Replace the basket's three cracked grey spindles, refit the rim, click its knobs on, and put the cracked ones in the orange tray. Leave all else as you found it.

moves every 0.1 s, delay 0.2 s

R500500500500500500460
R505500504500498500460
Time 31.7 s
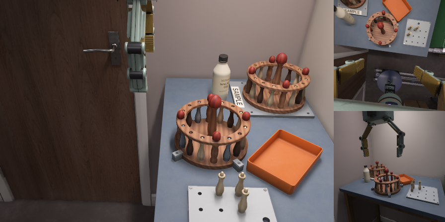C535 R488578401500600500498500400176e414401391

R513500510500496500460
R523504518500492500500
R532509525500489500460
R535520527500487500460
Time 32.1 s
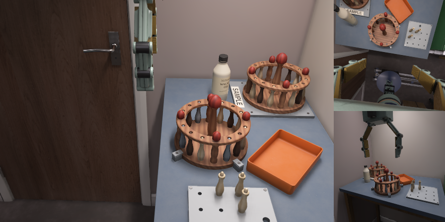C535 R494578406500600500506500400144e418403393

R533531526500486500460
R527540520501486499460
R520544515501486498460
R512540509501488498460
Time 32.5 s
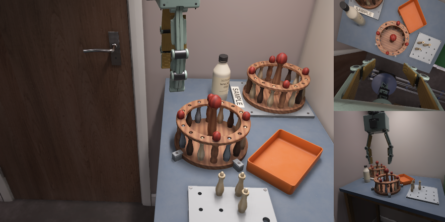C535 R506590415498600499524499403093e434414401

R507530505501492498460
R503517502501496498470
R500506501501498498500
hold
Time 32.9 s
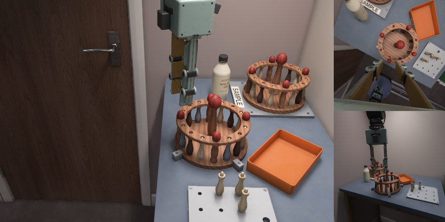C535 R510603418499600499536500407035e444422404

hold
R500501499
R500508499
R500516500
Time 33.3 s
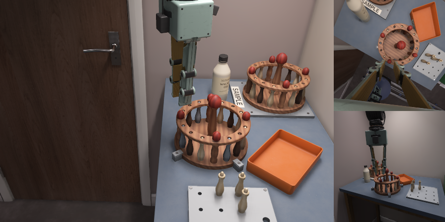C535 R510603418500600500537500407034e444421404

R500524500
R499525500
R500522500
R500516500
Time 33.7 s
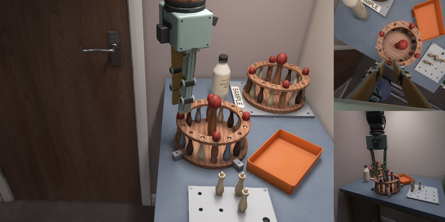C535 R510613418499600500537500407034e450426405

R500508500
hold
hold
R500499500500500500475
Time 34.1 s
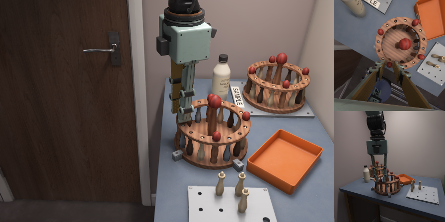C535 R510616418500600500537500407034e452429406

hold
hold
hold
hold
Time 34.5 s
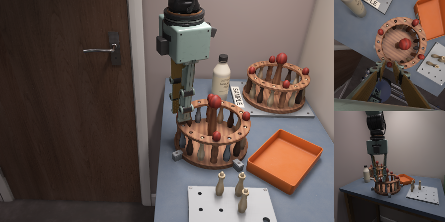C535 R510616418500600500537500407020e452429406

hold
hold
hold
R500499500
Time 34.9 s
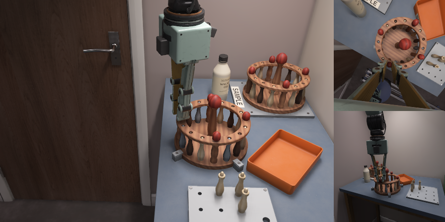C535 R510616418500600500537500407019e452429406

R500492500
R500483500
R500477503500498500500
R499479509500496500500
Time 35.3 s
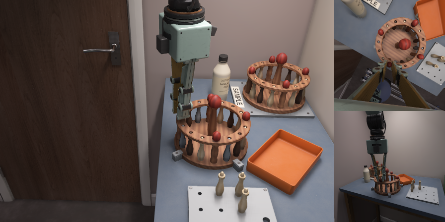C535 R510612418500600500537500407019e450427405

R496487523500492500500
R494498536500488500500
R495511544500485500500
R495521545501484500500
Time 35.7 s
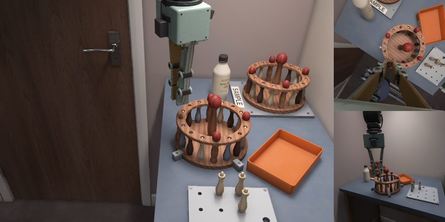C535 R508607427500600500547500412019e445424410

R496530542501484500500
R497535538502484500500
R499539533502484500500
R501542528502484500500
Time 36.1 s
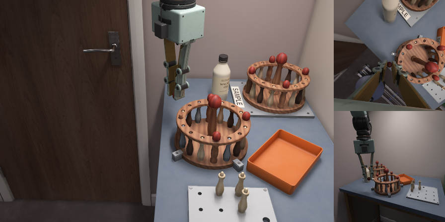C535 R506620446500600499568499427019e450432423

R502541521502486499500
R502536513502488499500
R501526506502493499500
R500517501501497499500
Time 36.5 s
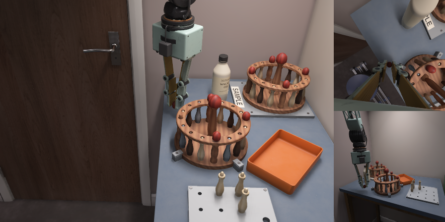C535 R507634454499600499580500440019e458444433

R500508499
hold
hold
R500500500500500500515
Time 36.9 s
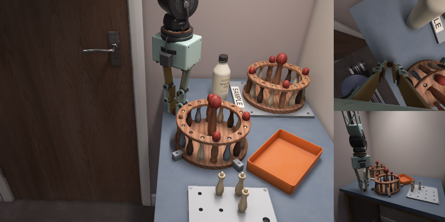C535 R507639454500600500582500442019e461447434

hold
hold
hold
hold
hold
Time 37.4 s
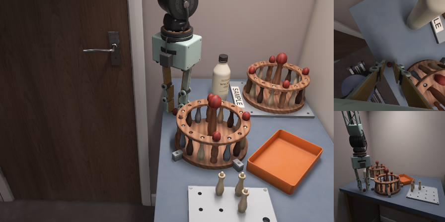C535 R507639454500600500582500443034e461447434

R500499500
R500491500
R500480500
R504466498
R509458495
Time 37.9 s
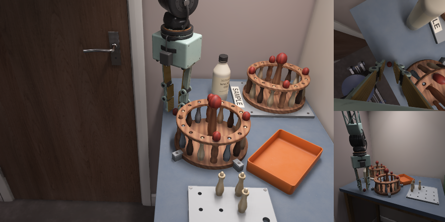C535 R507635454500600500582500443034e459445433

R516455490
R523456486
R529459482
R533463480
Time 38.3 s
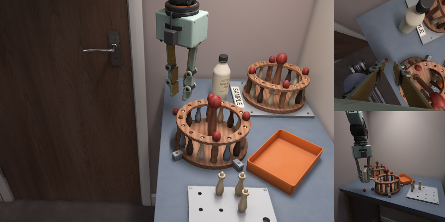C535 R513617451501600500582500443034e451434425

R536471479
R536481479
R529495483
R518506489
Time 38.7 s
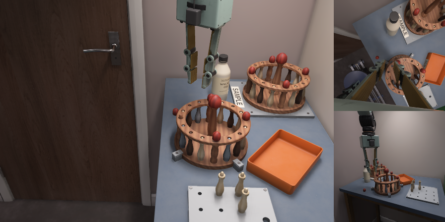C535 R527604442500600501582501443034e452432417

R508508494
hold
R500500500
hold
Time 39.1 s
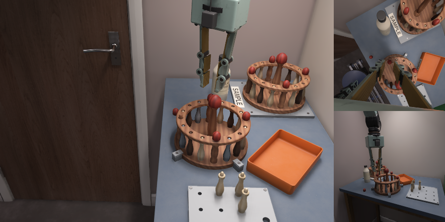C535 R532606439500600500582501443034e455434416

hold
hold
R500506500
R501513500
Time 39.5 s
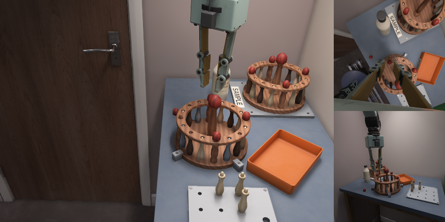C535 R532606439500600500582500443034e455434416

R501519500
R500521500
R500517500
R500513500
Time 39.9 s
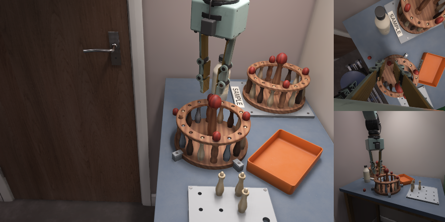C535 R532613439500600500582500443034e459438417

R500506500
R500502500
hold
R500500500500500500475
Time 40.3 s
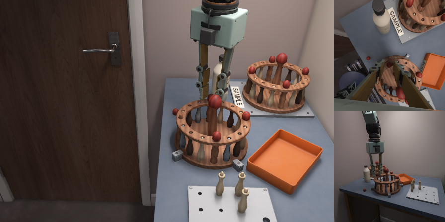C535 R532616439500600500582500443034e460440417

hold
hold
hold
hold
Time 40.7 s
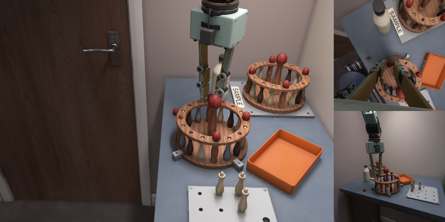C535 R532616440500600500582500443020e460440417

hold
hold
hold
R500498500
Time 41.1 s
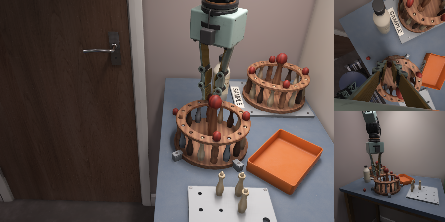C535 R532616440500600500582500443019e460440417

R500491500
R500483500
R499479502
R495480507
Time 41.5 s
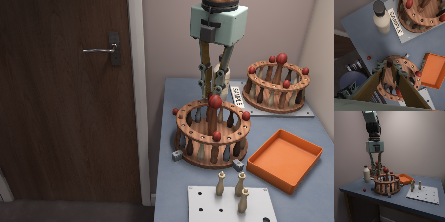C535 R532612440500600500582500443019e459438417

R486489518
R478501528
R474515533
R473523534
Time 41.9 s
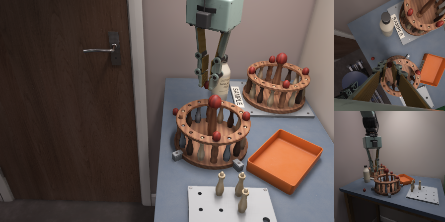C535 R525609448501600500582499442019e453434420

R475531533
R476535530
R479537528
R480538525
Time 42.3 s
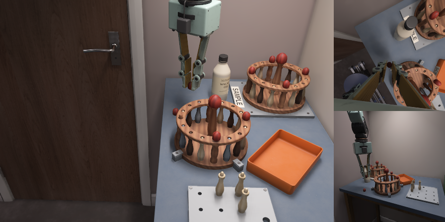C535 R516620460500600499582499443019e454439432

R484536520
R489532514
R494523508
R497516503
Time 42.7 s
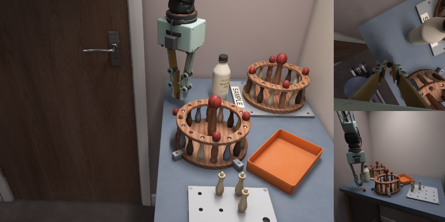C535 R509636469500600499582500443019e457448442

R500507500
hold
hold
hold
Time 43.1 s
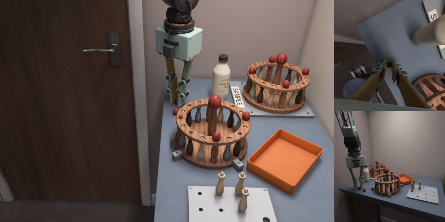C535 R509639469500600500582500443019e459451443

R500501500500500500515
hold
R500500500
hold
R500498500
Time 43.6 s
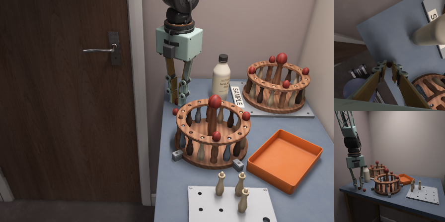C535 R509640469500600500582500443033e459451443

R500490500
R500480499
R504470495
R509467489
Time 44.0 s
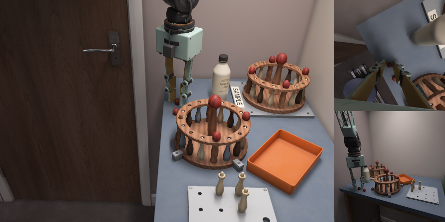C535 R509635469500600500582500443034e457448442

R518466480
R524466472
R529468466
R530470464
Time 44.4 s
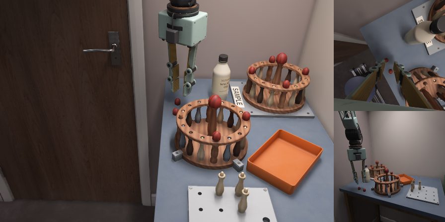C535 R514623463501600500582500443034e454439433

R532473463
R533476462
R534479461
R534482460
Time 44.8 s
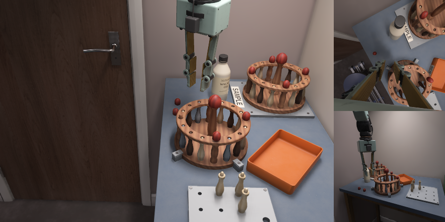C535 R527610448500600501582501443034e455436420

R534485460
R534489459
R534497460
R532503462
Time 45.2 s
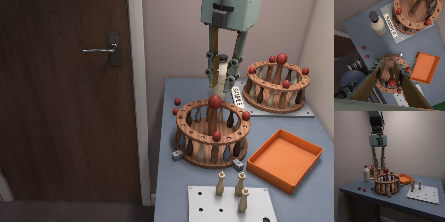C535 R541603432499600501582501443034e460437409

R523510473
R513513484
R506509494
hold
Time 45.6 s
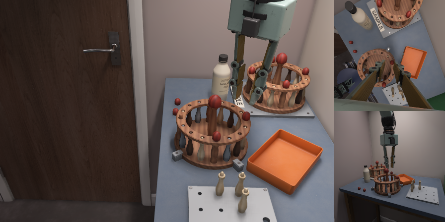C535 R553605418499600501582502443034e466443402

hold
hold
R500506500
R500513500
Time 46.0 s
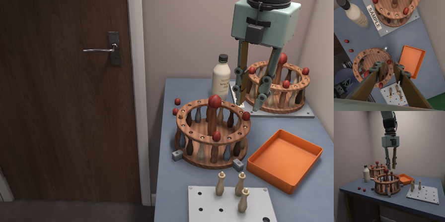C535 R554606417500600500582500443034e467443402

R500519500
R500520501
R500516501
R500513500
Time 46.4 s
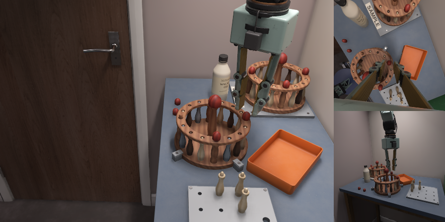C535 R554612417500600500582500443034e469447403

hold
R500502500
hold
R500500500500500500475
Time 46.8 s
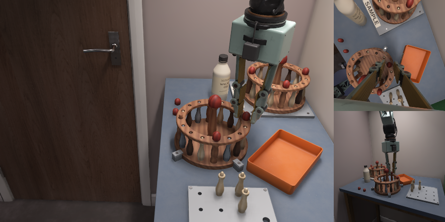C535 R554616417500600500582500443034e471448403

hold
hold
hold
hold
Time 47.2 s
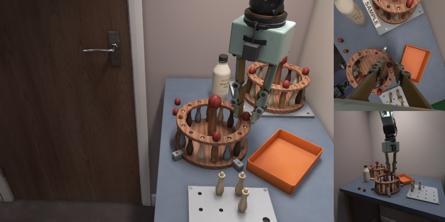C535 R554616417500600500582500443034e471448403

hold
hold
hold
hold
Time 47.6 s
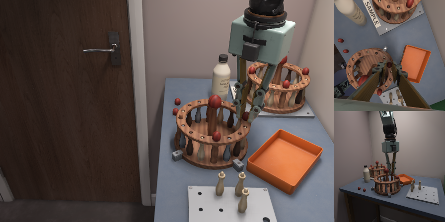C535 R554616417500600500582500443019e471448403

hold
R500498500
R500490500
R500481500
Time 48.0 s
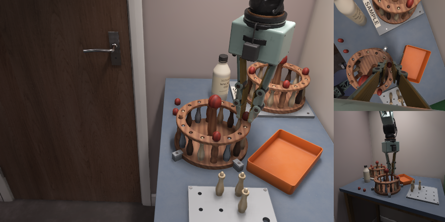C535 R554616417500600500582500443019e471448403

R504478503
R509482508
R520495517
R529511525
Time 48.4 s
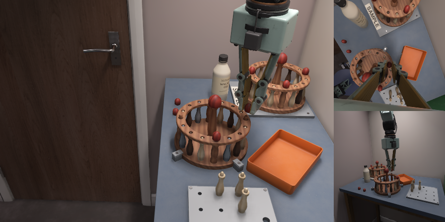C535 R555608419500600500582500443019e468445403

R534528528
R532536528
R529542525
R526545522
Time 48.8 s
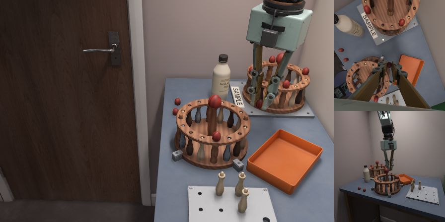C535 R568616430498600499582502442019e478460410

R520545517
R514540512
R508531506
R503520502
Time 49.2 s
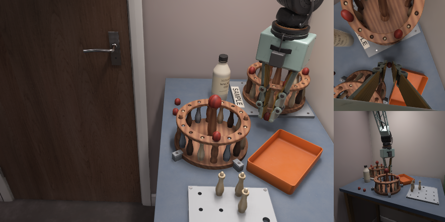C535 R576634437498600499582501443019e486477416

R500510500
hold
hold
hold
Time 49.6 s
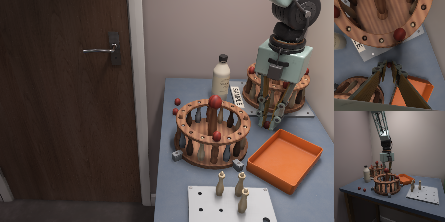C535 R577639438500600500582500443019e488480416

R500501500500500500515
hold
hold
hold
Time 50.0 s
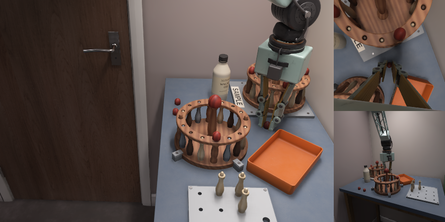C535 R577639438500600500582500443020e488480416

hold
hold
R500498500
R500490500
R500481500
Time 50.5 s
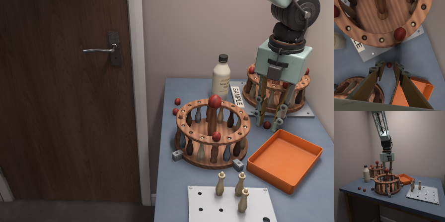C535 R577639438500600500582500443034e488480416

R497471497
R492467492
R484464483
R478463477
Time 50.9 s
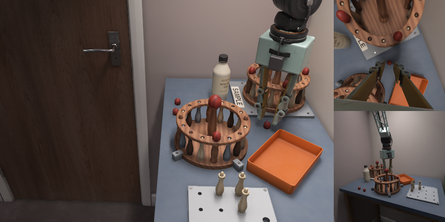C535 R575627435501600500582499443034e484472415

R473465472
R471468470
R469472469
R467474468
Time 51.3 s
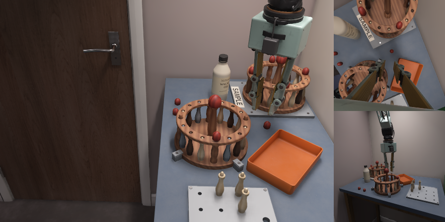C535 R565614425502600501582499443034e474454407

R465478467
R464481467
R463485467
R461490467
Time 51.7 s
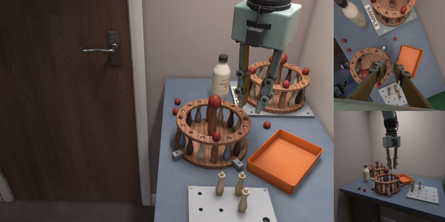C535 R551604412502600501582499443034e464439399

R461498469
R464505473
R474511481
R485512489
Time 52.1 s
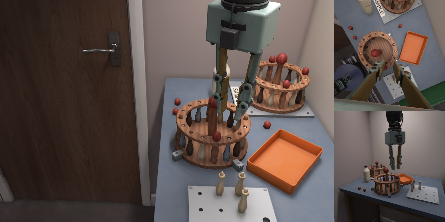C535 R535603399502600501582499443034e455430391

R494509496
R498504499
hold
hold
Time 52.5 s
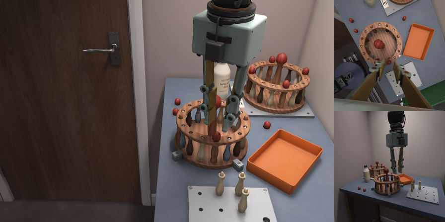C535 R531606396501600501582500443034e456430390

R500506500
R500512500
R500519500
R500520500
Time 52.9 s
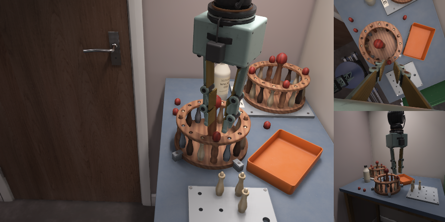C535 R531608396500600500582500443034e457432390

R500517500
R500512500
R499506500
R500503500
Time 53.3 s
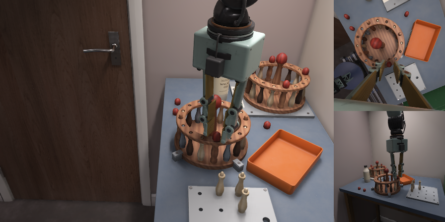C535 R531615396500600500582500443034e461436390

hold
R500500500500500500475
hold
hold
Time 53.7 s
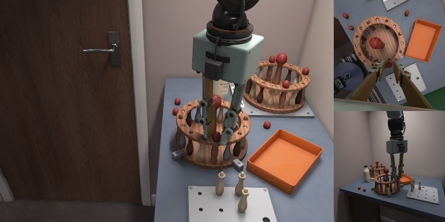C535 R531616396500600500582500443028e462436390

hold
hold
hold
R500498500
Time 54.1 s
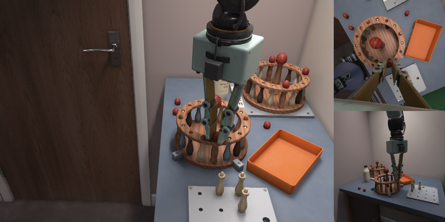C535 R531616396500600500582500443019e462436390

R500491500
R500482500
R497479498
R492481496
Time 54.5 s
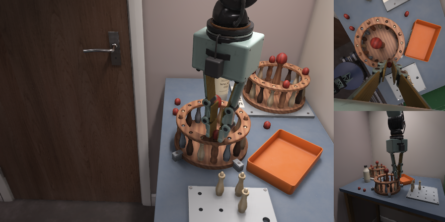C535 R531613396500600500582500443019e460434390

R480493490
R470508484
R467524482
R468535483
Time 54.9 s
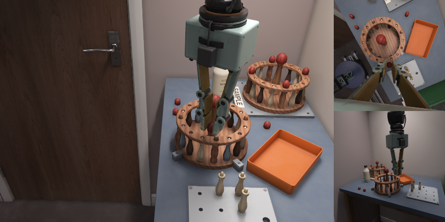C535 R524610392501600500582499443019e455429388

R474543487
R479546491
R485543494
R491538497
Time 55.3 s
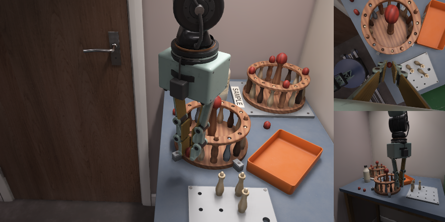C535 R512626386500600501582500443019e461435384

R496526499499500500500
R498517500
R499508500
hold
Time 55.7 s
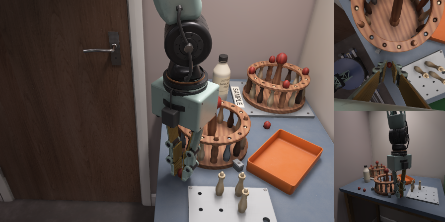C535 R510639385500600500582500443019e469443384

hold
hold
R500500500500500500515
hold
hold
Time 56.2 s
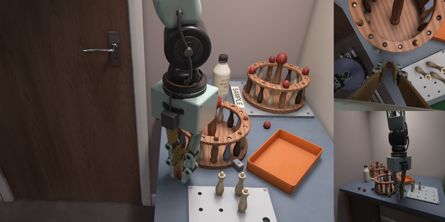C535 R510639385500600500582500443019e469444384

hold
hold
hold
R500494500
R500484500
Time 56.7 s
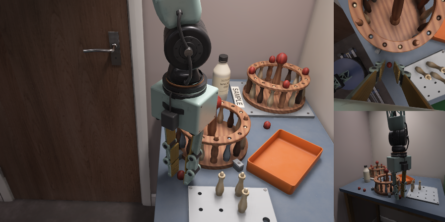C535 R510639385500600500582500443034e469444384

R499471503
R499460508
R499454517
R499454527
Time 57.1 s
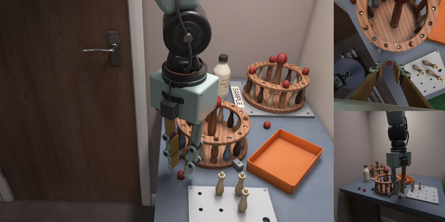C535 R510628386501600500582499443034e462436385

R501460537
R503467544
R505475549500500501505
R507482552501500501500
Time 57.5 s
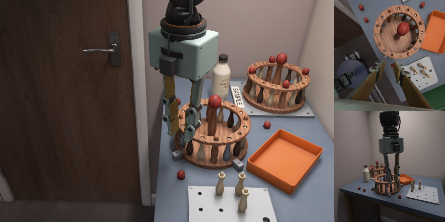C535 R510611400501600499582499442034e449425394

R508489553
R509497552
R508506544
R506513530
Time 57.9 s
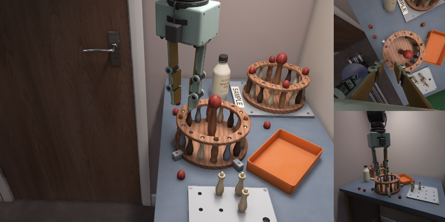C535 R512606422500600499582499442039e447424407

R503513515
R501507506
hold
hold
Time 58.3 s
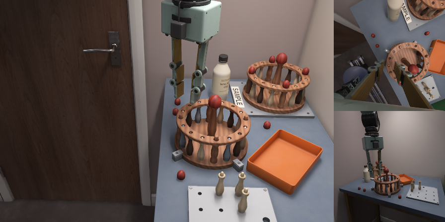C535 R514610430500600499582500442039e449428412

hold
R500511500
R500520500
R500525500
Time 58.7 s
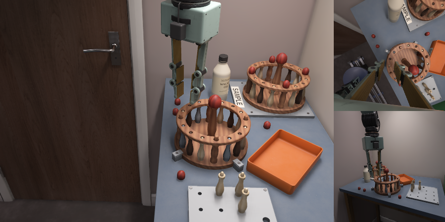C535 R514611430500600500582500442039e450429412

R500519500
R500511500
hold
hold
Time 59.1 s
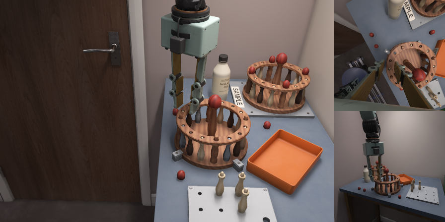C535 R514619430499600500582500442039e455434414

R500499500500500500474
R500500500500500500500
hold
hold
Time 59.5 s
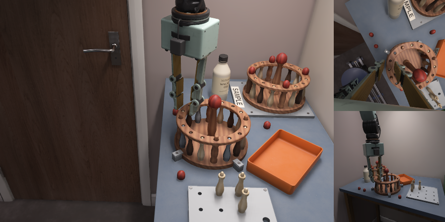C535 R514619430500600500582500442028e455433413

R500500500
hold
hold
R500499500499500499500
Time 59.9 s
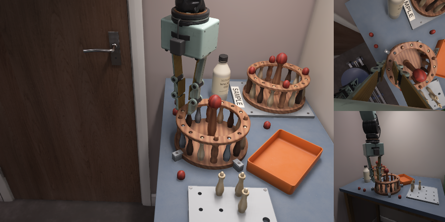C535 R514619430500600500582500442026e455433413

R500498500499500498500
R500496501498500497500
R499495500498500497500
R499496501
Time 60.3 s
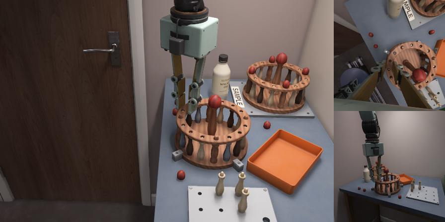C535 R514618430502600499582498442026e454433414

hold
hold
hold
R500493500
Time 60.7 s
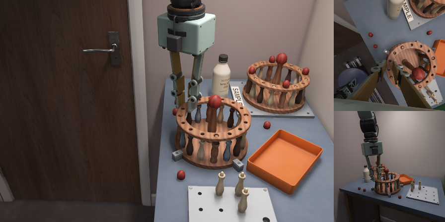C535 R514618430503600498582496442026e453432415

R500485499
R500477498
R501473495
R504466485
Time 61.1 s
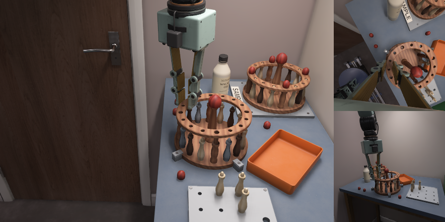C535 R514612430504600498582496442026e449428413

R509460475500500501500
R516463465
R523472460
R529487456
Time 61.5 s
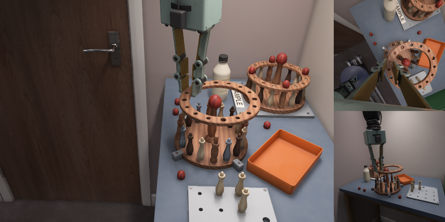C535 R517597421503600499582497442026e443421405

R534499456499500500500
R537510457
R537516459
R537520460
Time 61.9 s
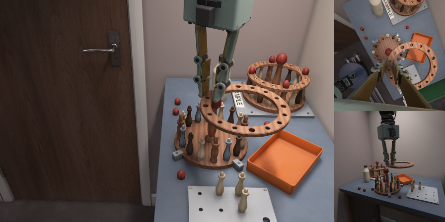C535 R531595403500600500582500443026e450425394

R537523462499500498500
R536525463
R535526463
R535527463499500498500
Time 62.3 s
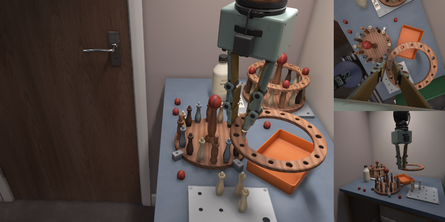C535 R546604387499600500582501443026e462436385

R535528463
R534530464
R533532465
R531536467499501498500
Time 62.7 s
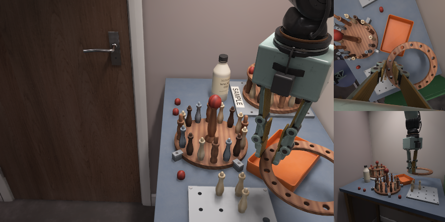C535 R561615372499600501582501443026e475451375

R528538470
R521540477
R513538486
R506530494
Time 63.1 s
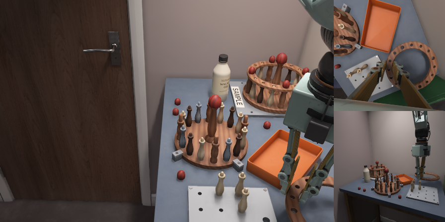C535 R572630359498600501582503442026e485468367

R502520498
R500510501499500499500
R500503501
hold
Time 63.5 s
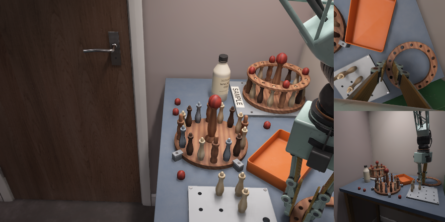C535 R574640358500600500582500442026e488474367

hold
hold
hold
R500500500
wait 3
R500500500500500500513
hold
hold
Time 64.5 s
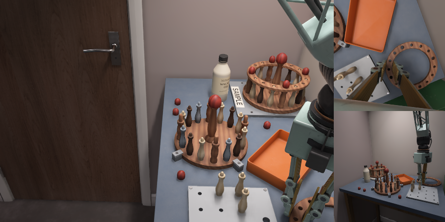C535 R574640358500600500582500442026e488474367

hold
hold
hold
R500496500
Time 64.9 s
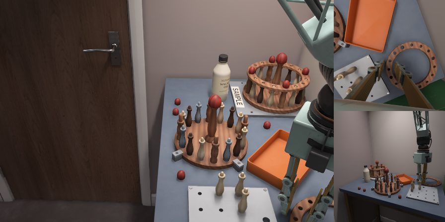C535 R574640358500600500582500442040e488474367

R500487500
R497477504500501500500
R490469512500504500500
R483466521500508500500
R476465529500510500500
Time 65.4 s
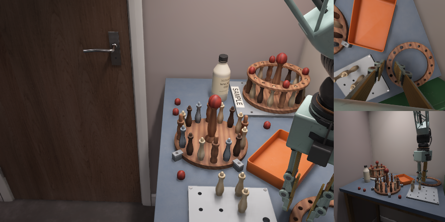C535 R573633359500600500581500441039e485467368

R471468535500510501488
R468470538500510502500
R467473539500510502500
R466477541501510502500
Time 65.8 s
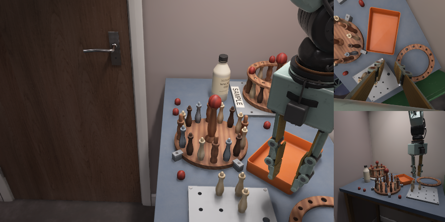C535 R562619371502600500572498431039e474451377

R465482542501510502500
R466490541501510502500
R470499536501509502500
R479507526501507502500
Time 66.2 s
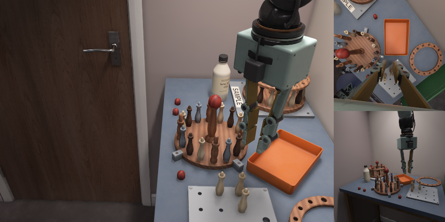C535 R548610388502600499561498421027e464438387

R488511514501504502500
R495508506
hold
hold
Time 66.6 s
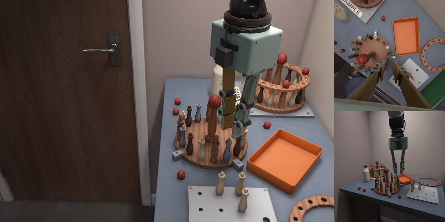C535 R540613397501600499554499416027e463438392

hold
hold
R500511500
R500521500
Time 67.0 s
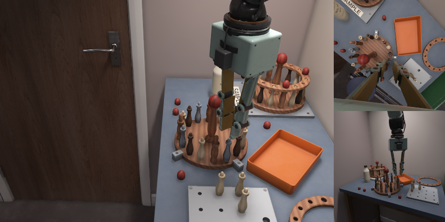C535 R540613397500600500554500416027e463438391

R500525500
R500519500
R500510500
R500505500
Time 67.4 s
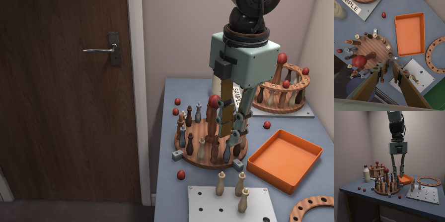C535 R540621397500600500554500416027e468443392

hold
R500499500500500500473
R500500500
hold
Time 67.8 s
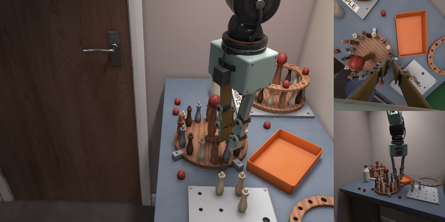C535 R540622397500600500554500416027e468444392

hold
hold
hold
R500499500
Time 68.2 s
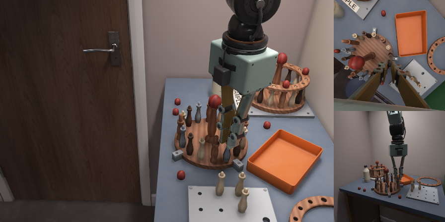C535 R540622397500600500554500416013e468444392

R500493500
R500486500
R500478500
R500471499
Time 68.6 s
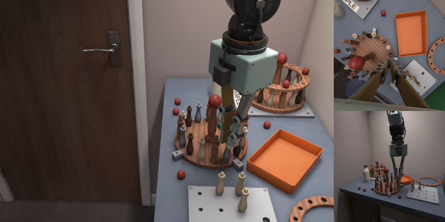C535 R540622397500600500554500416012e468443392

R501470495502496497500
R503476490505492494500
R509481487507489491500
R515483487509488491500
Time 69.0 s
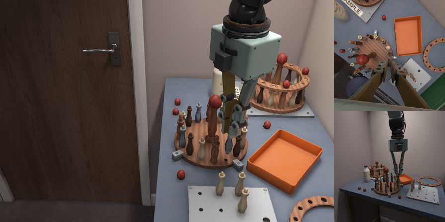C535 R540611396503600501557499418012e461435389

R522488492509488491500
R527492498509488491500
R529496504510488490500
R530499506511487490500
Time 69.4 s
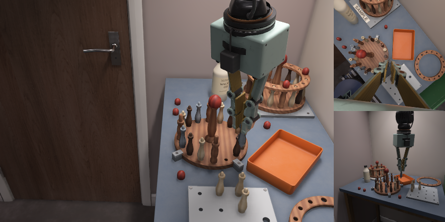C535 R549604392515597516572501430012e459433380

R530502509511487491500
R530504510512488491500
R528506511512488491500
R527508511513488491500
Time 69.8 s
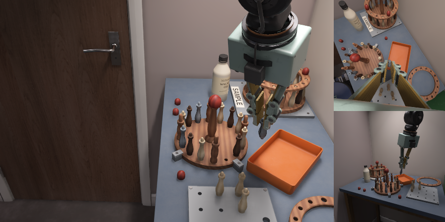C535 R560604395521593531582501443012e465439373

R526512512514488492500
R524515512514488494500
R518516509512489494500
R511516507510492495500
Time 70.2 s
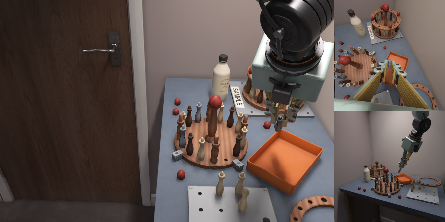C535 R571608400522584549591501459012e474452366

R505511504507496497500
hold
hold
hold
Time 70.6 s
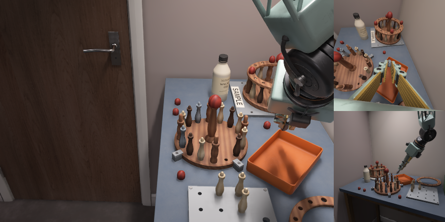C535 R575613402520576561595500469012e480461362

hold
hold
hold
R499501501
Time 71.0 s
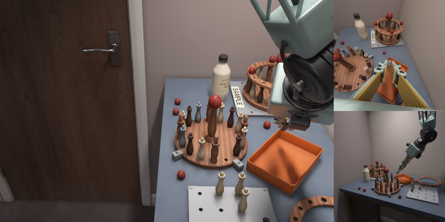C535 R575613402520577561595500469012e480461362

hold
hold
hold
R500508500
R500517500
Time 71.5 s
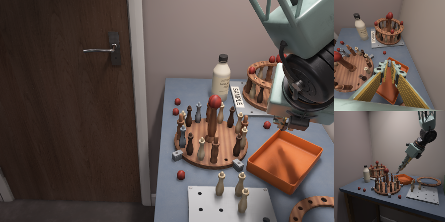C535 R575613402520577561595500469012e480461362

R501526499
R500528498
R498525495
R497518491
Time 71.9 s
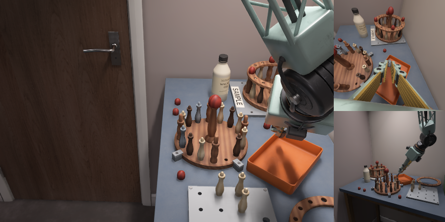C535 R575623402519577561595501469012e484467361

R495513487
R495512486
R496512488499500500500
R497511490499500500515
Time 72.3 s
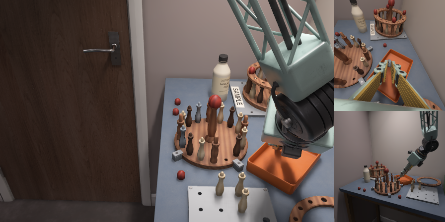C535 R573629397520576562595500469012e485471357

R498508495
R499504498
hold
R500498500
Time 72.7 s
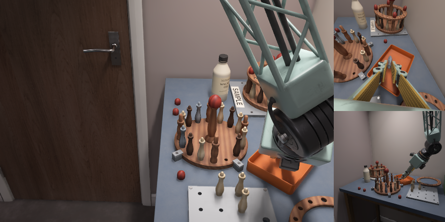C535 R572632395520576562595500469028e486473355

R500491500
R499482499499500500500
R495475495495503502500
R491472489491505504500
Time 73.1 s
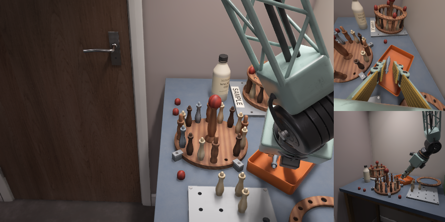C535 R572629394520577561595500469028e485470356

R485473483488507505500
R480477476486508506500
R476480473485508507500
R476482471485508508500
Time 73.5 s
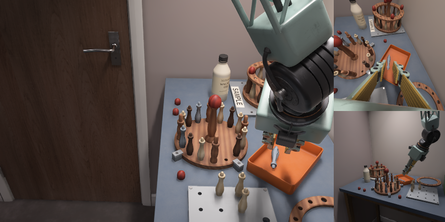C535 R567618388521586547591500459028e475454360

R476486471485509509500
R474488470485509510500
R474491469485508510500
R473495468485508511500
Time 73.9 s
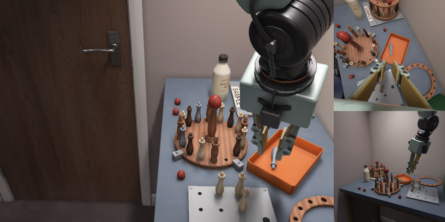C535 R556612375517595527585500448028e466442364

R474499469485509511500
R476505471486509511500
R482510477489507510500
R489512485491504507500
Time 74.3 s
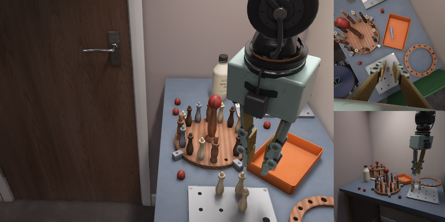C535 R546611363507599508578500438028e463438366

R494509493494502505500
hold
hold
hold
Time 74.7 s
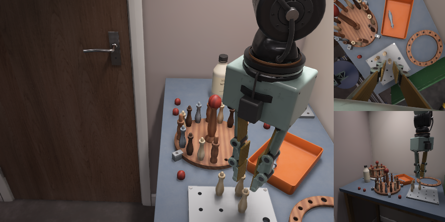C535 R543614359500600501575500434028e465441367

R500510500
R500519500
R501528500
R500529500
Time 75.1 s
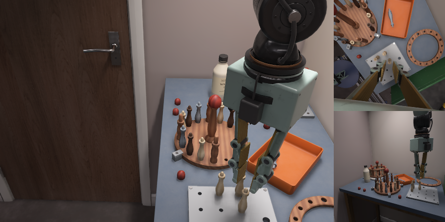C535 R543618359500600500575500434027e468443368

R500526499
R500519499
R500509500
hold
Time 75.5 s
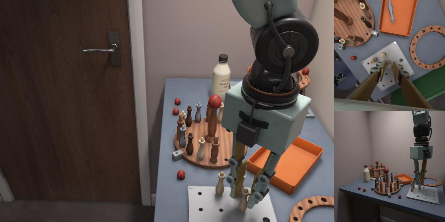C535 R543629359499600500575500434028e473450367

hold
R500500500500500499473
hold
R500499500500500500500
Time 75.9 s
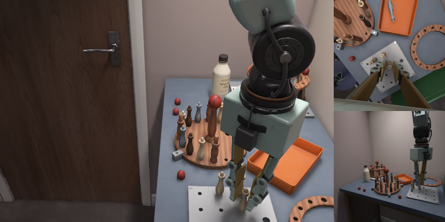C535 R543629359500600500575500434028e473450367

hold
hold
hold
hold
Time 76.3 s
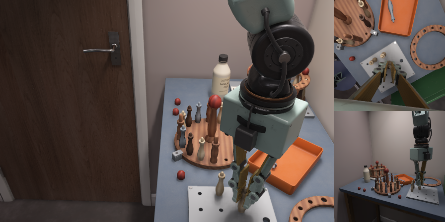C535 R543629359500600500575500434013e473450367

hold
R500499500
R500491500
R501481500500501500500
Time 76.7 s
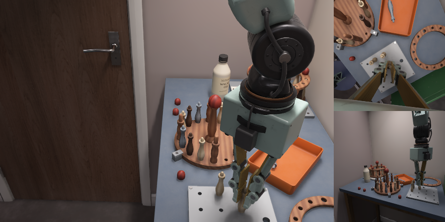C535 R543629359500600500575500434012e473450367

R506469501500505500500
R512463505500508501500
R517464518500511501500
R518470531500512501500
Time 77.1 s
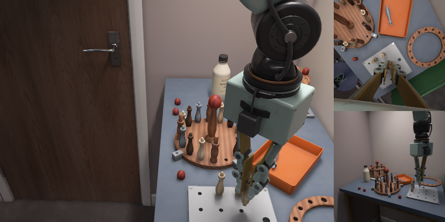C535 R546616360500600500570500429012e468444368

R510483543500513500500
R500495550500513500500
R489507552500513499500
R483514549501512500500
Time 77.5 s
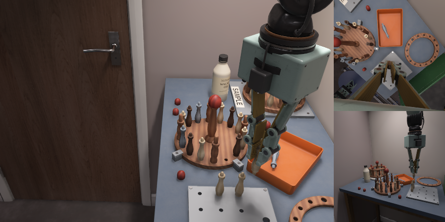C535 R549609376500600499557500418012e466441379

R481521543501512500500
R481525536502511500500
R486525524502509500500
R492519512502506500500
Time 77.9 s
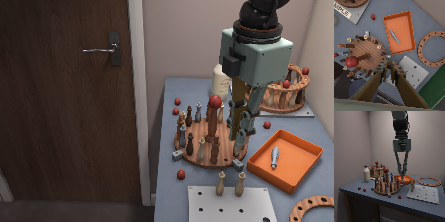C535 R542617394500600498542499409012e467441390

R498511503
R500505500
hold
hold
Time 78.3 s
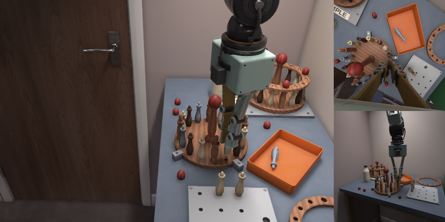C535 R540623397500600500537500407012e469444392

hold
hold
R500499500
hold
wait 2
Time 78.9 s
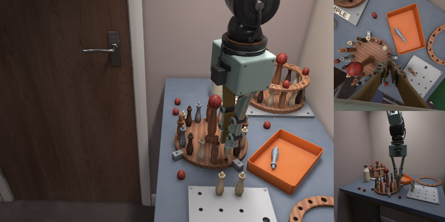C535 R540623397500600500537500407012e468444392

R500505500
R500509500
R501513500
R500513499
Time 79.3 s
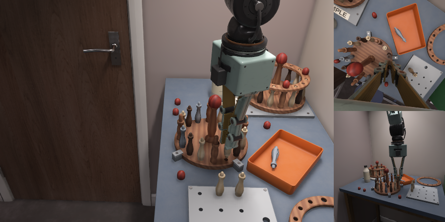C535 R540625397500600500537500407012e470445392

R500515500
R499516500
R500513500
hold
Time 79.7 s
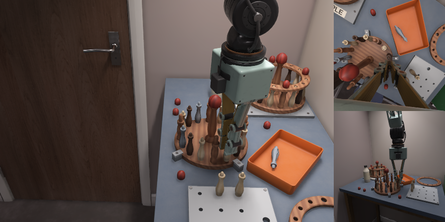C535 R540628397500600500537500407012e471447392

hold
R500506500
R500501500
R500499500
R500499500500500500515
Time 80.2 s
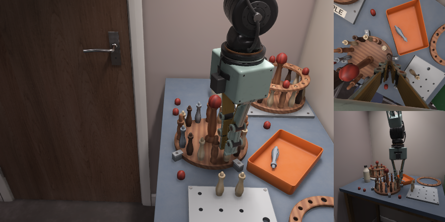C535 R540628397500600500537500407012e471447392

hold
hold
hold
R500498500
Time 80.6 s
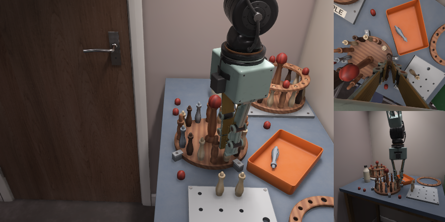C535 R540628397500600500537500407027e471447392

R500489500
R499479500
R498468500
R495463500
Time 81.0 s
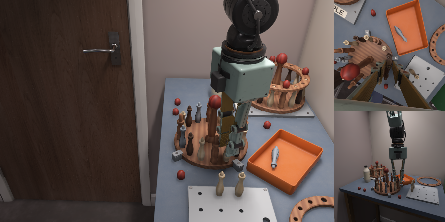C535 R540625397500600500537500407027e469444392

R483462503
R471465508
R464471519
R463478530
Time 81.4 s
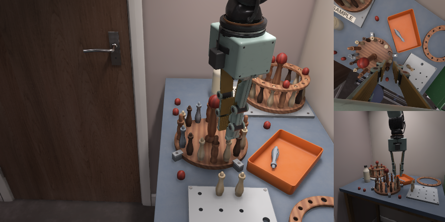C535 R535610398501600500537500407027e458432392

R468487541
R475494548
R486504552
R497510553500500502500
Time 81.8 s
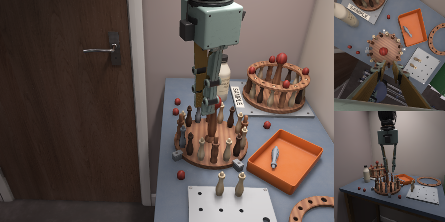C535 R520601411502600500537499407027e447423401

R509518549
R516523542
R515523528
R510520516
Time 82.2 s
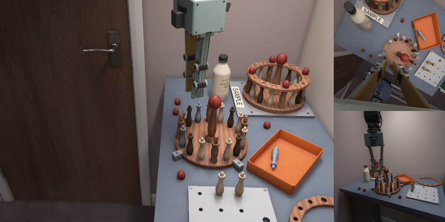C535 R521607434500600498536498407027e451430414

R505512506
hold
hold
hold
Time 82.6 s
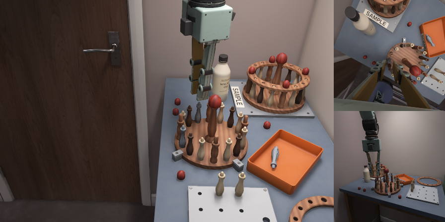C535 R524613438499600499536499407027e455435417

hold
hold
R500510500
R500521500
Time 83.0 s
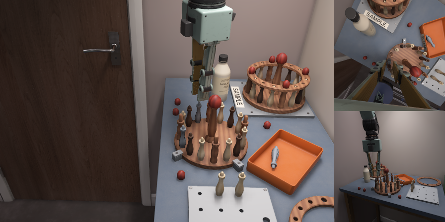C535 R524613438500600500537500407027e455434417

R500525500
R500520500
R499510499
hold
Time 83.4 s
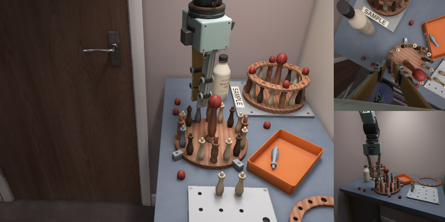C535 R524621438500600500537500407027e460440418

R500499500
R500500501500500500473
R500501500
hold
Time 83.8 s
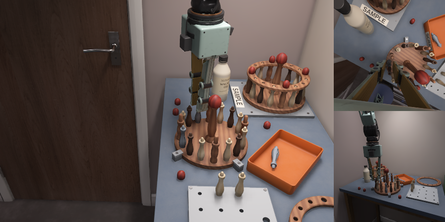C535 R524622438500600500537500407027e460440418

hold
hold
hold
hold
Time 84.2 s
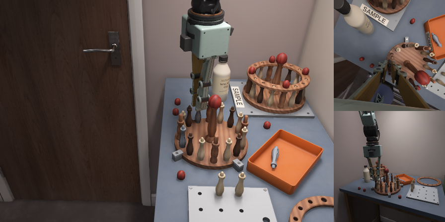C535 R524622438500600500537500407014e460440418

hold
R500498500
R500493500
R500486500
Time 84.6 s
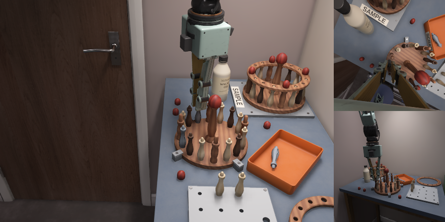C535 R524622438500600500537500407013e460440418

R500477500
R500471500501499499500
R499467496502496497500
R500465492503492494500
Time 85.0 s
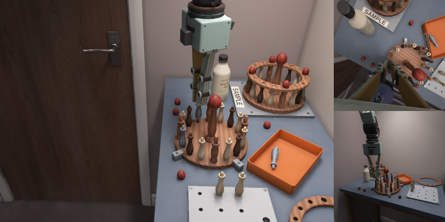C535 R524615438501600500537500407013e456435417

R507462486504488492500
R516462482505486491500
R527472480506486491500
R533482479506486492500
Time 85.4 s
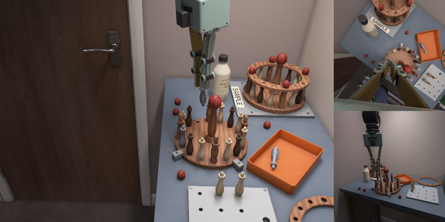C535 R527599433511599507551500414013e445424408

R536492478506487492500
R534498479506489492500
R532502479506489491500
R530506480506489492500
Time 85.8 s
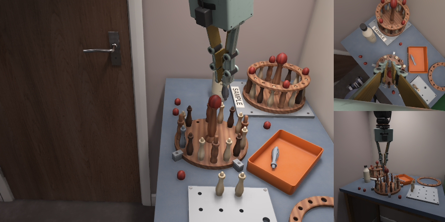C535 R543594423520596520568501427013e448424397

R530509480507490492500
R532511480508489493500
R533513478509488493500
R536515476510487493500
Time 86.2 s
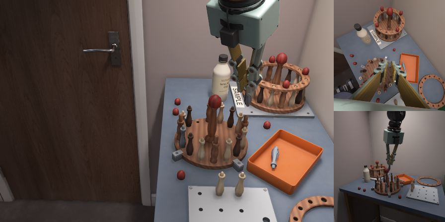C535 R554597416524592530578501437013e456430387

R537518475511486492500
R536520475511486492500
R535523475511487493500
R530524479511488494500
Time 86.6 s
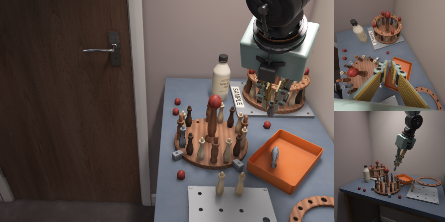C535 R569604406523585547589501455013e470445372

R521522485509491495500
R511516492506495496500
R504508498
R500503501501500499500
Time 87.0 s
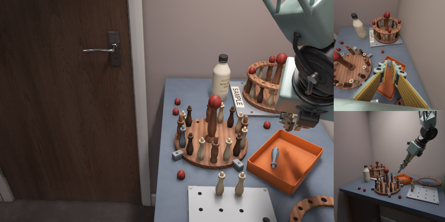C535 R578613399519577561595501469013e481462360

R499501501
hold
R500503500
R500510500
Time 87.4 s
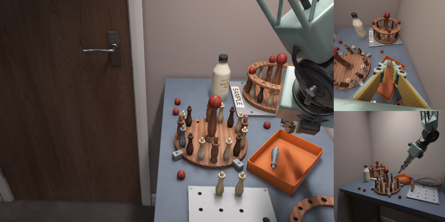C535 R578613399520576561595500468013e481463360

R500519500
R500528500
R499529498
R497523494
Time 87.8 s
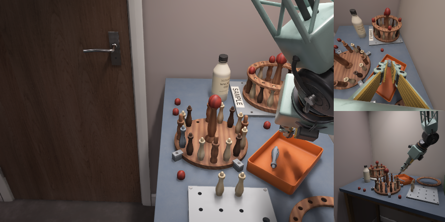C535 R578620399519577561595501469013e484468359

R496516489499500499500
R495513486
R496512487
R496512489
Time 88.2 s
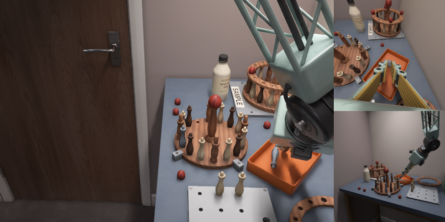C535 R577628395520576561595500469013e486472356

R497511492499500501514
R498507495
hold
hold
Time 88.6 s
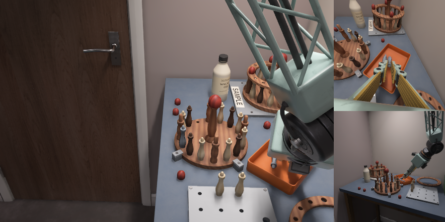C535 R576632391520576562595500469019e487475354

hold
hold
R500496501
R500486501
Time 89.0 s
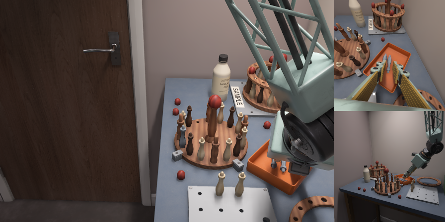C535 R576632391520577561595500469027e487475354

R497477499498502501500
R490472494494506502500
R481473491489509504500
R473475488487511506500
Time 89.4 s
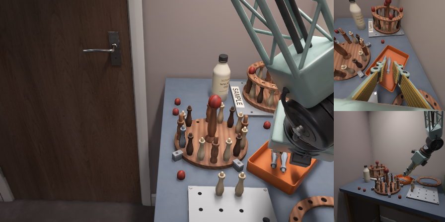C535 R574625390521579558594500465027e482466356

R469479487486512508500
R467482485486512509500
R465484484486511509500
R464487483486511510500
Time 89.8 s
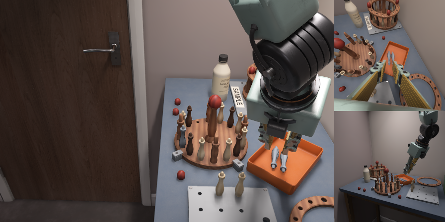C535 R562615385523589539586500449027e470447363

R463490483486511511500
R464493484487511512500
R464497484487512512500
R463502483488512513500
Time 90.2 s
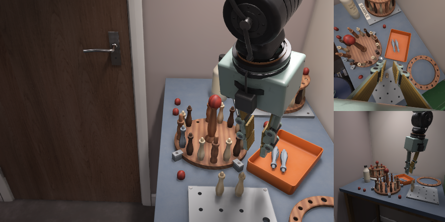C535 R547610378517597519576500436027e461435369

R466506484488511512500
R474511487490509511500
R484512493493507509500
R493509496
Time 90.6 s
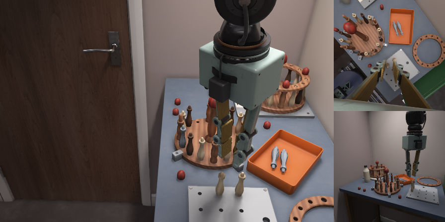C535 R534612371505600504565500424027e459433373

hold
hold
hold
R500501500499500500500
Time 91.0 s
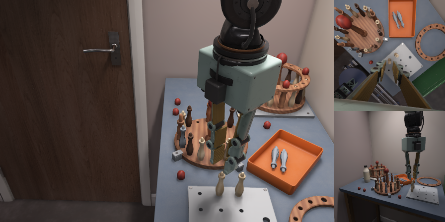C535 R532614370500600501563500422027e461435374

hold
R500507500
R500516500
R500525500
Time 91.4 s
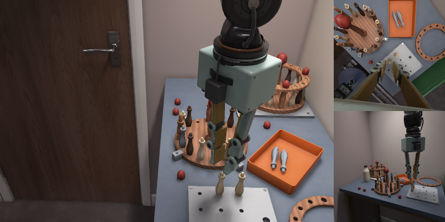C535 R532615370500600500563500422027e461436375

R500529500
R500526500500500500500
R500521500
R500511500
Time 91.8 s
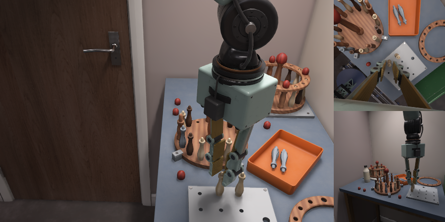C535 R532626370500600500563500422027e468443374

R500505500
hold
R500499500500500500473
hold
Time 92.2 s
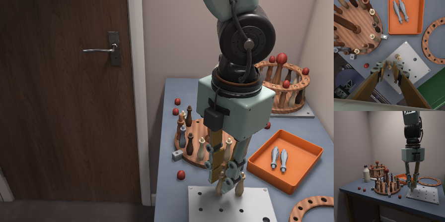C535 R532629370500600500563500422027e470445374

hold
hold
hold
hold
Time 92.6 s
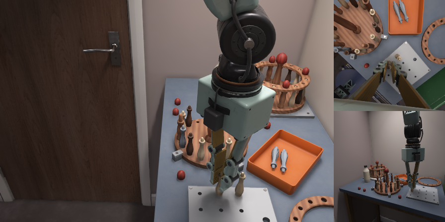C535 R532629370500600500563500422013e469445374

hold
hold
hold
R500493500
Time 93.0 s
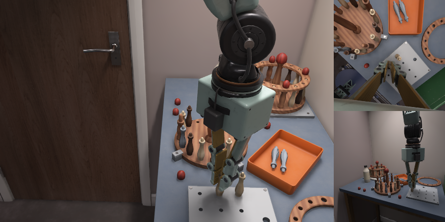C535 R532629370500600500563500422012e469445374

R499484500
R495473506
R491466515500501500500
R485464526500502500500
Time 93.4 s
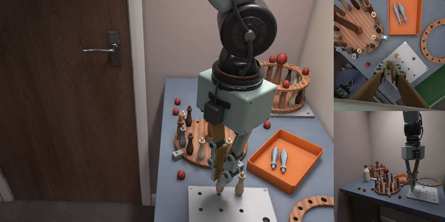C535 R531623371500600500563500422012e466440375

R480467535
R478473542500502501500
R477476546
R480480548501502502500
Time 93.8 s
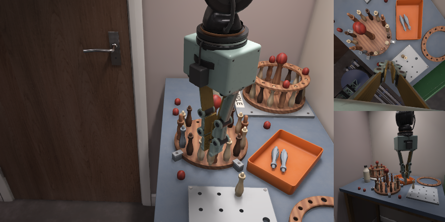C535 R524609384502600499560498420012e454428384

R483483550
R489488553501502502500
R496492555
R504499555502502501500
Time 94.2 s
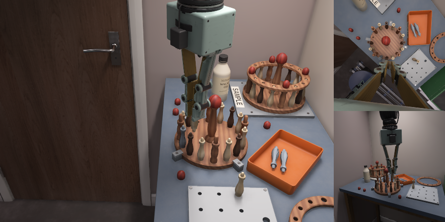C535 R516601405501600498558498419012e446422396

R511505554502502501500
R517515551
R520523547502502500500
R516534535502502499500
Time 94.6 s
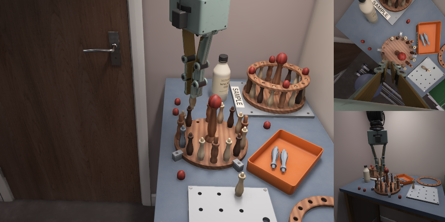C535 R519603427499600498556499417012e449427410

R509542521502502498500
R504541510
R501531503
R500517500
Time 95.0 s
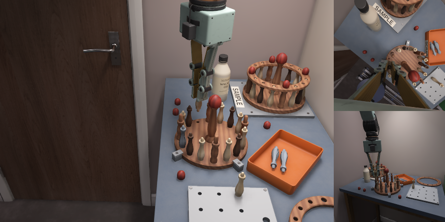C535 R524618438499600499554499416012e458438418

hold
R500502499500501500500
hold
hold
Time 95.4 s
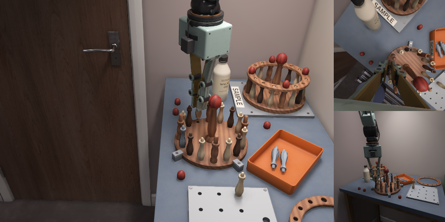C535 R524623438500600500553500415012e460440418

R500504500
R500509501
R500513501
R500514500
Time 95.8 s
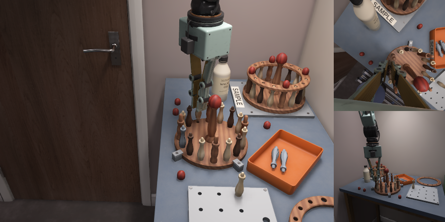C535 R524625438500600500553500415012e461442419

R500515500
R500517500
R500514500
hold
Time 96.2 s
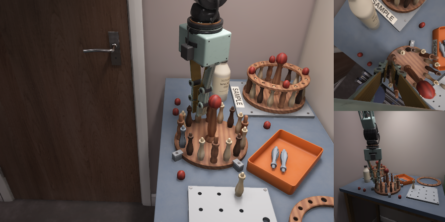C535 R524628438500600500553500415012e463444419

hold
R500508500
R500502500
R500500500
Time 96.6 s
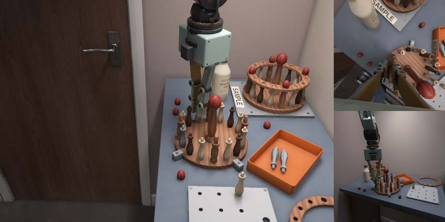C535 R524628438500600500553500415012e463444419

R500499500500500500515
hold
hold
hold
hold
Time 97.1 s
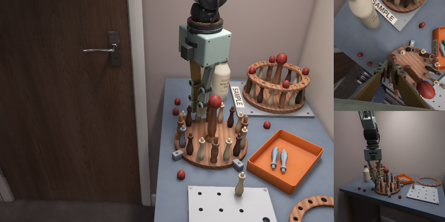C535 R524628438500600500553500415020e463443419

hold
R500499500
R500490500
R500479500500499500500
R499470499500497500500
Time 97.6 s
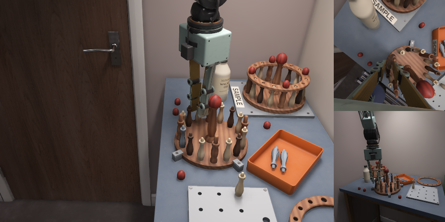C535 R524625438500600500553500415027e462443419

R498468498500495501500
R494472494500490501500
R491478489500484500500
R488484485500481500500
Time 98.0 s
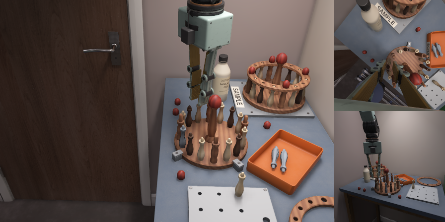C535 R523613437500600500560500420027e455434416

R487486483500481501500
R486489482499481501500
R487492480499481501500
R488495478500481501500
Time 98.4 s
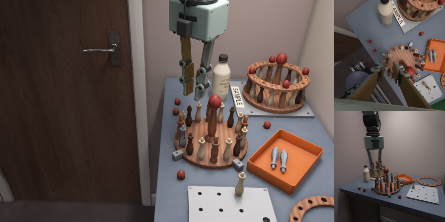C535 R517607429501600500582499443027e449428411

R490498476500481501500
R491501476499481501500
R493504476499481501500
R495508477499481501500
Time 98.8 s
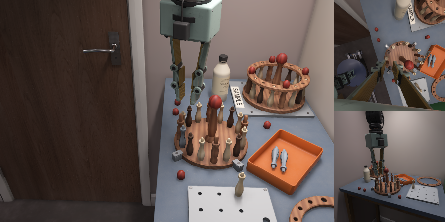C535 R513606420500600500594500465027e447424405

R496510477499481500500
R498514482499483500500
R498514488499486500500
R499510494499492500500
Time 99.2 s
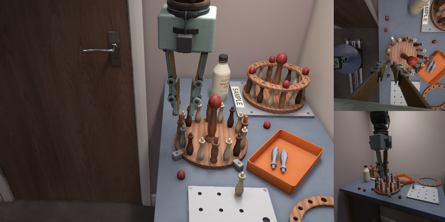C535 R511610411500600500600500492027e450426400

R500503498500497500500
hold
hold
R500510501
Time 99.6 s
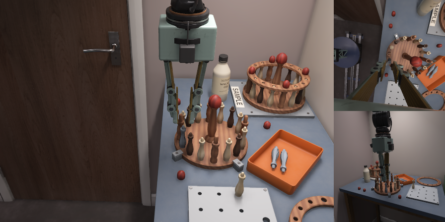C535 R511613409500600500600500499027e451427399

R500520501
R500525500
R500520500
R500511500
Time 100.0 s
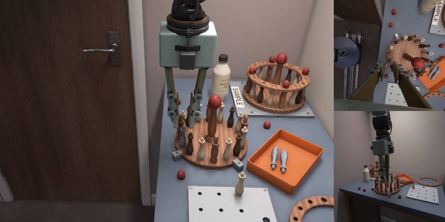C535 R511620410499600500600501499027e456431400

hold
hold
R500499500500500500473
hold
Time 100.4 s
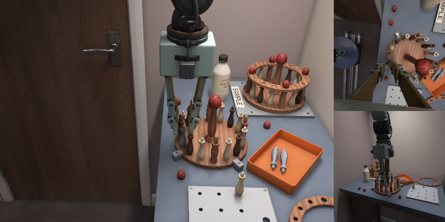C535 R511622410500600500600500499027e457433401

hold
hold
hold
hold
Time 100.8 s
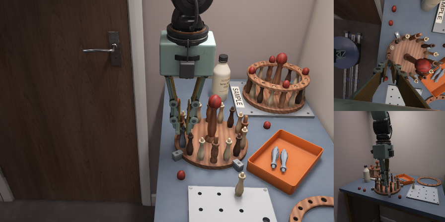C535 R511622410500600500600500499014e458433401

hold
hold
R500499500
R500493500
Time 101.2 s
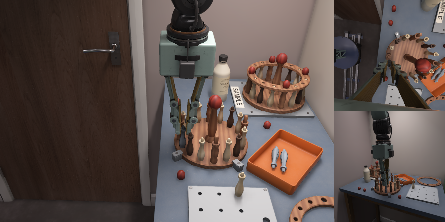C535 R511622410500600500600500499013e458433401

R500486500
R500477500
R501469500
R505464498503502499500
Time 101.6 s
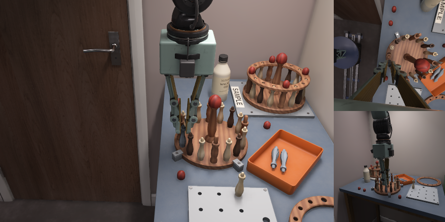C535 R511619410499600500600501499013e455431400

R512465495507504500500
R527469490512505500500
R540475485514505500500
R550484482515506500500
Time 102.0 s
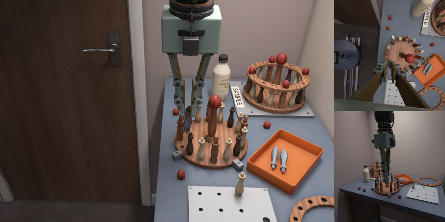C535 R519602407501599510600499493013e448423393

R553490482515506498500
R555496485515506497500
R556499487515507496500
R557504489515507495500
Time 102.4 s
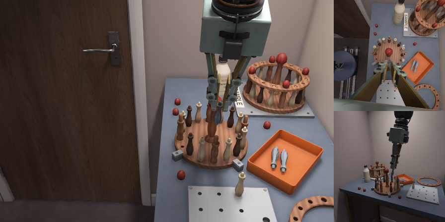C535 R541598401502595530599502486013e456430380

R556510491515507495500
R555515493515507494500
R554520494514507494500
R551524494514507493500
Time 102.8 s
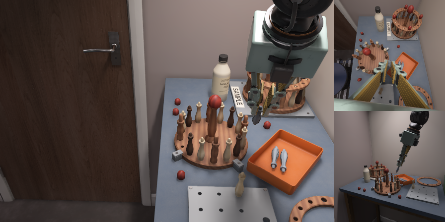C535 R564602398509588547597502478013e469445369

R546526495513507494500
R533524496511507494500
R519520497508505495500
R508512499
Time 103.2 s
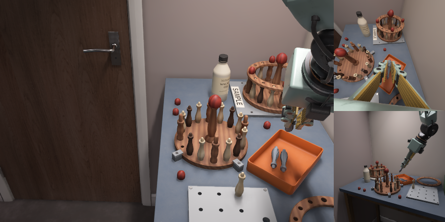C535 R580610396516580558596502472013e481462360

hold
R500503500500501500500
hold
R500503500
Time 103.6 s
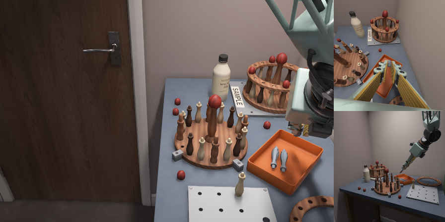C535 R582613396520577561595500469013e482465359

R499508500
R500516499
R500526499
R499530499
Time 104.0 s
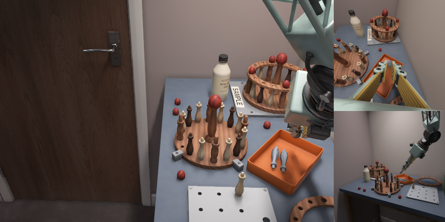C535 R582616396520577561595500469013e483467358

R498526495
R497518491500501499500
R495513487
R495512487
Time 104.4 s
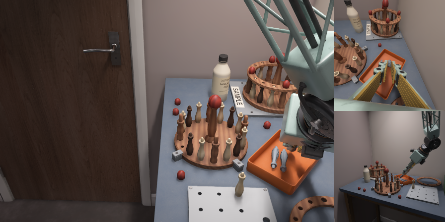C535 R581627394520577561595500469013e487474356

R496512488
R497512490499500501514
R498509494
hold
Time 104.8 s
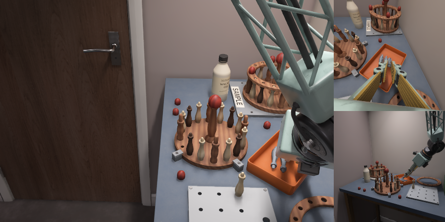C535 R579631389521576562595500468013e487477352

hold
hold
hold
R500498500
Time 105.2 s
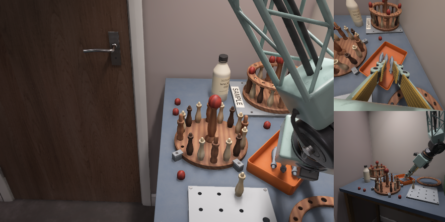C535 R579632389520577561595500468027e488477352

R500490500
R499480499499499500500
R493473496494498502500
R485471493488496504500
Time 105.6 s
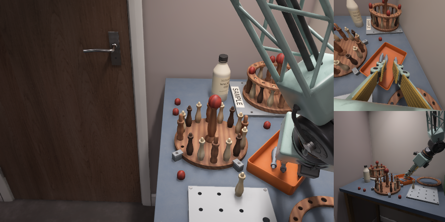C535 R579629388520577561595500469027e486474353

R476472490484495505500
R470475486483494506500
R467479484482494506500
R465483482481494506500
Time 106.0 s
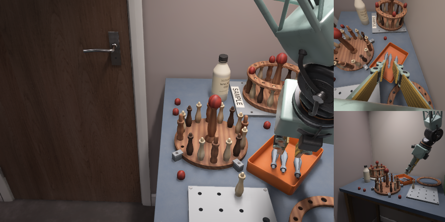C535 R568616383512589544597499475028e478458359

R463486482480494506500
R463490482480494506500
R462496482480494505500
R464501482481494505500
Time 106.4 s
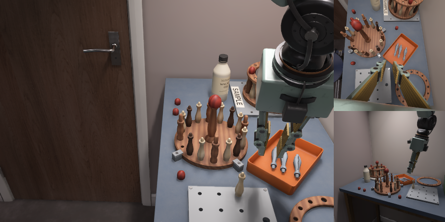C535 R555611376506597523598499482027e469444366

R472508487484495504500
R484511492487496504500
R492510497
hold
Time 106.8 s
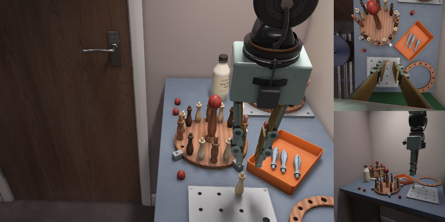C535 R544613370502600503599499489028e465440373

hold
R500500500
hold
hold
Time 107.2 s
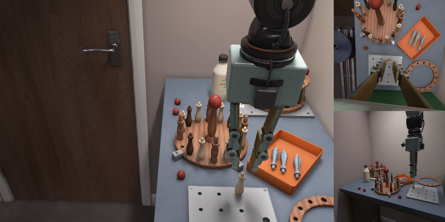C535 R543614370500600500599500489027e466440374

hold
R499501500
hold
hold
hold
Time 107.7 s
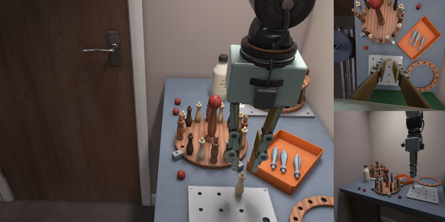C535 R543615370500600500599500489028e466441375

R500508500
R500518499
R501528499
R501530500
R500526500
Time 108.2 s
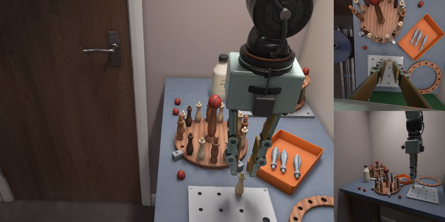C535 R543621370499600500599501489027e469445374

R500518500
R500508500
R500503500
hold
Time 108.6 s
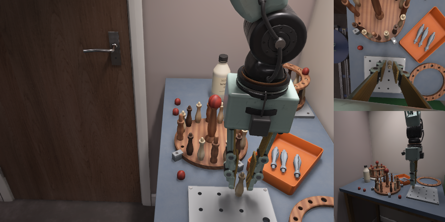C535 R543629370499600500599501489028e473450374

R500500500500500499473
hold
hold
hold
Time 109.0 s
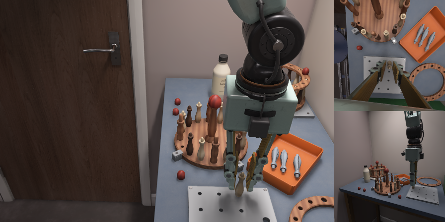C535 R543629370500600500599500489021e473449374

hold
hold
hold
hold
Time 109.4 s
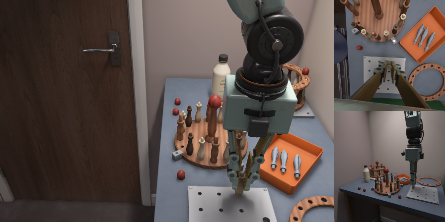C535 R543629370500600500599500489012e473449374

R500498500
R500490500
R498482501
R490475507500498501500
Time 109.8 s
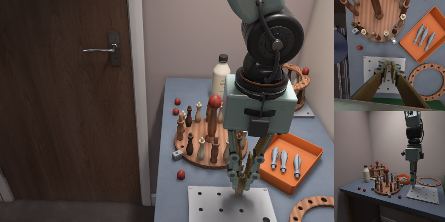C535 R543628370500600500599500489012e472448374

R480474514500496501500
R469475521499494501500
R462478527499493501500
R458482531500493501500
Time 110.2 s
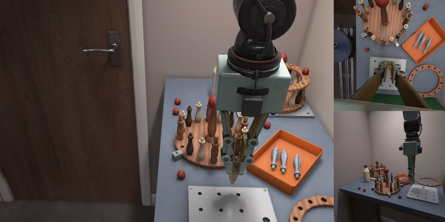C535 R535617375501600500600499494012e464438378

R458485533501494502500
R459488535501494502500
R462492538501493503500
R469499542501493502500
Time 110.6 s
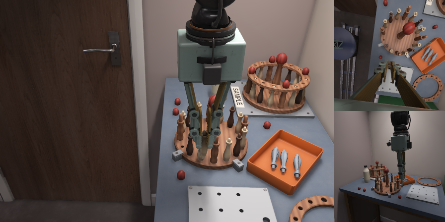C535 R518611388502600499600498504012e452427386

R479508544501494502500
R494520538501494502500
R506528529501495502500
R510530516502496501500
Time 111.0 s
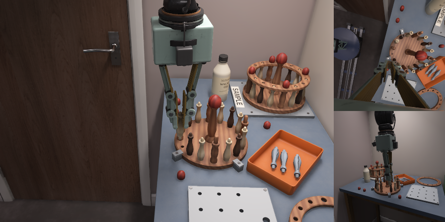C535 R508613405501600498599499513012e450426398

R507524507502497500500
R503513501
hold
hold
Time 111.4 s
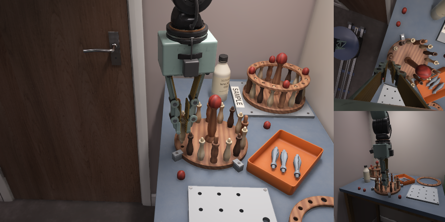C535 R511623410500600500598500518012e458433401

hold
hold
hold
R501500500
hold
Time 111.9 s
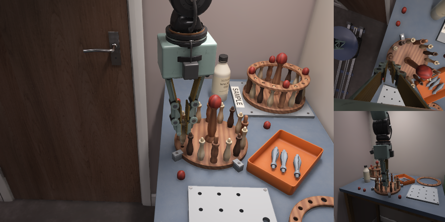C535 R511623410500600500598500518012e458433401

hold
hold
R500504500
R500509500
R500513500
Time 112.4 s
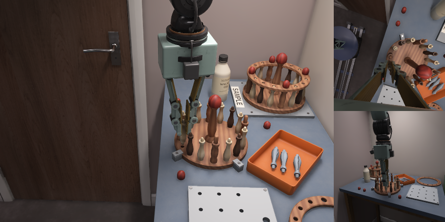C535 R511623410500600500598500518012e458434401

R500514500
R500515500
R500517500
R500514500
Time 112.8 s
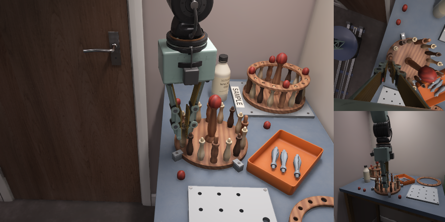C535 R511627410500600500598500518012e461437401

hold
hold
R500507500
R500502500
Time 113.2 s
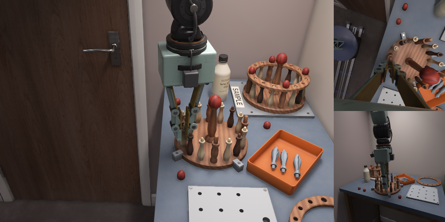C535 R511628410500600500598500518012e461437401

R500500500
R500500500500500500516
hold
hold
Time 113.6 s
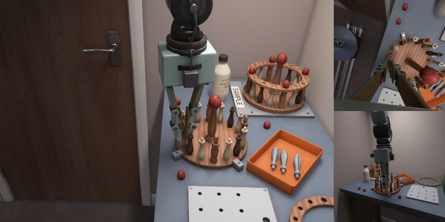C535 R511628410500600500598500518012e461437401

R500499500
R500497500
R500489500
R500479500
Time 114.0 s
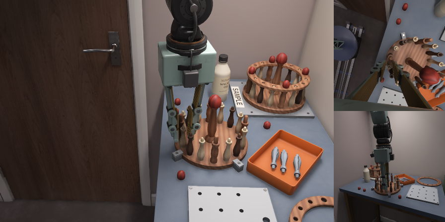C535 R511627410500600500598500518028e461436401

R501470499
R504467496500502500500
R515472486500507501500
R527479476500511501500
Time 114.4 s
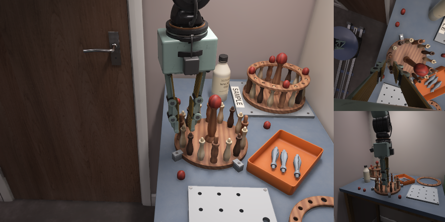C535 R512616409501600500599499517028e454429400

R537490467500513501500
R541496463500514500511
R543502461500515500500
R544507462499515499500
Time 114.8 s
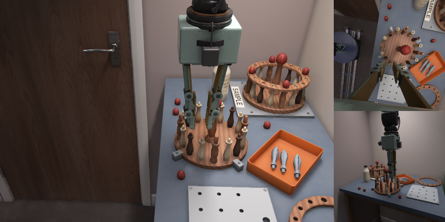C535 R528610395499600501600501496031e456431391

R544511463499514499500
R543514464499514498500
R543517464499515498500
R542518465498515498500
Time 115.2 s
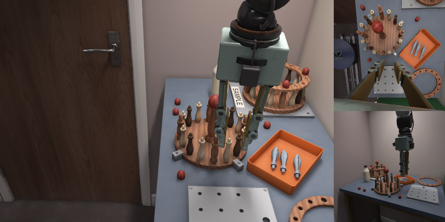C535 R544614382498600501597502478039e467441381

R543521465498515498500
R542522466499514498500
R540524467499514497500
R536526470499514497500
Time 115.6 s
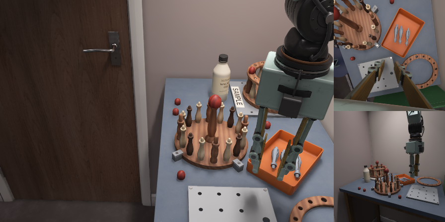C535 R562622367498600501590503457039e478456373

R526523479498511497500
R516520487498507498500
R507512495
R502505498499501497500
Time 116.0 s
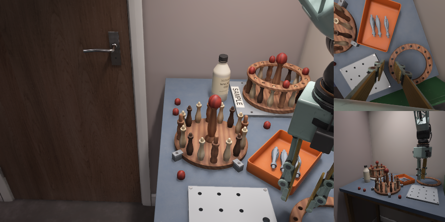C535 R574632358498600500582502443039e486470367

hold
hold
R500509501
R500516500
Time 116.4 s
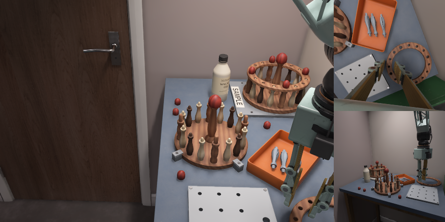C535 R574632358500600500582500443039e486469367

R500519500
R500514500
R500508500
hold
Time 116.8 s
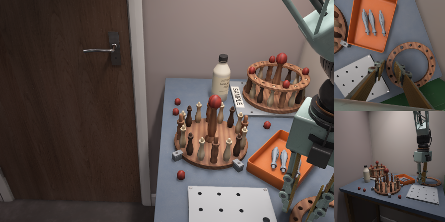C535 R574638358500600500582500443039e488473367

hold
R500499500500500500474
hold
hold
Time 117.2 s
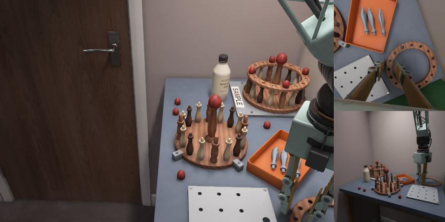C535 R574639358500600500582500443039e488474367

hold
hold
hold
hold
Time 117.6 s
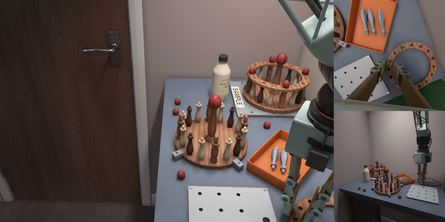C535 R574639358500600500582500443027e488474367

hold
R500499500
R499491501
R498481502
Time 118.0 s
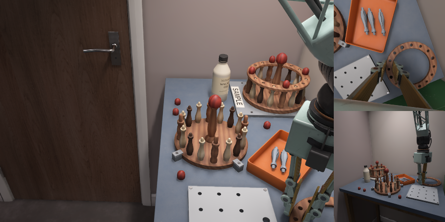C535 R574639358500600500582500443026e488474367

R492468508
R486462516
R479459524
R474463530
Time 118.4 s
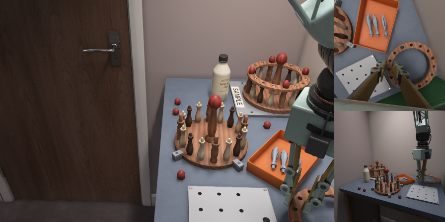C535 R571628361501600500582499443026e483464369

R470468533
R468470534
R468472535
R467474536
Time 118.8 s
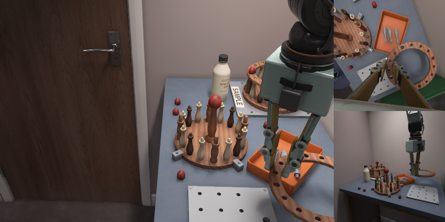C535 R559614374502600499582498443026e472447377

R467475536
R467476536
R466476536
R465478537
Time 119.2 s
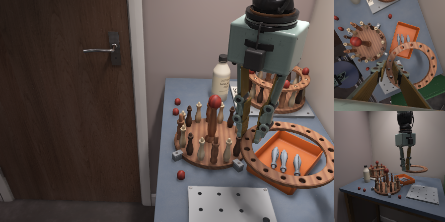C535 R544603389502600499582498442026e460434386

R465480538
R466484540
R466490541
R468497542
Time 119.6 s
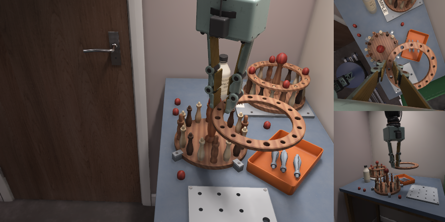C535 R528594406502600499582498442026e448424395

R472509543
R476521542
R483533537
R488537529
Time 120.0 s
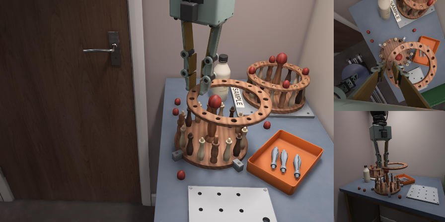C535 R517598422501600499582499443026e444422405

R494533518
R497524509
R499512502
hold
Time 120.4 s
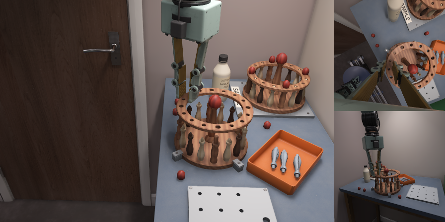C535 R514611430500600499582500443026e450429412

R500500500
hold
hold
hold
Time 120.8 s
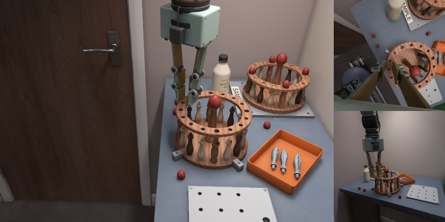C535 R514612430500600500582500443026e451429412

R501504500
R501509499
R501512499499500499500
R500511500
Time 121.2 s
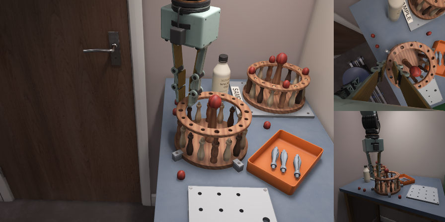C535 R514614430500600500582500443026e452430413

R500510501
R500510500
R500508500
R500508500
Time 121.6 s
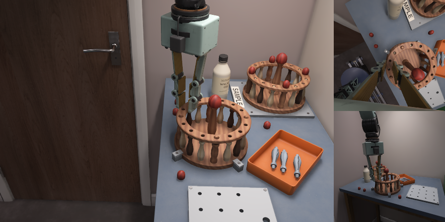C535 R514618430500600499582499443026e454433414

R500507500
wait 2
R500504500
R500501500500500500513
hold
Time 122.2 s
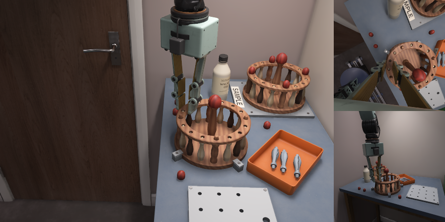C535 R514619430501600499582499443026e455433414

hold
R500500500
R500498500
R500490500
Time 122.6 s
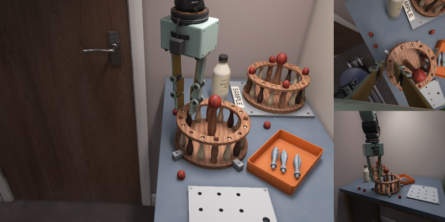C535 R514619430501600499582499443039e455433414

R500482501
R499477504
R499479510
R498486524500500501500
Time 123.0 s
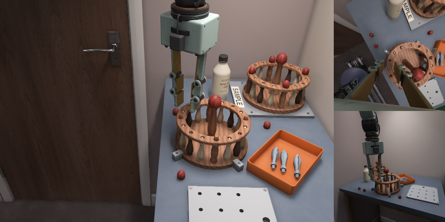C535 R514614430501600499582499443039e451429413

R495496538
R494509546
R494517547500500500495
R495523545501500500500
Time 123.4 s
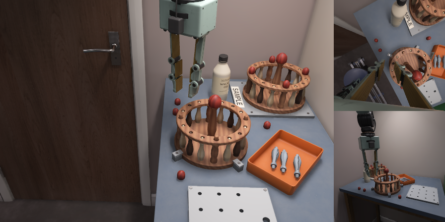C535 R512610444500600499582499443039e448429421

R495527543
R495530539
R496530534
R497526523
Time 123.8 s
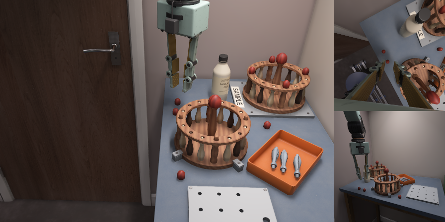C535 R510619460500600498582499443034e451438435

R498520512
R500510504
R500504501
hold
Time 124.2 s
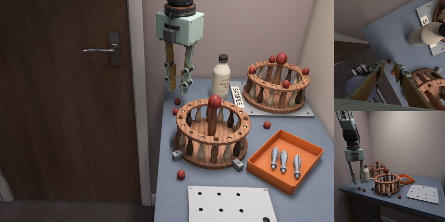C535 R509629469500600498582499443034e454444441

hold
R500506500
R500512500
R500518500
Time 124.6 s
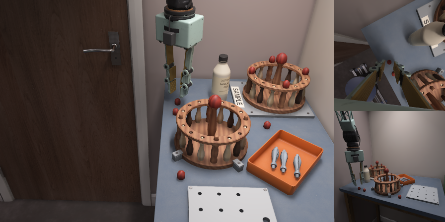C535 R509630469500600499582500443035e455445441

R500519500
R500518500
R500513500
R500506500
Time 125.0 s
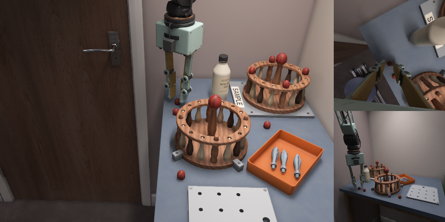C535 R509637469500600499582500443034e458450443

hold
hold
R500500500501500500474
R500500500
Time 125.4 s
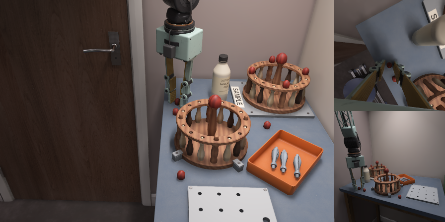C535 R509640469500600500582500443035e459451443

R500500499500500500500
hold
hold
hold
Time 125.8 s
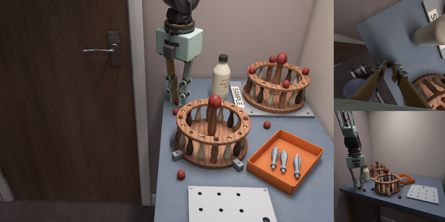C535 R509640469500600500582500443020e459451443

hold
hold
R500498500
R501490499
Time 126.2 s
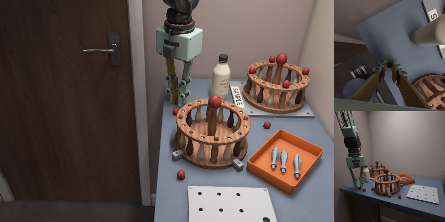C535 R509640469500600500582500443019e459451443

R502480497
R508469489
R515462481
R520460474
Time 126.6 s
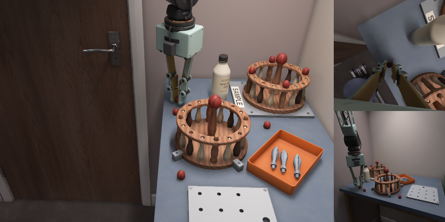C535 R509634468501600500582500443019e456445440

R524463470
R527467467
R528471464
R529478463
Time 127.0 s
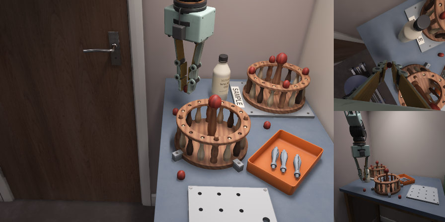C535 R518618457500600501582500443019e454437427

R527487464
R521500474
R513508484
R506508493
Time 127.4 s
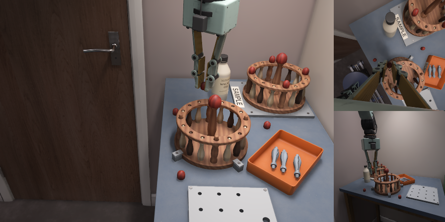C535 R530610442499600501582501443019e457437417

hold
hold
hold
R500505500
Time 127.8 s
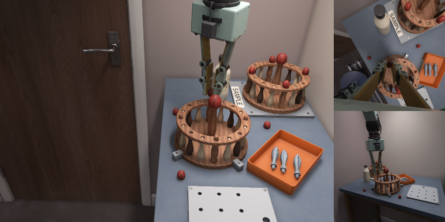C535 R532612439500600500582500443019e458438417

R500509500
R500512500
R500512500
R500512499
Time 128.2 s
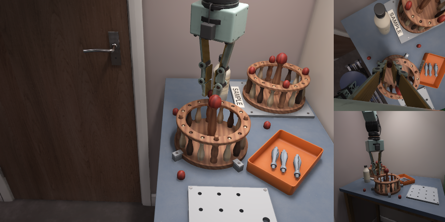C535 R532614440500600500582500443019e460439417

R500513500
R500511500
hold
hold
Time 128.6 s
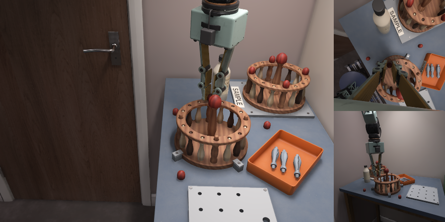C535 R532617440500600499582500442019e461441418

R500507500
R500503500500500500515
R500502500
hold
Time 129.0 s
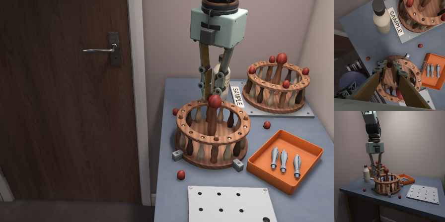C535 R532617440500600499582500442019e461441418

hold
R500498500
R500489500
R499480500
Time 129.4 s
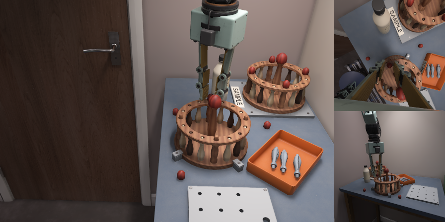C535 R532617440500600500582500442034e461441418

R495476503
R489479507
R476489515
R464502522
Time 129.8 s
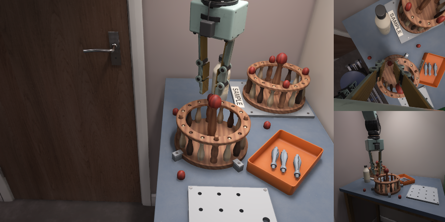C535 R531609440500600500582500442034e455435417

R460519525
R463530522
R469539517
R475540514
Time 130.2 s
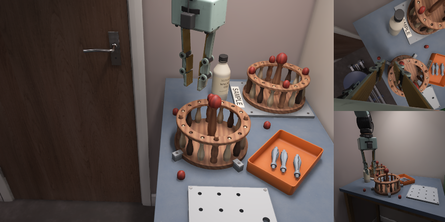C535 R516612449501600499582499442034e451433425

R484533509
R492523504
R496512501
hold
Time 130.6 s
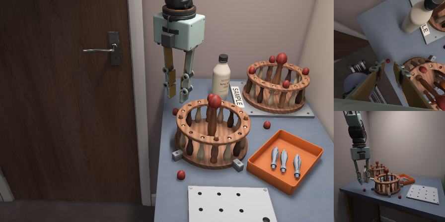C535 R507627454500600499582499443034e455440431

hold
hold
R501506500
R501512500
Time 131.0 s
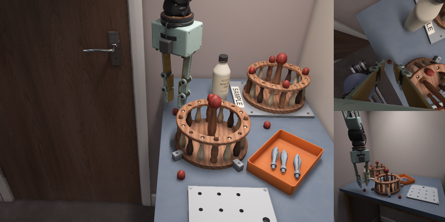C535 R507629454500600500582500442034e455441431

R501518500
R500520500
R500518500
R500513500
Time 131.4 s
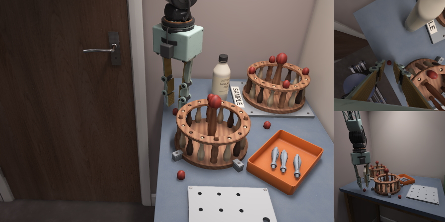C535 R507634454500600500582500442034e459445433

hold
R500502500
hold
R500500500500500500475
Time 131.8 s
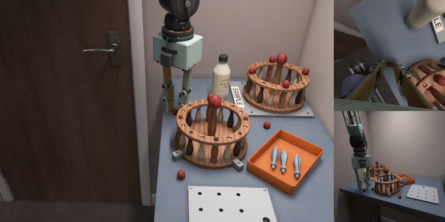C535 R507639454500600500582500442034e461448434

hold
hold
hold
hold
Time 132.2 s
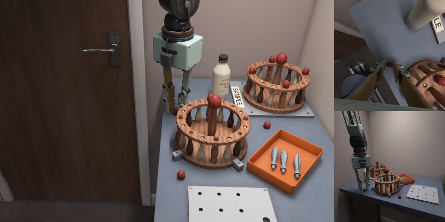C535 R507639454500600500582500442020e461448434

hold
R499498500
R499490499
R499479497
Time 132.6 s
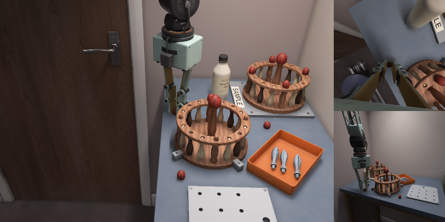C535 R507639454500600500582500442019e461448434

R499467489
R498459481
R497457472
R499459465500500501500
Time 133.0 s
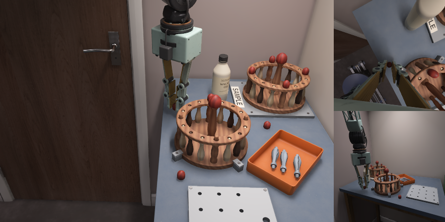C535 R507629451501600500582499443019e454438428

R502465459
R504472454
R506483452
R508493453
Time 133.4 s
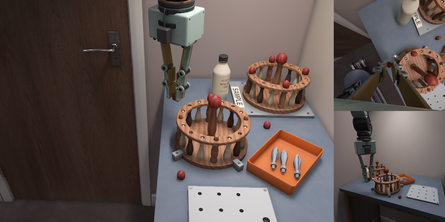C535 R507612436501600501582500443019e447426414

R507504465
R505511479
R502509491
hold
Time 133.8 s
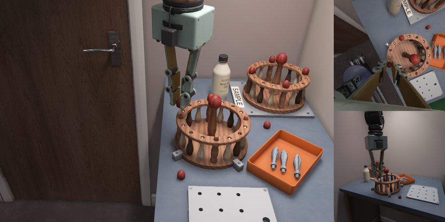C535 R510610419500600502582501443019e449426404

R500500500
hold
hold
hold
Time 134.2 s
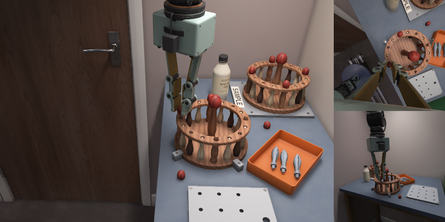C535 R510612418500600500582500443019e450427405

R500504500
R500509500
R500512500
R500512500
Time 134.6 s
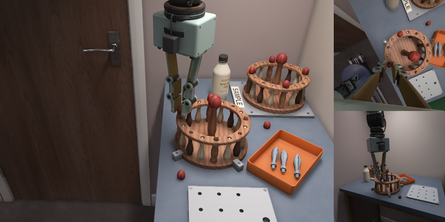C535 R510614418500600500582500443019e451428405

R500512500
R500513500
R501513500
hold
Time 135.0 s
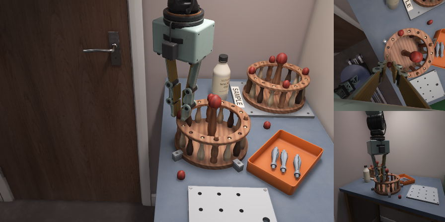C535 R510616418500600500582500443019e453429405

hold
R500508500
R500503500500500500515
R500502500
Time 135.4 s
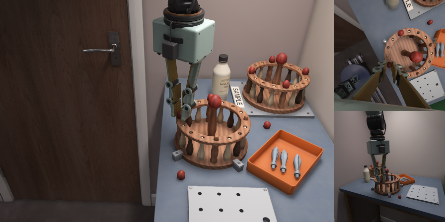C535 R510616418500600500582500443019e452429406

hold
hold
R500497500
R501488500
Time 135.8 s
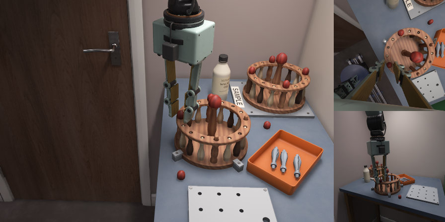C535 R510616418500600500582500443034e453429406

R500479499
R499476493
R500481484
R500493468
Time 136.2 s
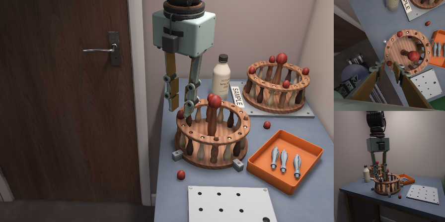C535 R510609417501600500582500443034e448425404

R499506455
R499521450
R499530453
R500537459
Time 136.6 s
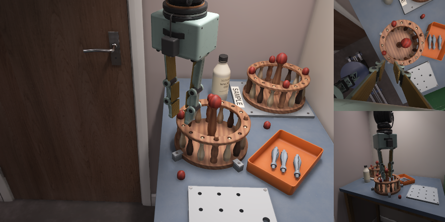C535 R510612398500600501582501443034e450425393

R501539466
R500535477
R500526488
R500513496
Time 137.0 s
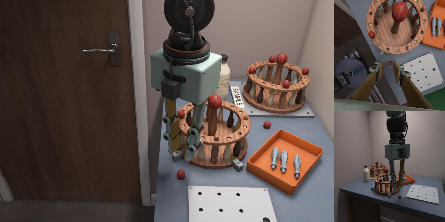C535 R510626386499600501582501443034e460434384

hold
hold
hold
R500507500
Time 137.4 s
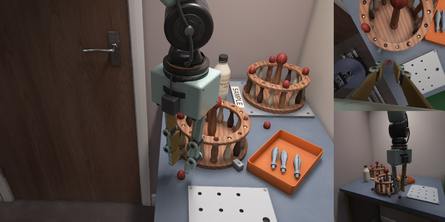C535 R510629385500600500582500443034e463437384

R500513500
R500518500
R500519500
R500517500
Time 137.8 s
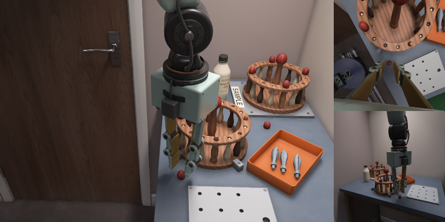C535 R510634385500600500582500443034e466440384

R500513500
R499506500
hold
hold
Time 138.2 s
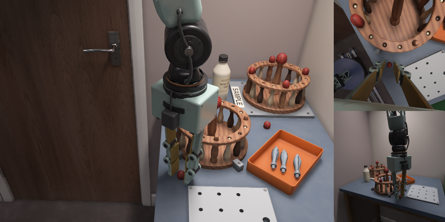C535 R510640385500600500582500443034e469444384

R500500500500500500475
hold
R500500500
hold
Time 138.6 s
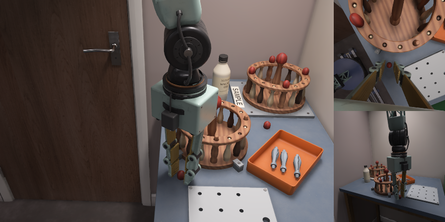C535 R510640385500600500582500443026e469444384

hold
hold
hold
hold
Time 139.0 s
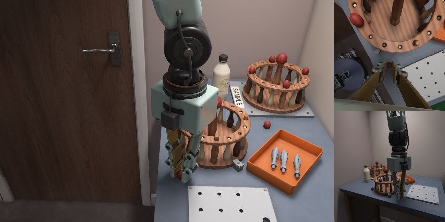C535 R510640385500600500582500443019e469444384

R500498500
R501489500
R502478500
R506464502
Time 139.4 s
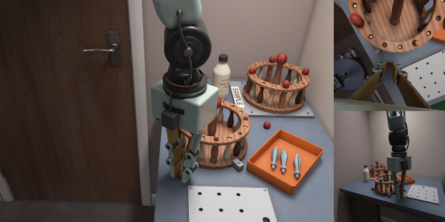C535 R510637385500600500582500443019e468443384

R513454504
R521450508
R529455512
R536466518
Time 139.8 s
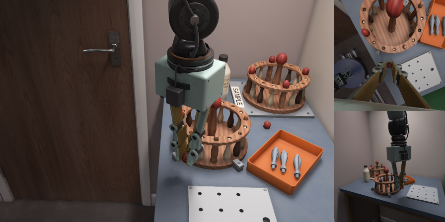C535 R515620387501600500582500443019e458432385

R538477521
R531494518
R521506512
R510509506
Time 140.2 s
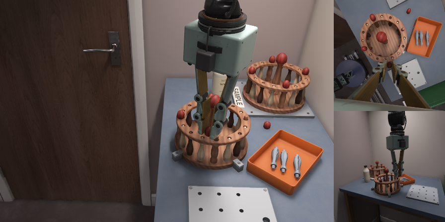C535 R529610394498600499582501443019e458432390

R503504502
R500500500
hold
hold
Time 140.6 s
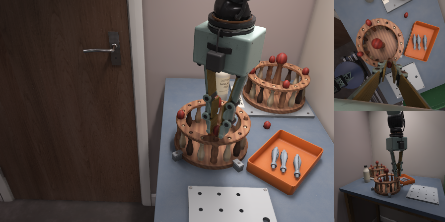C535 R532612396500600500582500443019e459434390

hold
R500504500
R500509500
R500512500
R500512500
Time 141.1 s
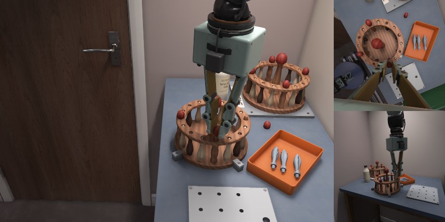C535 R531613396500600500582500443019e460435390

R500512500
R500512500
R500511500
hold
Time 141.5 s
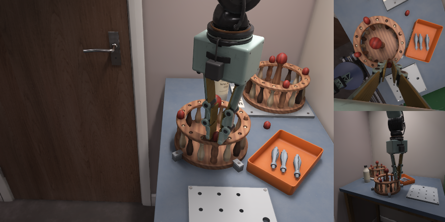C535 R531617396500600500582500443019e462437391

hold
R500506500
R500503500500500500515
R500502500
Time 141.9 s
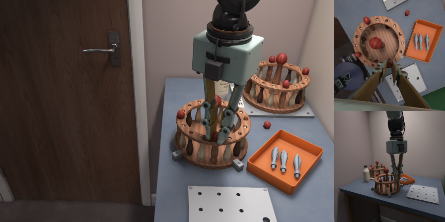C535 R531617396500600500582500443019e462436391

hold
hold
R500498500
R500490500
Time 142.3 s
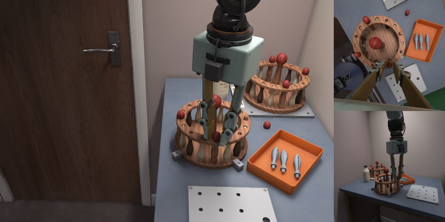C535 R531617396500600500582500443034e462437391

R501481500
R504475502
R510476506
R522480514
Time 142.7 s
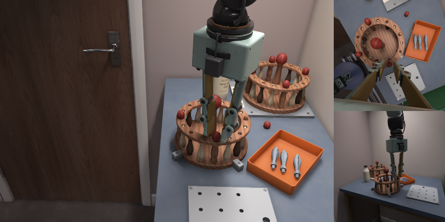C535 R532610396500600500582500443034e459433390

R534486522
R540497529
R540504533
R539511534
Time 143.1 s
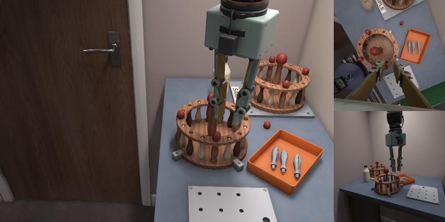C535 R542604403500600500582500443034e461436395

R538516534
R536520534
R534523534
R533526534
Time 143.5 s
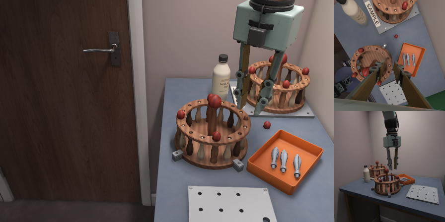C535 R558608417498600499582501443034e471449404

R531529532
R529531530
R524531526
R517527518
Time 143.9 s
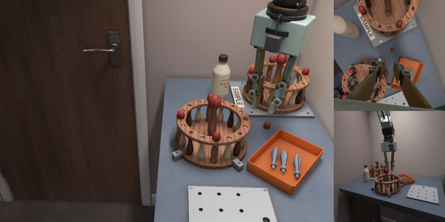C535 R571619431498600499582501443034e481466412

R510521511
R504511504
R501504501
hold
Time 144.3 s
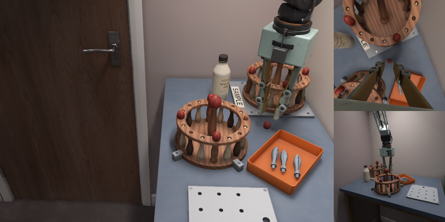C535 R577629438499600499582501443034e485475416

hold
R500507500
R500513500
R501519500
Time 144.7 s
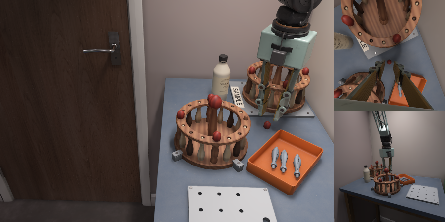C535 R577629438500600500582500443034e485474416

R501519500
R500517500
R499514500
R500506500
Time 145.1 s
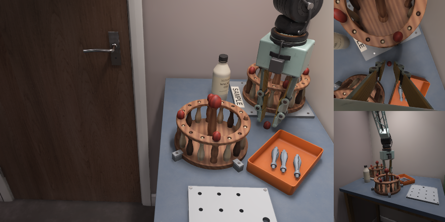C535 R577637438500600500582500443034e487479416

hold
hold
R500500500500500500475
hold
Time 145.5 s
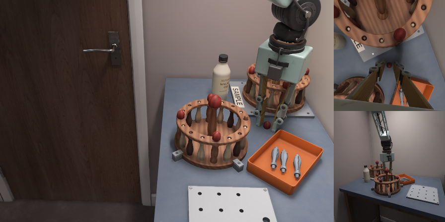C535 R577639438500600500582500443034e488480416

hold
hold
hold
hold
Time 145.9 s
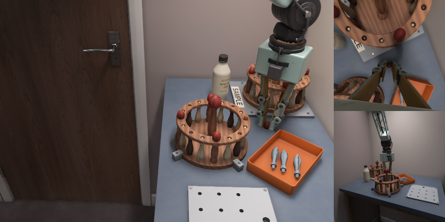C535 R577639438500600500582500443020e488480416

hold
hold
R499495500
R499487499
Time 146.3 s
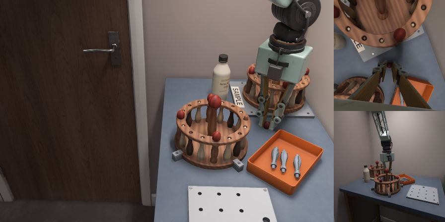C535 R577639438500600500582500443019e488480416

R496476496
R490466491
R483462486
R478460482
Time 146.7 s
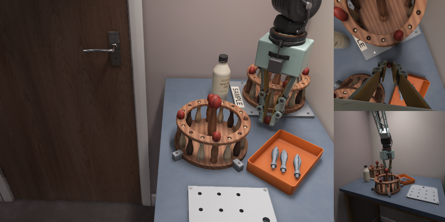C535 R575631436501600500582499443019e484472415

R475463479
R472466476
R470473474
R469481473
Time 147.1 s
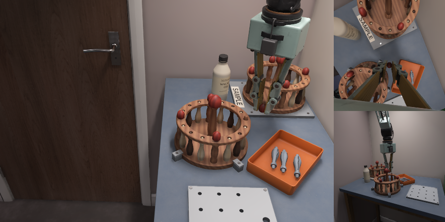C535 R564613426502600501582499443019e474455409

R473492478
R482503485
R491509492499500502500
R497506497
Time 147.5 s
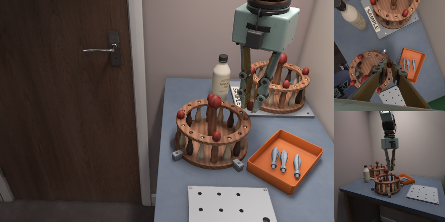C535 R554610418501600501582499443019e468445403

hold
hold
R500504500
R500509500
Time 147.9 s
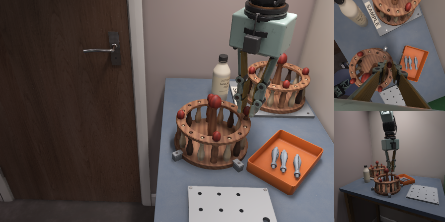C535 R554612417500600500582500443019e469446403

R500512500
R500512500
R500512500
R500512500
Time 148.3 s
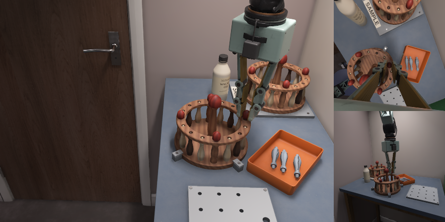C535 R554616417500600500582500443019e471448403

R500512500
hold
hold
R500507500
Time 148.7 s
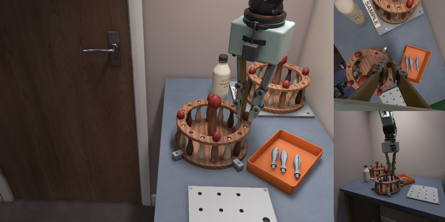C535 R554616417500600500582500443019e471449403

R500503500500500500515
R500502500
hold
R500501500
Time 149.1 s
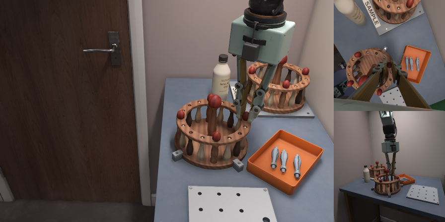C535 R554616417500600500582500443021e471449403

hold
hold
R500499500
R500491500
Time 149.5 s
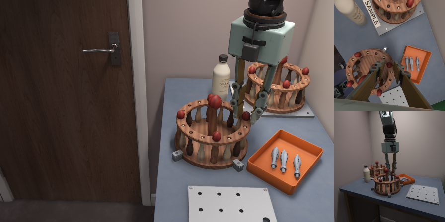C535 R554617417500600500582500443034e471449403

R500480500
R500466500
R500457500
R501451500
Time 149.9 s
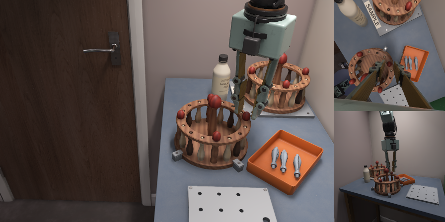C535 R554609417501600500582499443034e467444403

R503451500
R508459500
R512470500500500501536
R514488500
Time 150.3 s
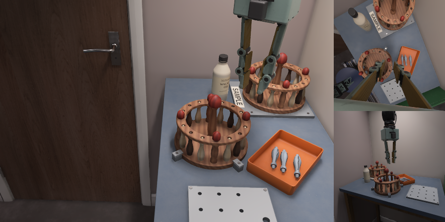C535 R556587417501600500582499443034e460435401

R513503499
R508508499
R504504500
hold
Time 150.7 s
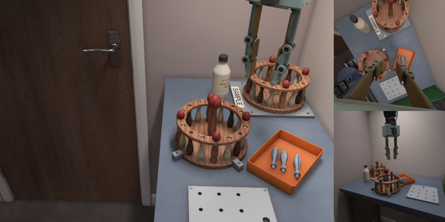C535 R560587417500600500582500443066e462438401

hold
hold
hold
hold
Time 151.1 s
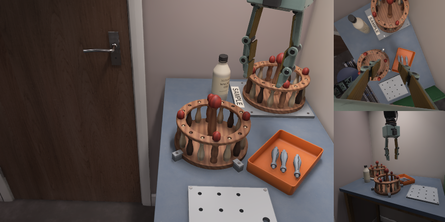C535 R560587417500600500582500443070e462438401

hold
hold
hold
hold
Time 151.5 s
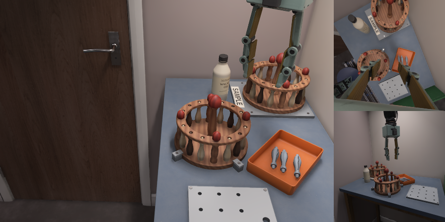C535 R560587417500600500582500443070e462438401

hold
hold
hold
hold
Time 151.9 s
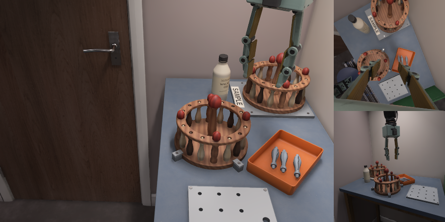C535 R560587417500600500582500443070e462438401

done
